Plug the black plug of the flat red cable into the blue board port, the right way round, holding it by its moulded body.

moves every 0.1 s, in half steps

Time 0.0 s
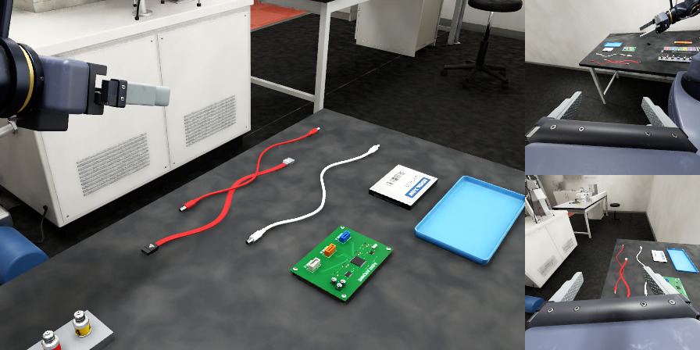C531 R465549385545539581589493454110e410454347 L364537456587545480467523408110e274452434

R498498500 L498500500
R500502500495496497500
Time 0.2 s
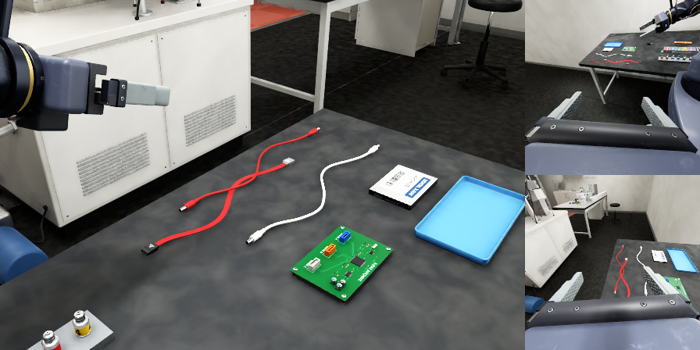C531 R465549385544539581589493455110e410454347 L364537456587545480467523408110e274452434

R502506500485490494500
R501510502473482491500
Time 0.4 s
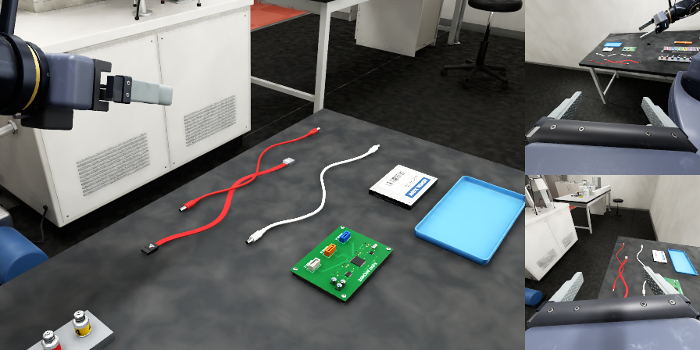C531 R465550385542544580591487460110e410454347 L364537456587545480467523408110e274452434

R501514502466474487500
R503518503461470484500
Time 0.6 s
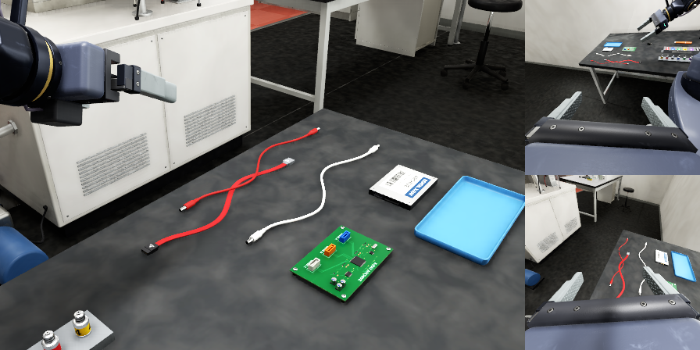C531 R466552385536553577593477473110e408453347 L364537456587545480467523408110e274452434

R505518503460472486500
R505518503460472486500
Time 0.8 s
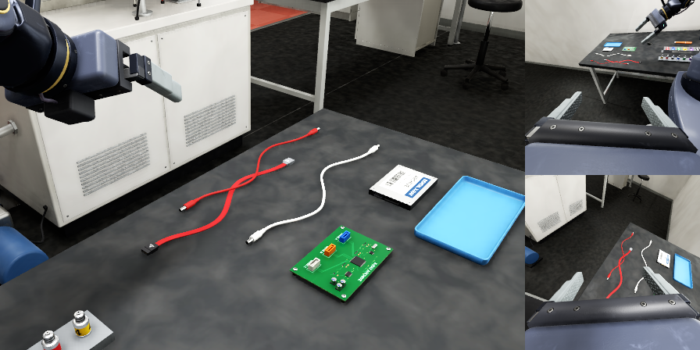C531 R466554386531563572594469487110e406452348 L364537456587545480467523408110e274452434

R506516501461470484500
R504516499462468486500
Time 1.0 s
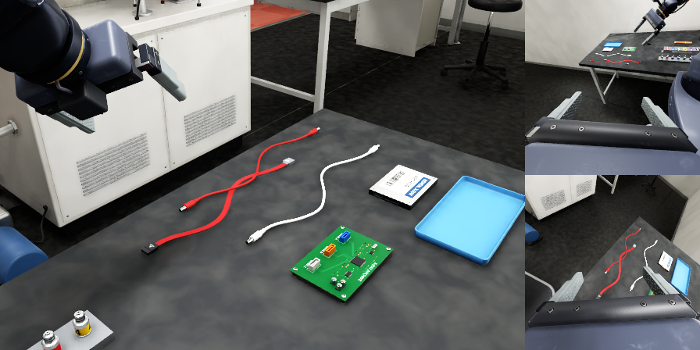C531 R467556386526571565593462504110e405452348 L364537456587545480467523408110e274452434

R504516499462466488500
R504516501465464491500
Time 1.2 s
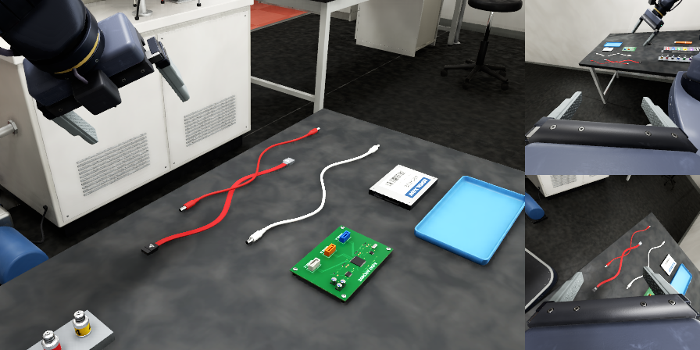C531 R468558386521579558589461521110e405452348 L364537456587545480467523408110e274452434

R504516501468460494500
R504516501470458497500
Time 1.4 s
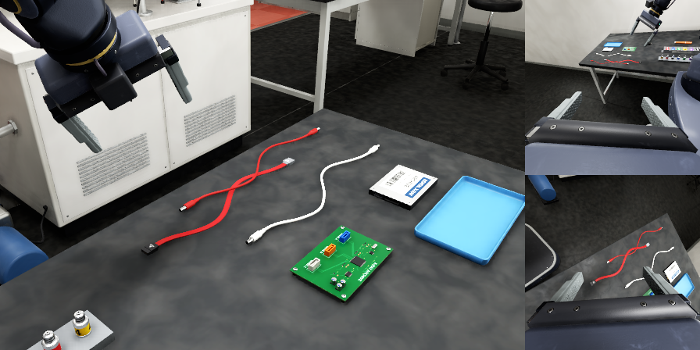C531 R469560386514585551584462539110e407453348 L364537456587545480467523408110e274452434

R504514501470458497500
R504514499468458496500
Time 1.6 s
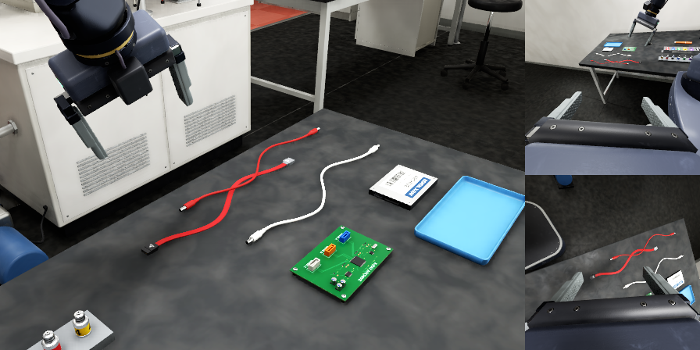C531 R469562386508590543576467556110e410454348 L364537456587545480467523408110e274452434

R504514499468458496500
R502514499471456499500
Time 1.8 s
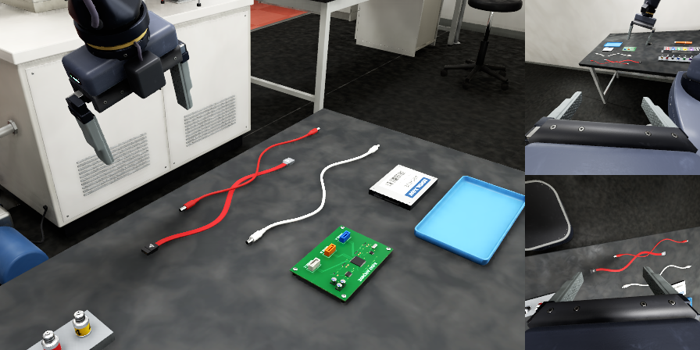C531 R470563387503595532565474571110e413455348 L364537456587545480467523408110e274452434

R503514497472456503500
R504512499476456506500
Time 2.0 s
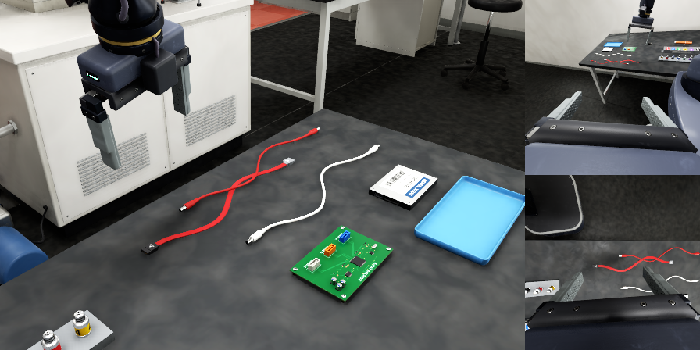C531 R470565386496597523552483583110e417456349 L364537456587545480467523408110e274452434

R504512499479454509500
R502512499481454512500
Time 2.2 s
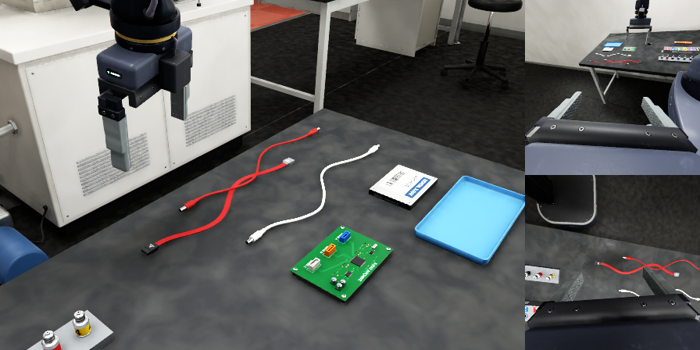C531 R471567386489598514537491592110e422458351 L364537456587545480467523408110e274452434

R502512499480454514500
R502510499480454514500
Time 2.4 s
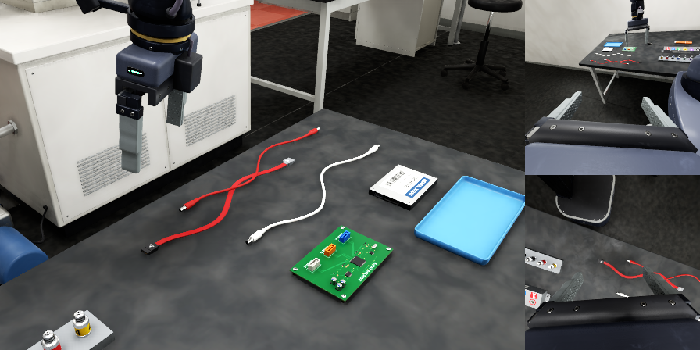C531 R472568386482598504521500598110e427461353 L364537456587545480467523408110e274452434

R504510499480452514500
R504510499482454516500e547532520
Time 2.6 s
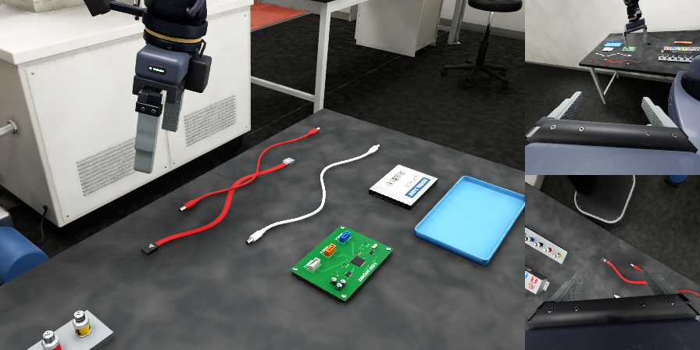C531 R472569386477597493502508600110e432464356 L364537456587545480467523408110e274452434

R504510499483456518486
R503510497486458521500
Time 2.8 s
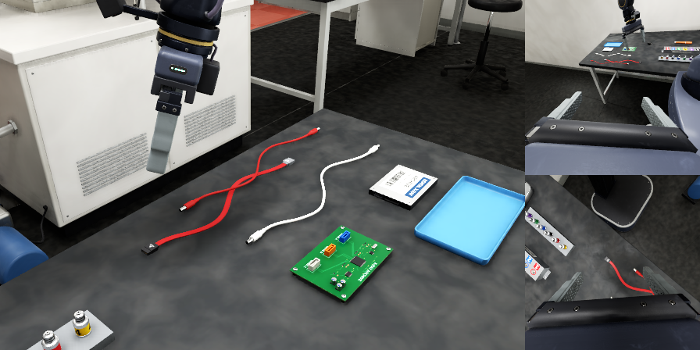C531 R473570386472594483485513598110e437468358 L364537456587545480467523408110e274452434

R502508499489458526473
R502508499491458529500
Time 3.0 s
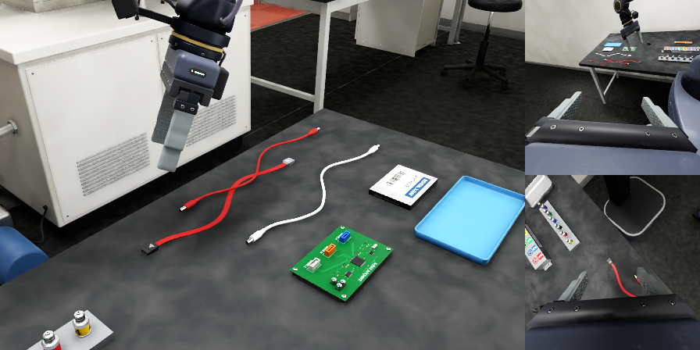C531 R473571386465590474468514594083e442472361 L364537456587545480467523408110e274452434

R504508499490458531480
R504508499490460531500
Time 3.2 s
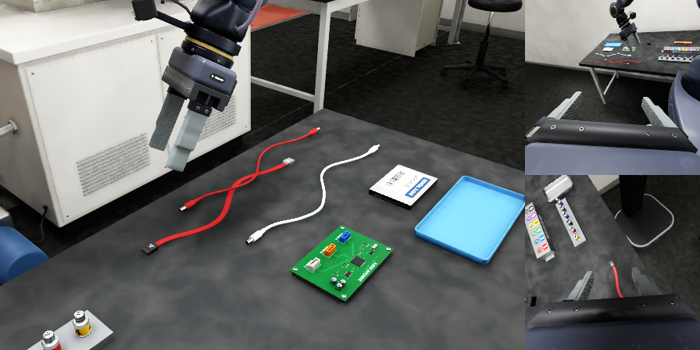C531 R474572386460584465452513587069e446478365 L364537456587545480467523408110e274452434

R504508499490460531485
R501518496488464530500
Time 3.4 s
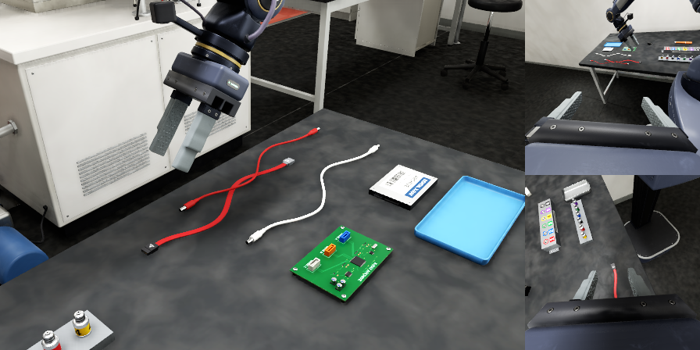C531 R475574386456578456438509578055e450483369 L364537456587545480467523408110e274452434

R498530493486470530500
R494548490482476531500
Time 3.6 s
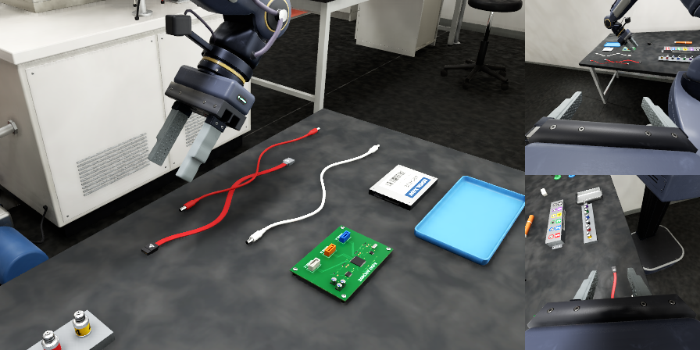C531 R475578385452570447429506571055e454489373 L364537456587545480467523408110e274452434

R489562485480482532500
R487564484481488528500
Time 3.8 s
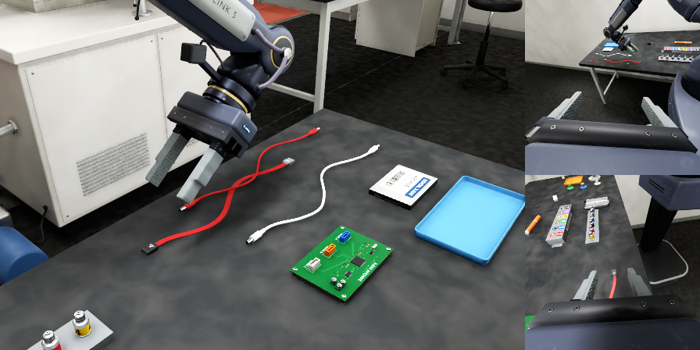C531 R474585384448559438425502566055e458499378 L364537456587545480467523408110e274452434

R491552487482492522500
R492532492488496514500
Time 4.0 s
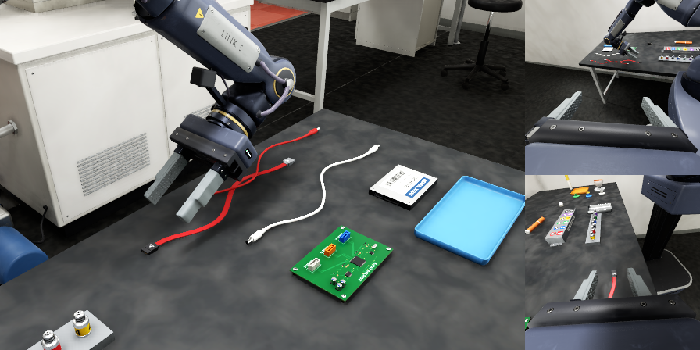C531 R473591383445551434423500564055e460508382 L364537456587545480467523408110e274452434

R495512497
hold
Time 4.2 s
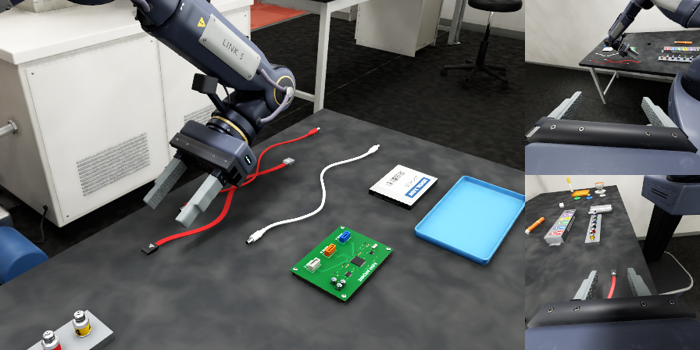C531 R473591382445550433423500564055e461510383 L364537456587545480467523408110e274452434

hold
L498498500
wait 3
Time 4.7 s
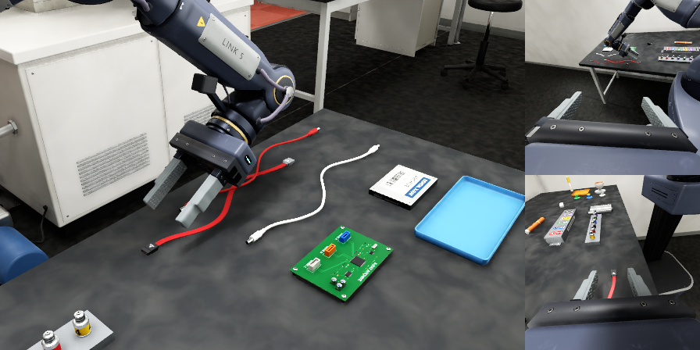C531 R473591382445550433423500564055e461510383 L364537456587545480467523408110e274452434

hold
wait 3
R490512491500498500472
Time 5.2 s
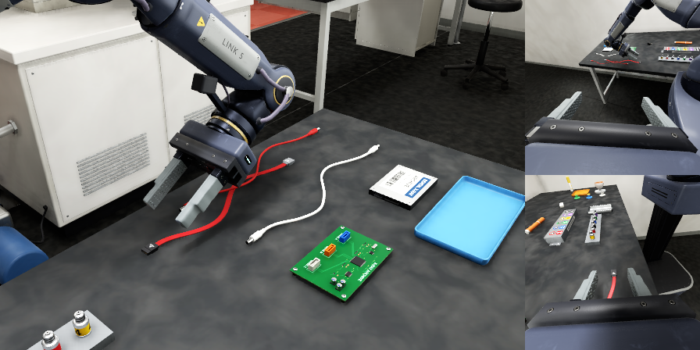C531 R473592382445550433423500564055e461510383 L364537456587545480467523408110e274452434

R482524481e505508487
R479530478500498500500
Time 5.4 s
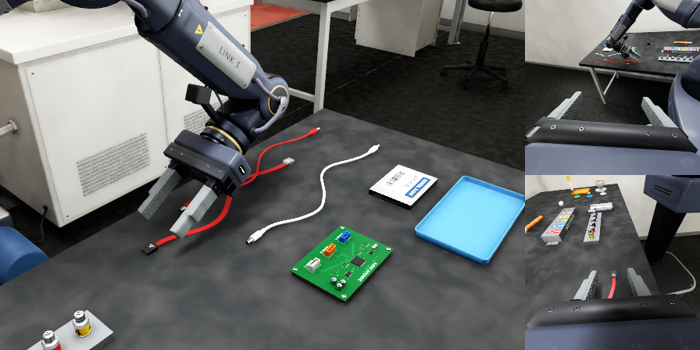C531 R470595380445550433422500563055e461511381 L364537456587545480467523408110e273452434

R482528481
R485522484
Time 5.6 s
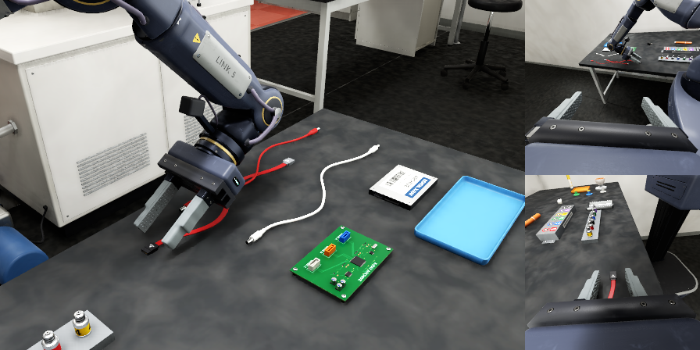C531 R469598378446550432422500563038e461512380 L364537456587545480467523408110e273452433

R490514489
R495508497
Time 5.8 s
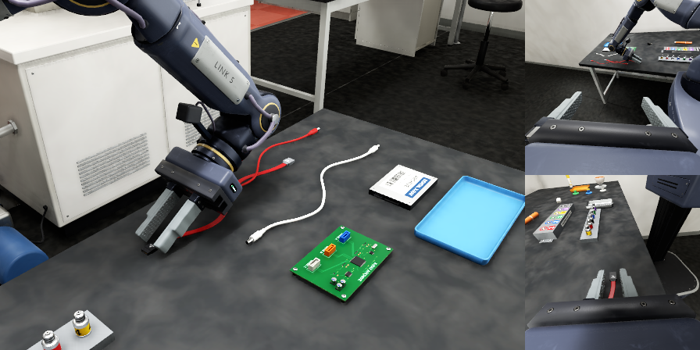C531 R468600377446550433422500563027e462512380 L364537456587545480467523408110e273452433

R496504499
R498502500
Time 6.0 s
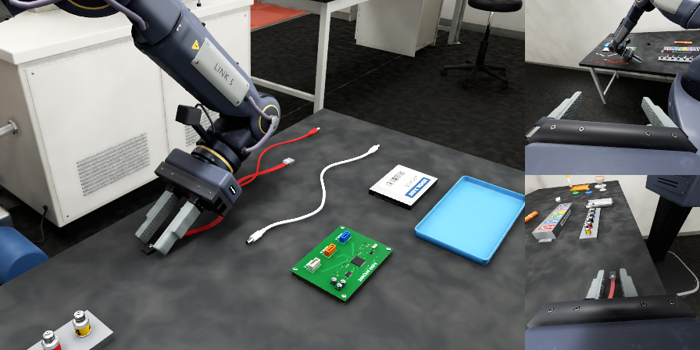C531 R468600377446550433422500563027e462513380 L364537456587545480467523408110e273452433

hold
hold
R498500500500500500473
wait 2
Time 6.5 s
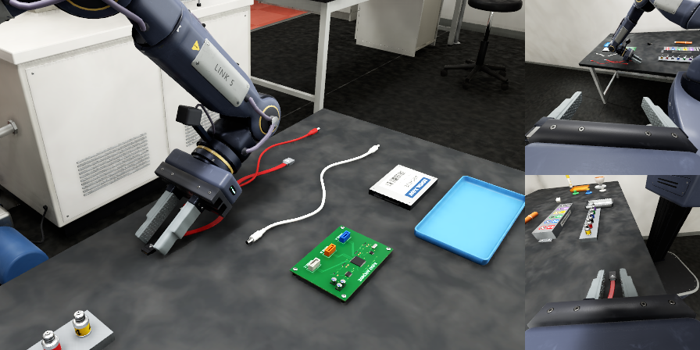C531 R468600377446550432422500563027e462513380 L364537456587545480467523408110e273452434

hold
hold
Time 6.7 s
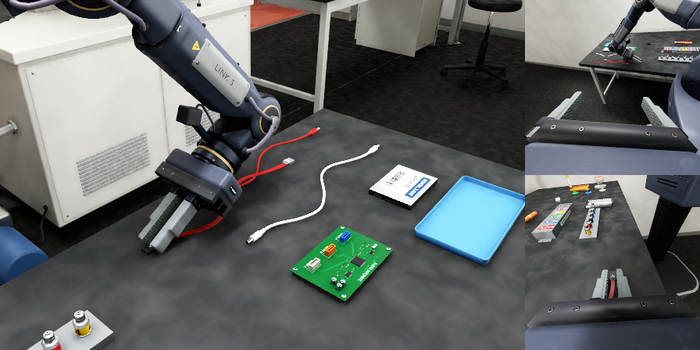C531 R468600377445550433422500563013e462513380 L364537456587545480467523408110e273452434

hold
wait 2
R500492498
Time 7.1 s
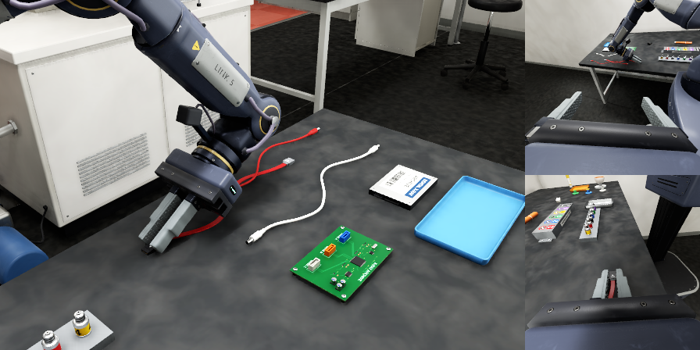C531 R468600377446550433422500563013e462513380 L364537456587545480467523408110e273452434

R507486496503500497500
R523480489511504490500
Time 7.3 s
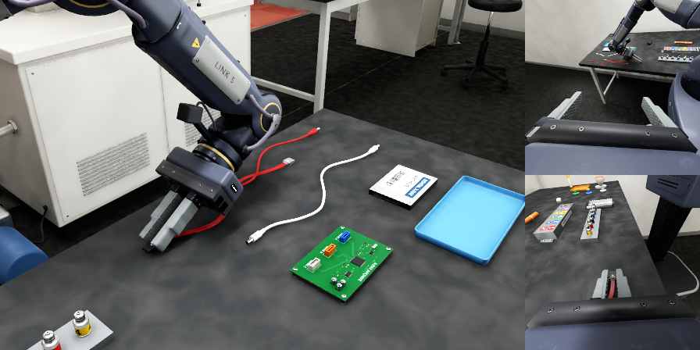C531 R469599377446551433422500563013e462512379 L364537456587545480467523408110e273452433

R536476486518506484500
R536472486531506477500
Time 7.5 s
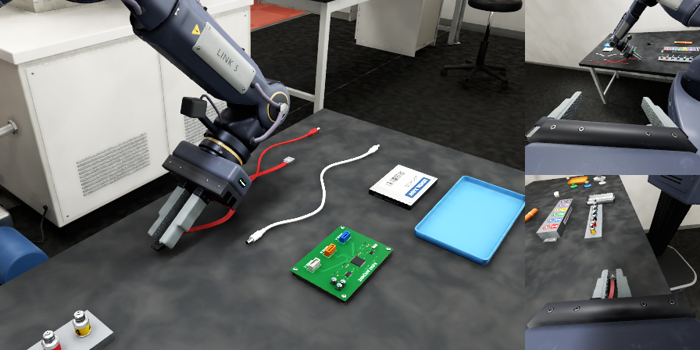C531 R473597375448558438424500565013e461507376 L364537456587545480467523408110e273452433

R527470490539502469500
R516468494544498464500
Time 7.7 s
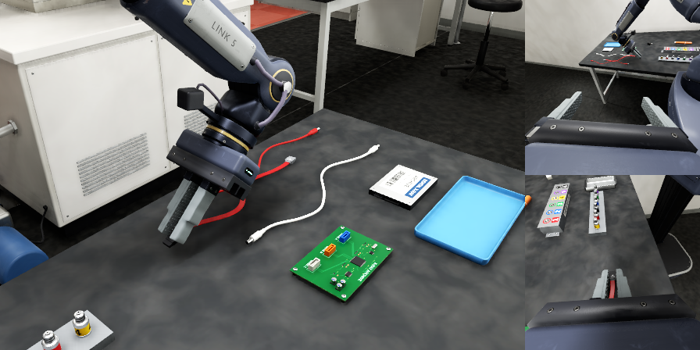C531 R476594374454572448424500565013e458498369 L364537456587545480467523408110e273452433

R511468499547496460500
R512470501549494461500
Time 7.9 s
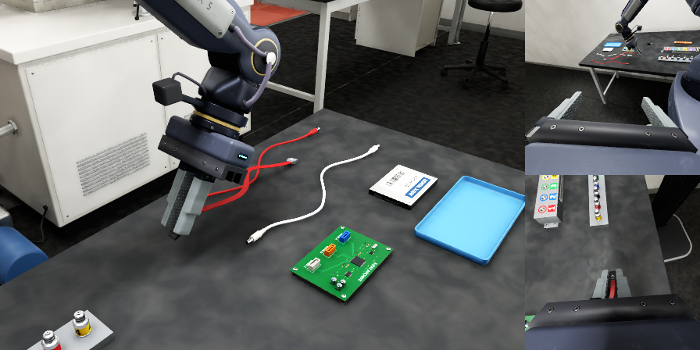C531 R478590374467586461423500564013e452486361 L364537456587545480467523408110e273452434

R516470502548488465500e438426429
R522472503548482467500
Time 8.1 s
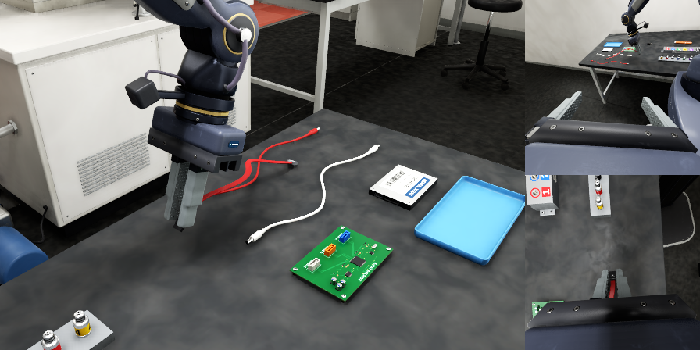C531 R480587374481595476420499561013e445477353 L364537456587545480467523408110e274452434

R526476504547476470500
R533480506541466477500
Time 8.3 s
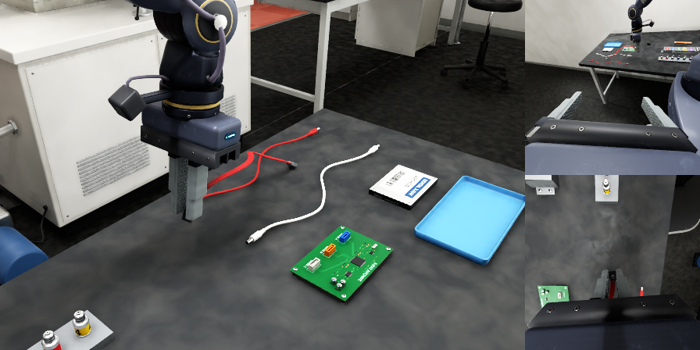C531 R482585375493599492415499553013e439472347 L364537456587545480467523408110e274452434

R541482508533458484500
R549488510523450489500
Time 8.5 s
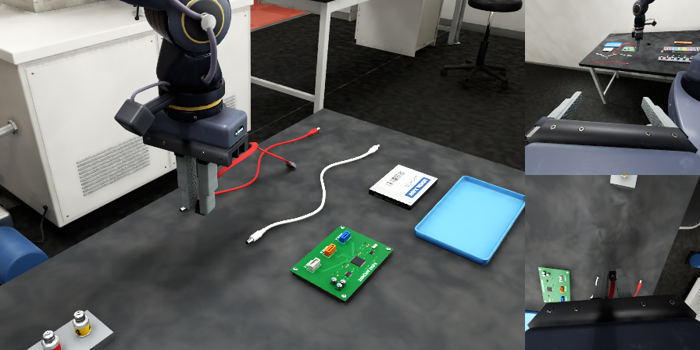C531 R487583376500600504408499539013e437472343 L364537456587545480467523408110e274452434

R553492509518442494500
R555494512513438497500
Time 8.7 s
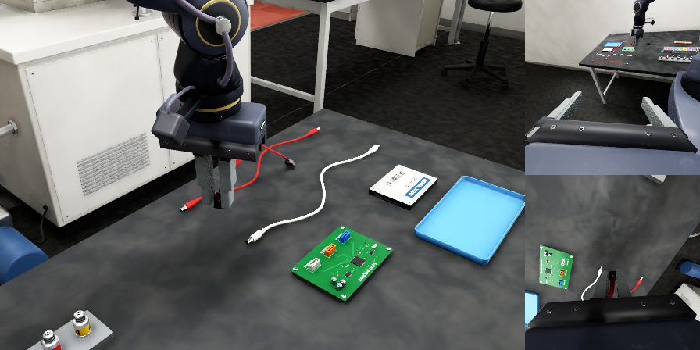C531 R493582377501599511402499519013e439475340 L364537456587545480467523408110e274452434

R557496512511438497500
R558498515507438498500
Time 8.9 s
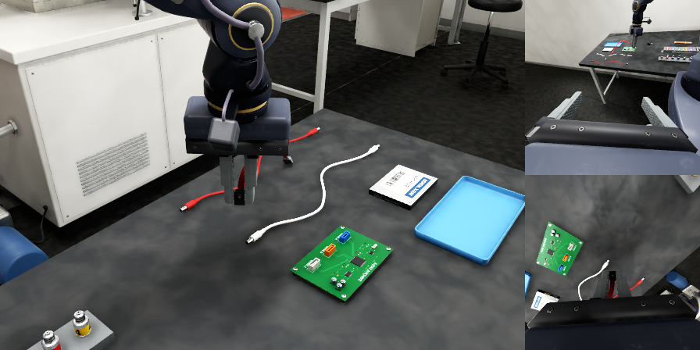C531 R499582378498599515400499495013e443480338 L364537456587545480467523408110e274452434

R560500515502438499500e548566498
R562500516500438498500
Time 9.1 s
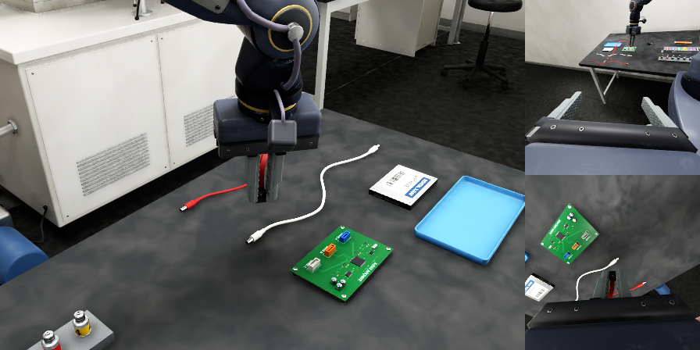C531 R506582380495599516404500471013e448487338 L364537456587545480467523408110e274452434

R564502516500438498500
R562508516500444500500
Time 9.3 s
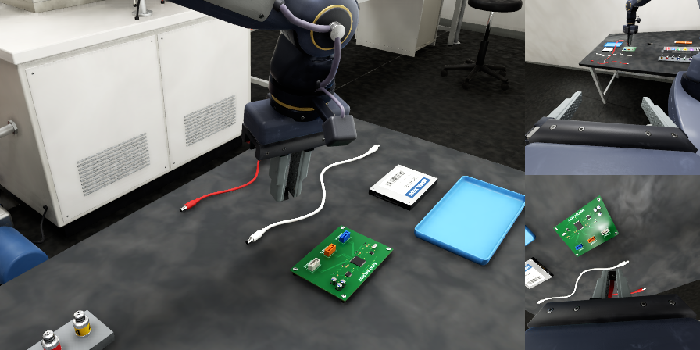C531 R514582382492599514414500449013e454495340 L364537456587545480467523408110e274452434

R557516510500452500500
R551526503500462498500
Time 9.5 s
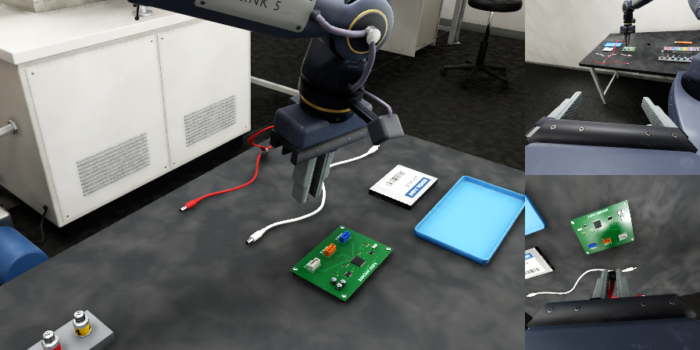C531 R520584383488599513424499434013e459503345 L364537456587545480467523408110e274452434

R546534499500472498500
R538532497499484498500
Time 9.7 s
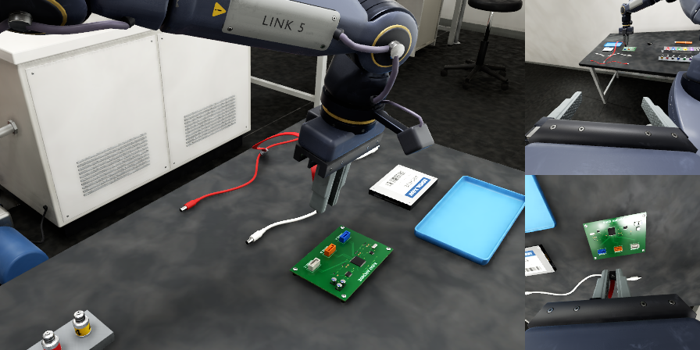C531 R525588383487598512432500426013e462511349 L364537456587545480467523408110e273452433

R528526497499490498500
R513514497500494498500
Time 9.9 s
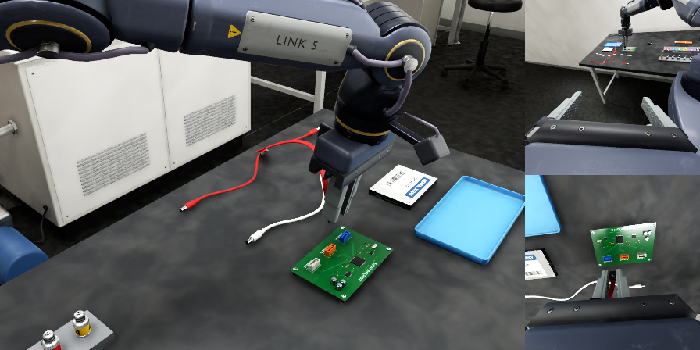C531 R529591383487599511435500424013e464516353 L364537456587545480467523408110e273452433

R502502499
hold
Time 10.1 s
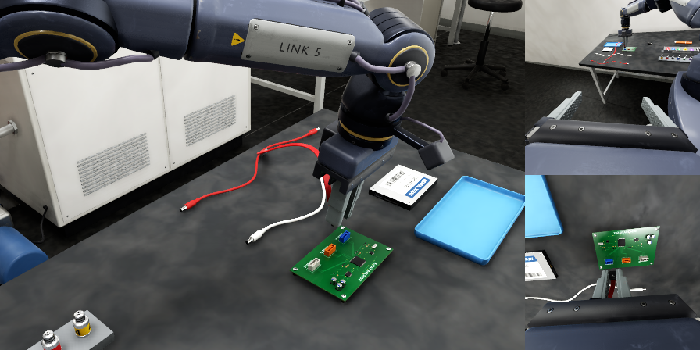C531 R530592383487599511436500423013e464517353 L364537456587545480467523408110e273452433

hold
hold
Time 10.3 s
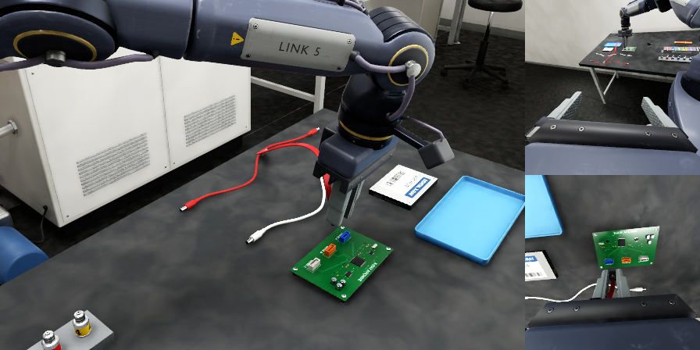C531 R530592383488599511436500423013e464517353 L364537456587545480467523408110e273452433

hold
hold
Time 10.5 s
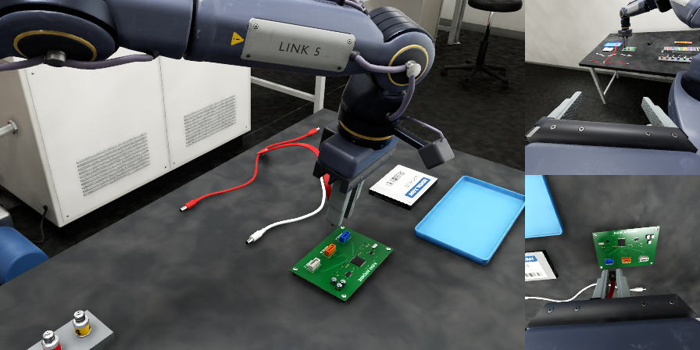C531 R530592383488599511436500423013e464517353 L364537456587545480467523408110e273452433

hold
R504502499498500500508
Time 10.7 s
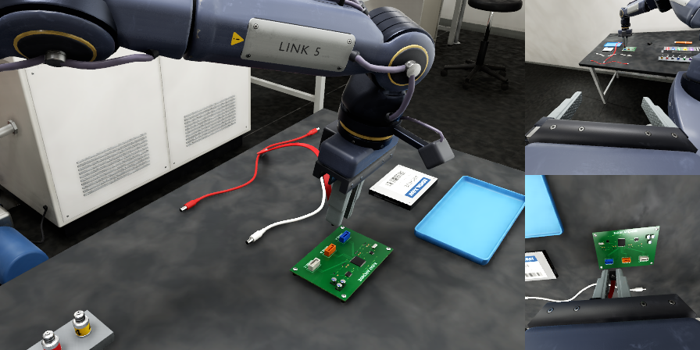C531 R530592383488599511436500423013e464517353 L364537456587545480467523408110e273452434

R509506496497500497500
R511510497497498495500
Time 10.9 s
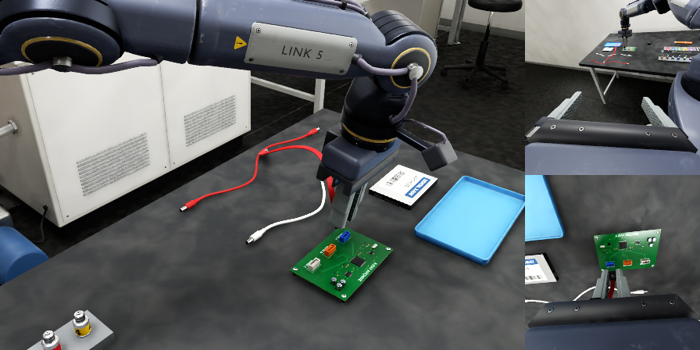C531 R531593382489599509436500423013e464518355 L364537456587545480467523408110e273452434

R511508497
R507506498499500498500
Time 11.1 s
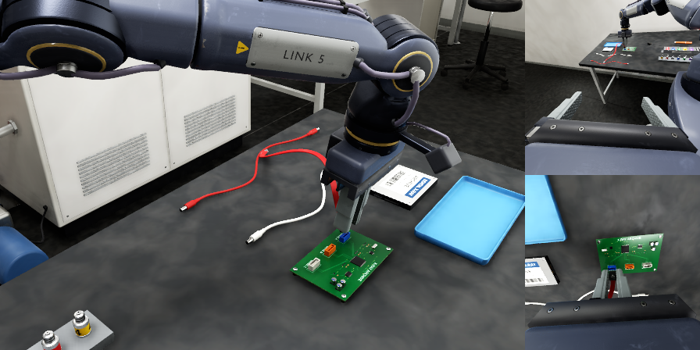C531 R533594382489599509437500423014e465520356 L364537456587545480467523408110e273452434

R502506499
R498504500
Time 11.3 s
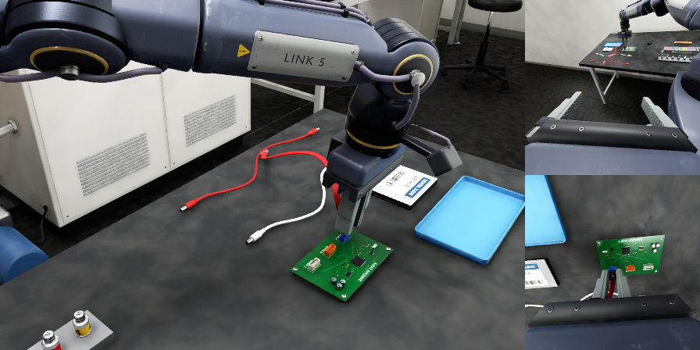C531 R533595382490599508437500423014e465521356 L364537456587545480467523408110e273452433

R498504500
R500502498500500500508
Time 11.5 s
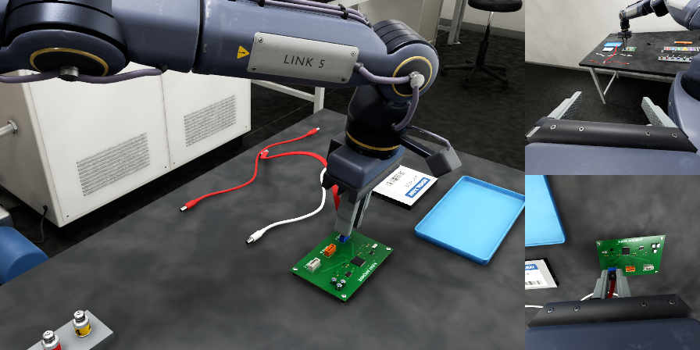C531 R533596382490599508437500423014e465521356 L364537456587545480467523408110e273452433

R501500496
R503500495
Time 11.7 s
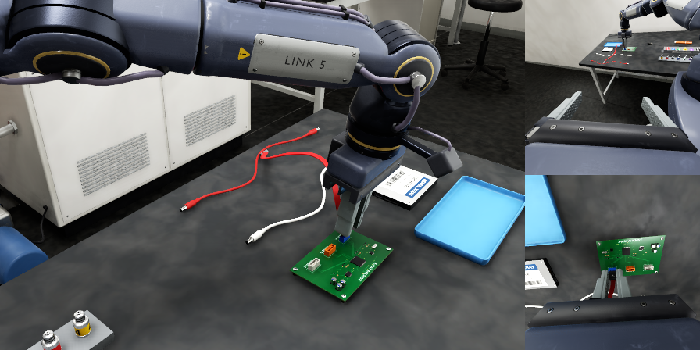C531 R533596382489599508437500423014e465522357 L364537456587545480467523408110e273452434

hold
R503500495
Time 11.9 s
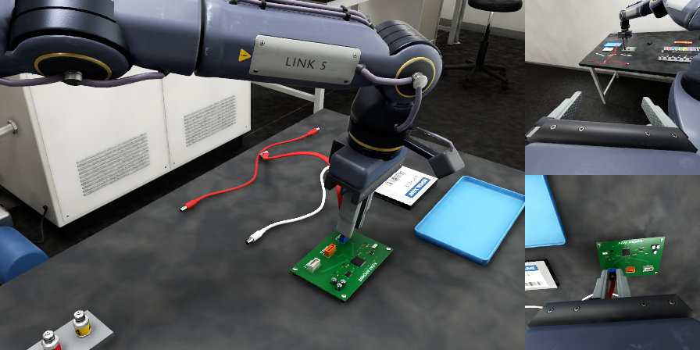C531 R533596382489599508437500423014e465522357 L364537456587545480467523408110e273452434

R503500495
R503500495
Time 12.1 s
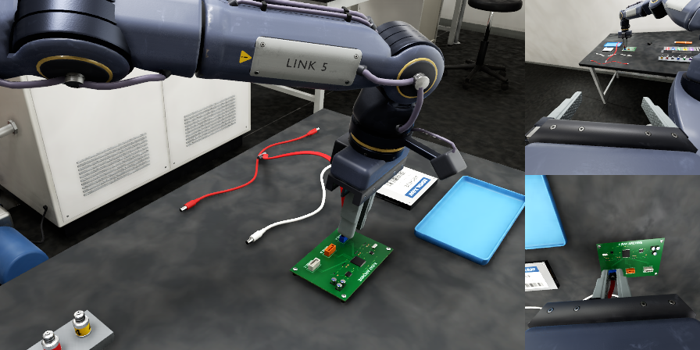C531 R534596381489599508437500423014e465523358 L364537456587545480467523408110e274452434

R501500496
hold
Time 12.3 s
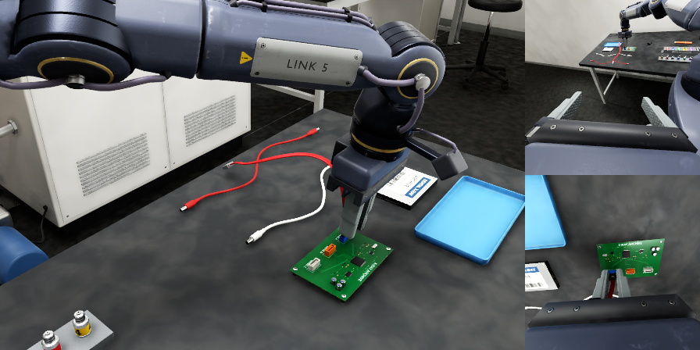C531 R534596381489599508437500423014e465523358 L364537456587545480467523408110e274452434

hold
R500500498
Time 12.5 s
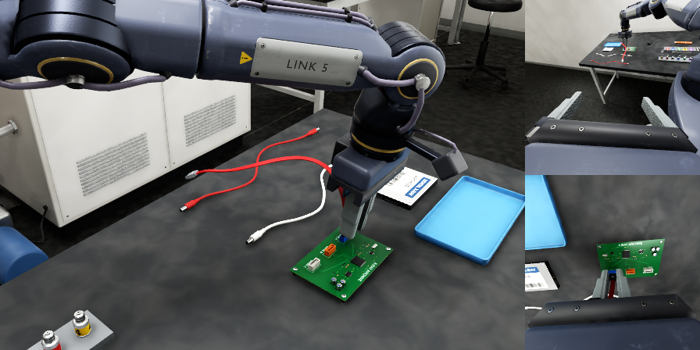C531 R534596381489599508437500423014e465523358 L364537456587545480467523408110e274452434

hold
hold
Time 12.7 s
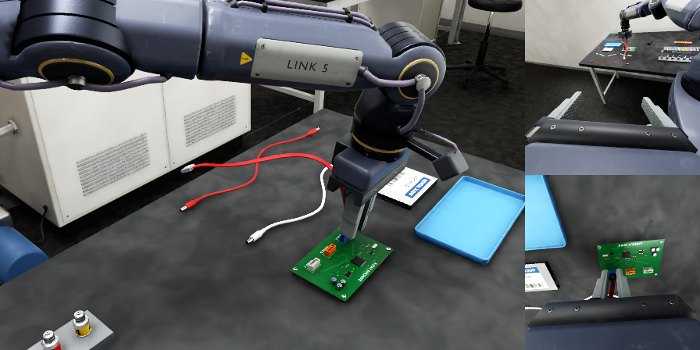C531 R534596381489599508437500423014e465524358 L364537456587545480467523408110e273452434

hold
hold
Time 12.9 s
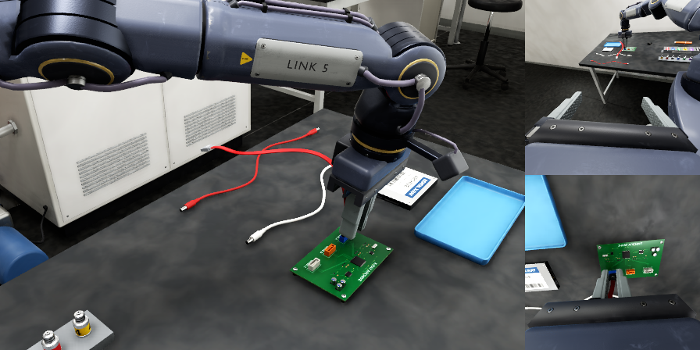C531 R534596381489599508437500423014e465524358 L364537456587545480467523408110e273452434

hold
hold
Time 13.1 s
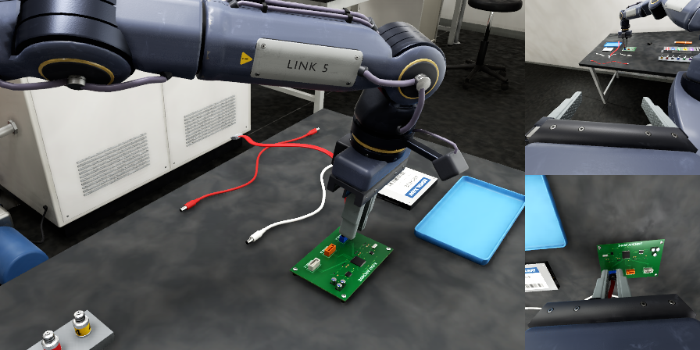C531 R534596381489599508437500423014e465524358 L364537456587545480467523408110e273452434

hold
hold
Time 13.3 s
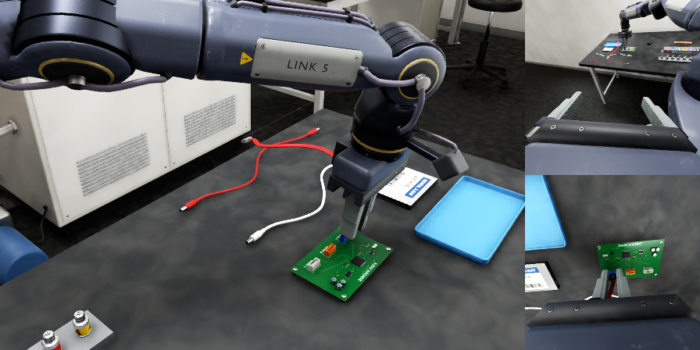C531 R534596381489599508437500423014e465524358 L364537456587545480467523408110e273452434

hold
hold
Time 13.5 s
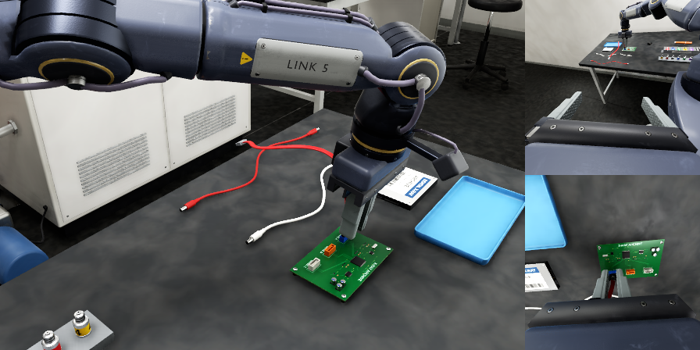C531 R534596381489599508437500423014e465524358 L364537456587545480467523408110e273452434

hold
hold
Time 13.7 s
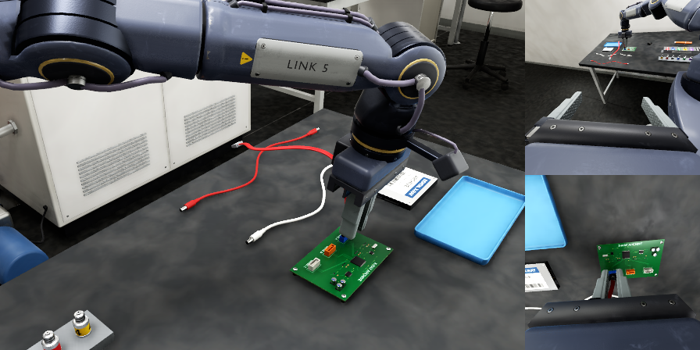C531 R534596381489599508437500423014e465524358 L364537456587545480467523408110e273452434

hold
hold
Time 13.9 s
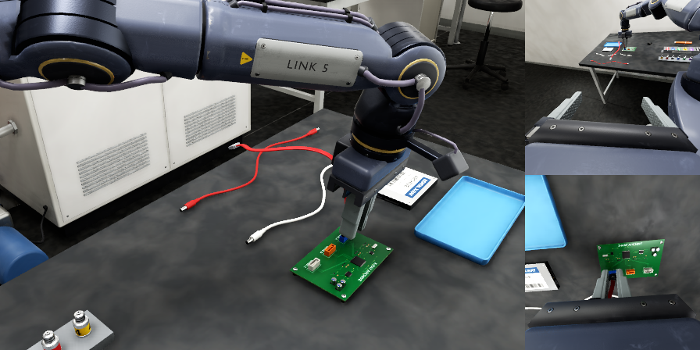C531 R534596381489599508437500423014e465524358 L364537456587545480467523408110e273452434

hold
hold
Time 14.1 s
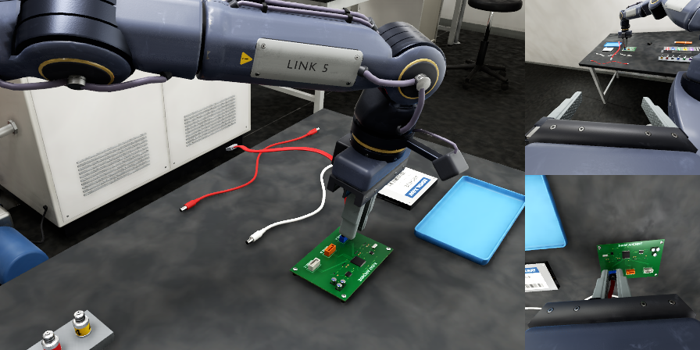C531 R534596381489599508437500423014e465524358 L364537456587545480467523408110e273452434

hold
hold
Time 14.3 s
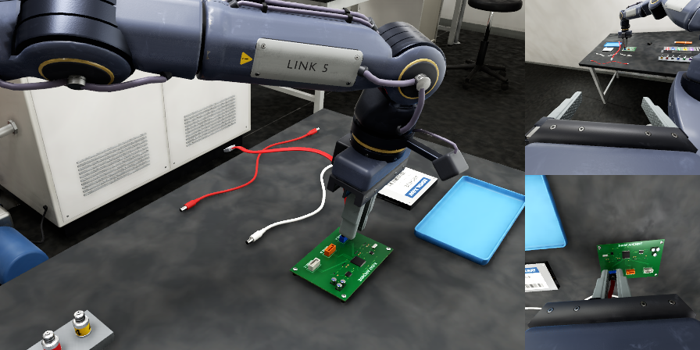C531 R534596381489599508437500423014e465524358 L364537456587545480467523408110e273452434

hold
hold
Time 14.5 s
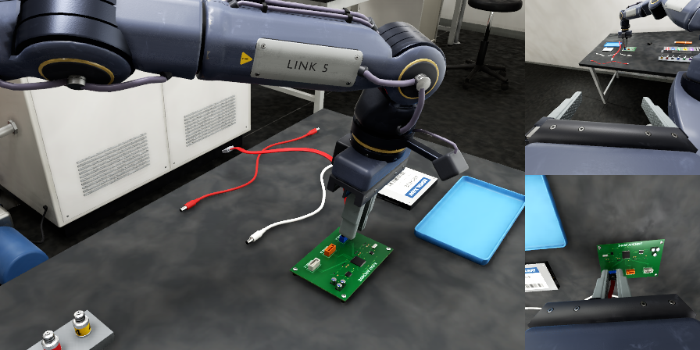C531 R534596381489599508437500423014e465524358 L364537456587545480467523408110e273452434

R498500500500500498490
hold
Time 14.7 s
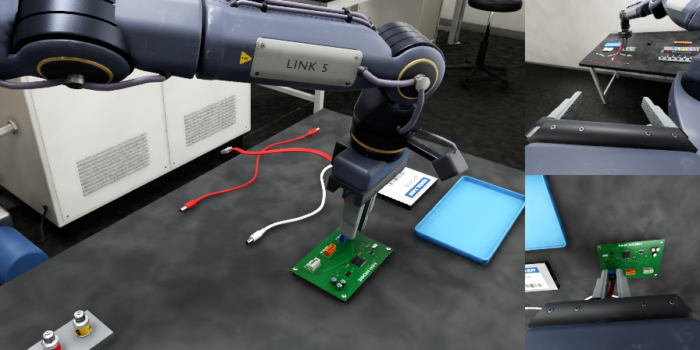C531 R534596381490599508437500423014e465523358 L364537456587545480467523408110e273452434

hold
R498502500
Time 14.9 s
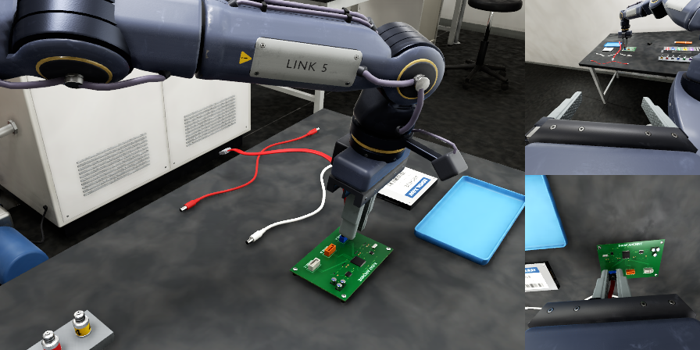C531 R534596381490599508437500423014e465523357 L364537456587545480467523408110e273452434

R498506500
R498508500
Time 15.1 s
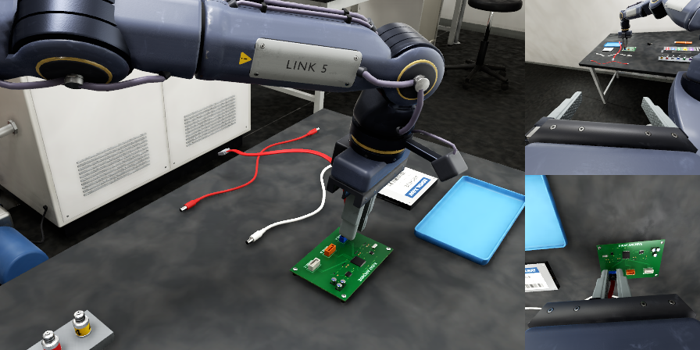C531 R534596381490599508437500423014e465523357 L364537456587545480467523408110e274452434

R498510500
R498512500
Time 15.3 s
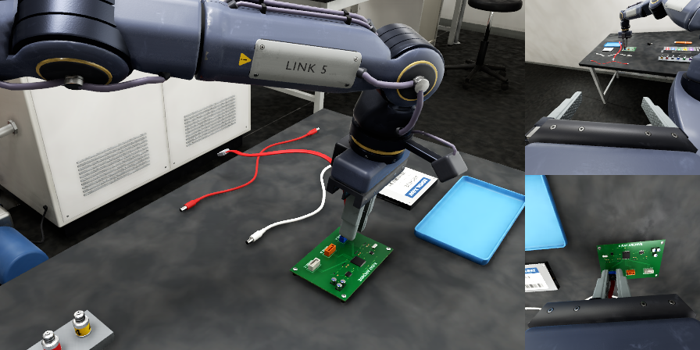C531 R534596381490599508437500423013e465524358 L364537456587545480467523408110e274452434

R498514500
R498516500
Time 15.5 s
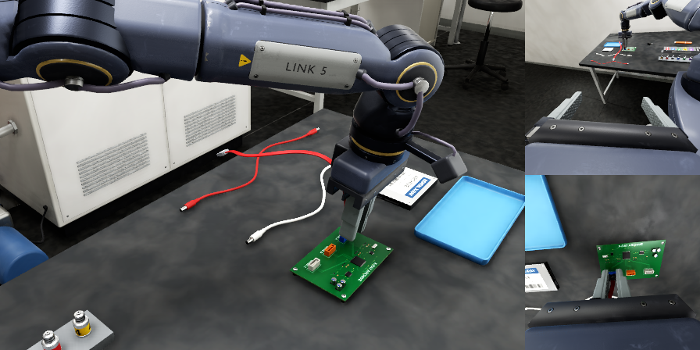C531 R534596381490599509437500423013e465524358 L364537456587545480467523408110e274452434

R496516499
R496518499
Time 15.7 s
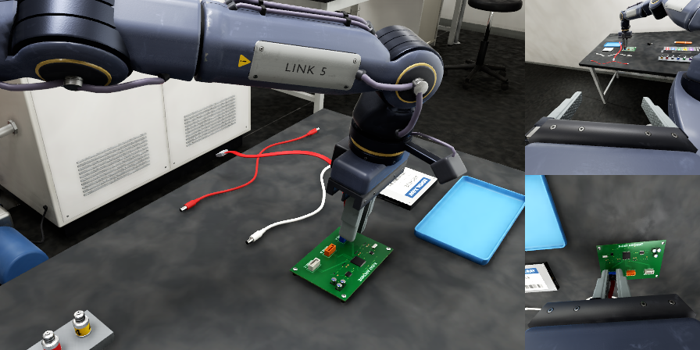C531 R534597381490599509437501423013e465524357 L364537456587545480467523408110e274452434

hold
R498518500
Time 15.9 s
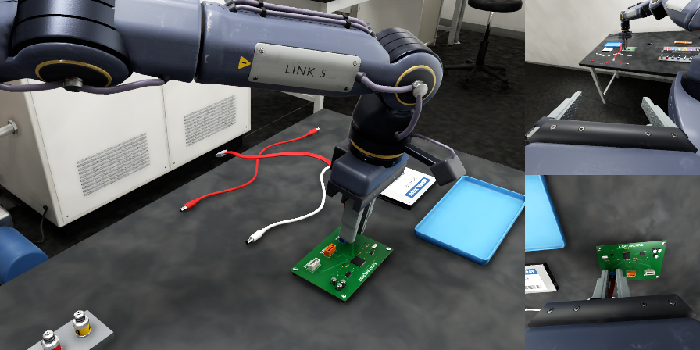C531 R534597381490599509437501423013e465524357 L364537456587545480467523408110e274452434

hold
R498514500
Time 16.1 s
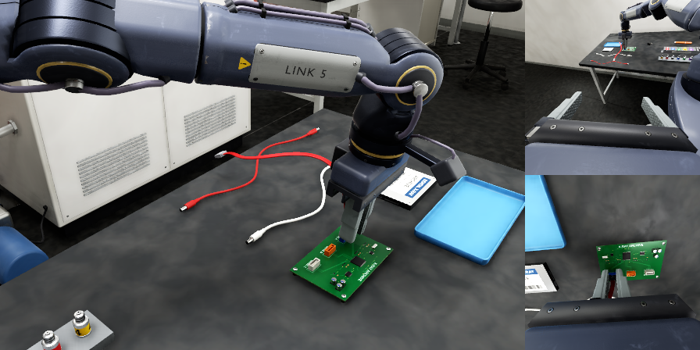C531 R534597381490599509437501423013e465524358 L364537456587545480467523408110e274452434

R498508500
R498502500
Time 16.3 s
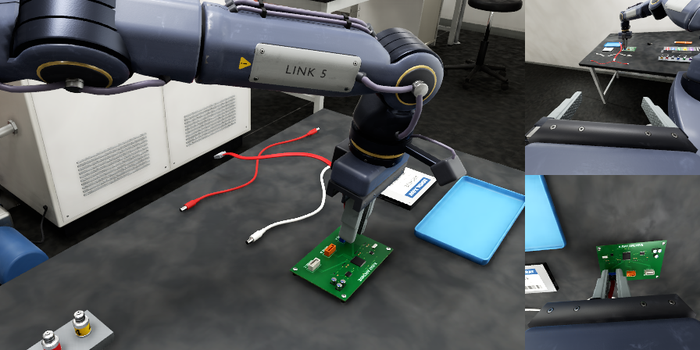C531 R534597381490599509437500423013e465524358 L364537456587545480467523408110e274452434

R498498500
R496494499
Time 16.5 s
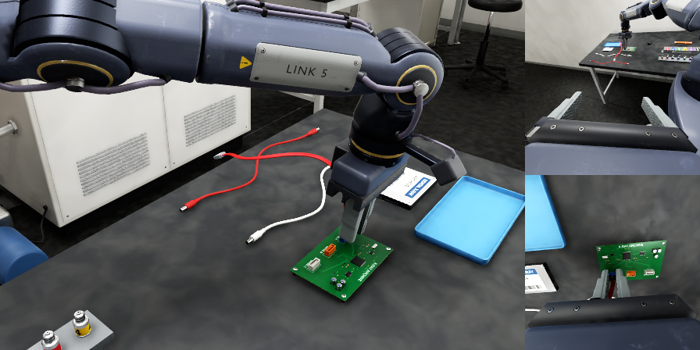C531 R534597381490599508437500423013e465524358 L364537456587545480467523408110e274452434

R496492499
hold
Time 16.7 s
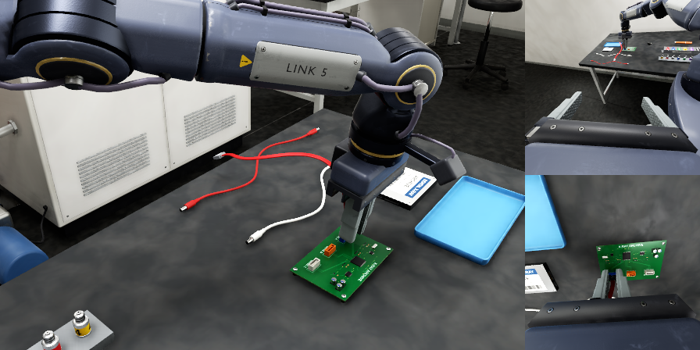C531 R534597381490599508437500423013e465523357 L364537456587545480467523408110e273452433

hold
R498494500500500500520
R498498500
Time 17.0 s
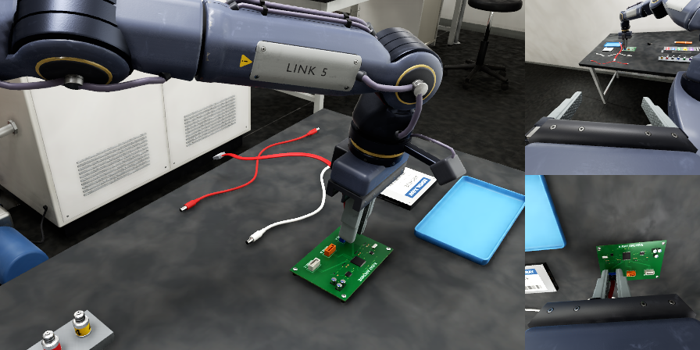C531 R534597381490599508437500423013e465523357 L364537456587545480467523408110e273452433

hold
hold
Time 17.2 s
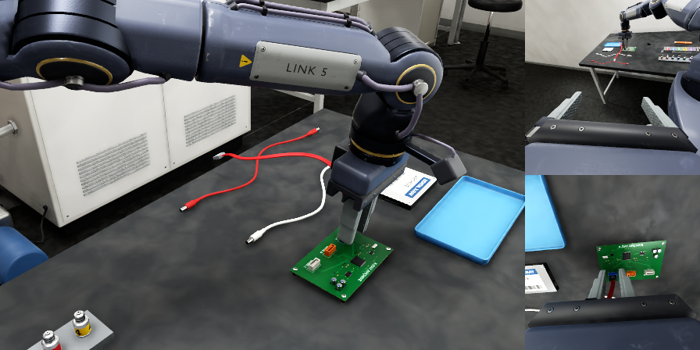C531 R534597381490599508437500423030e465523357 L364537456587545480467523408110e273452433

hold
hold
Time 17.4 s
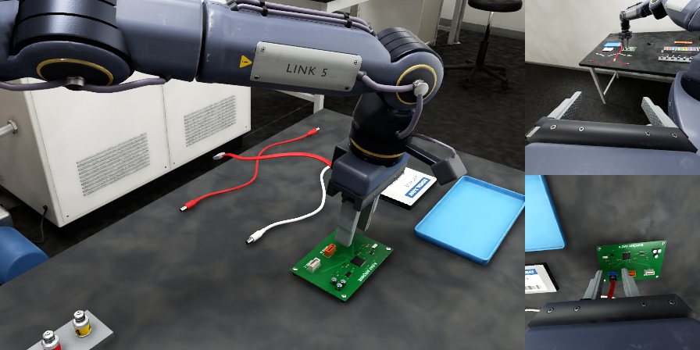C531 R534597381490599508437500423033e465524357 L364537456587545480467523408110e273452433

hold
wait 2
R499484498499500498513
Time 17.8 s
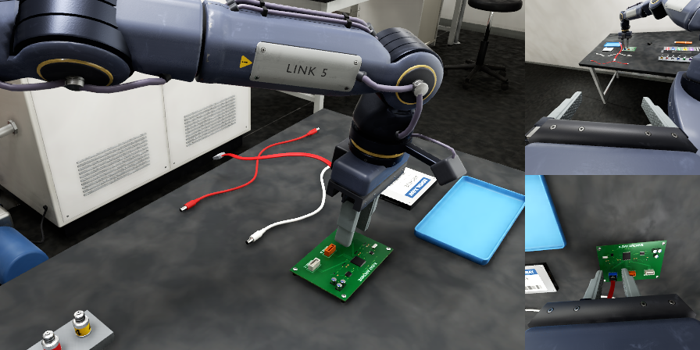C531 R534597381490599508437500423033e465524357 L364537456587545480467523408110e273452433

R503468495495500495500
R509454490492500492500
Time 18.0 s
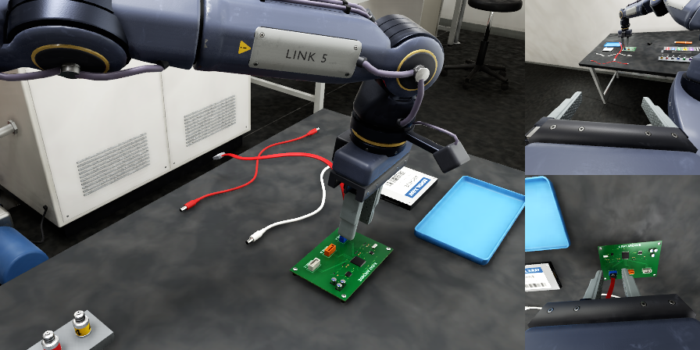C531 R535593380493600506437500423033e465521357 L364537456587545480467523408110e273452433

R511448488490500489500
R515438483489500485500
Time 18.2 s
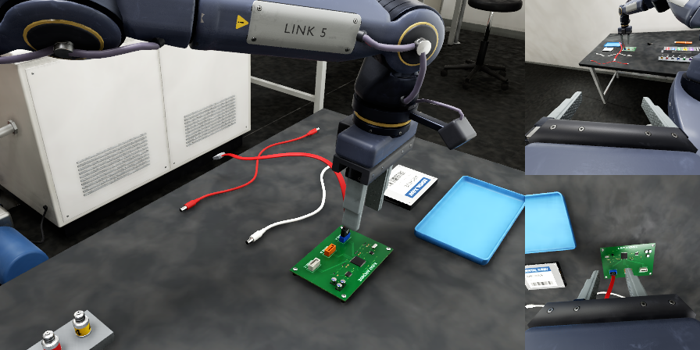C531 R537587379497600502437500423046e464516357 L364537456587545480467523408110e273452433

R517432482486500482500
R521424481485500480500
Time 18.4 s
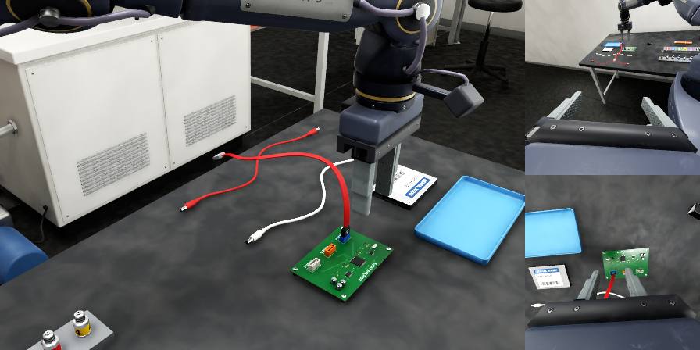C531 R539580377505600496437500423046e463510356 L364537456587545480467523408110e273452433

R518428484486500482500
R511454490490500489500
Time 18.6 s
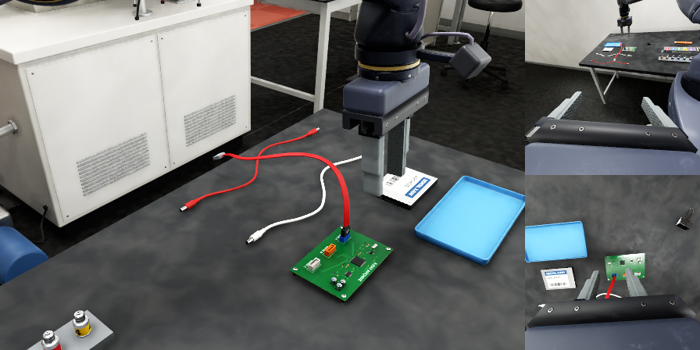C531 R541572375511599491437500423046e461505356 L364537456587545480467523408110e273452434

R501484494
hold
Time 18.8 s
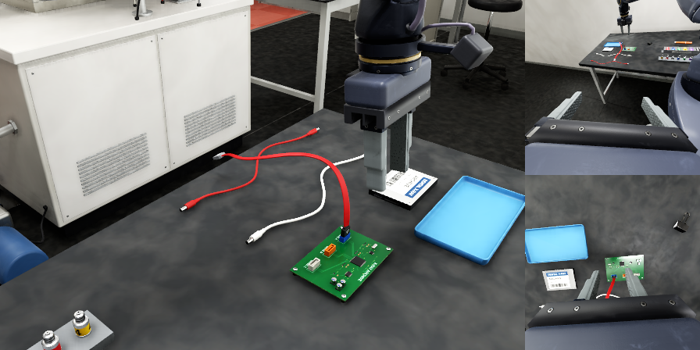C531 R542572375511599490437500423046e461504356 L364537456587545480467523408110e273452434

hold
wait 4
R496498501
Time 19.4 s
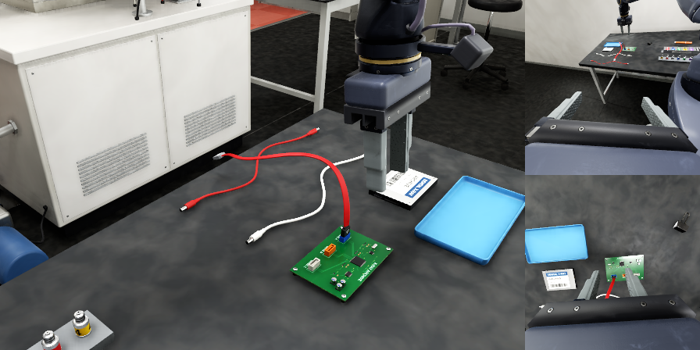C531 R541572375511599490437500423046e461504356 L364537456587545480467523408110e273452433

hold
hold
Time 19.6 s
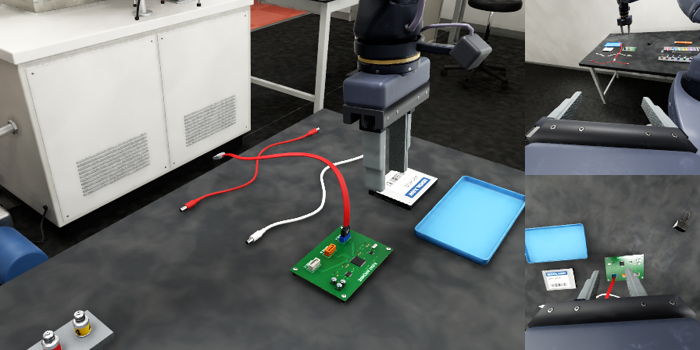C531 R541572375511599490437500423046e461504356 L364537456587545480467523408110e273452433

hold
hold
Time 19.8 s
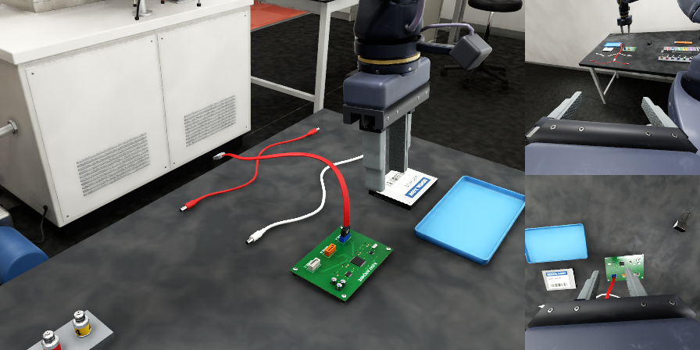C531 R541572375511599490437500423046e461504356 L364537456587545480467523408110e273452433

hold
hold
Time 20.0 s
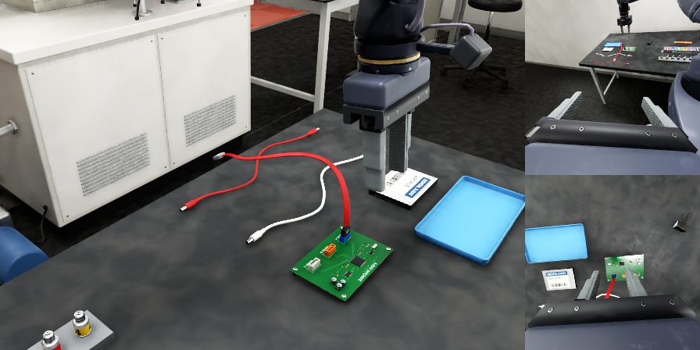C531 R541572375511599490437500423046e461504356 L364537456587545480467523408110e273452433

hold
hold
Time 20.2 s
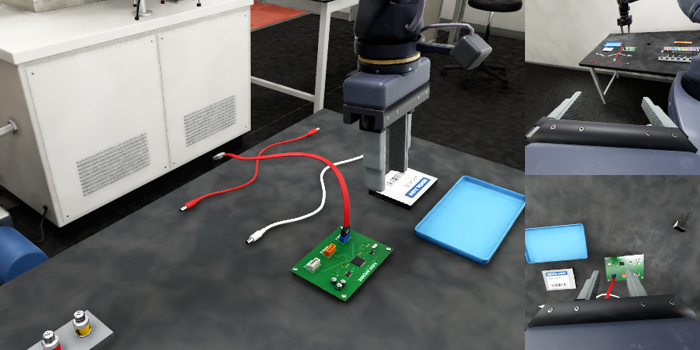C531 R541572375511599490437500423046e461504356 L364537456587545480467523408110e273452433

done
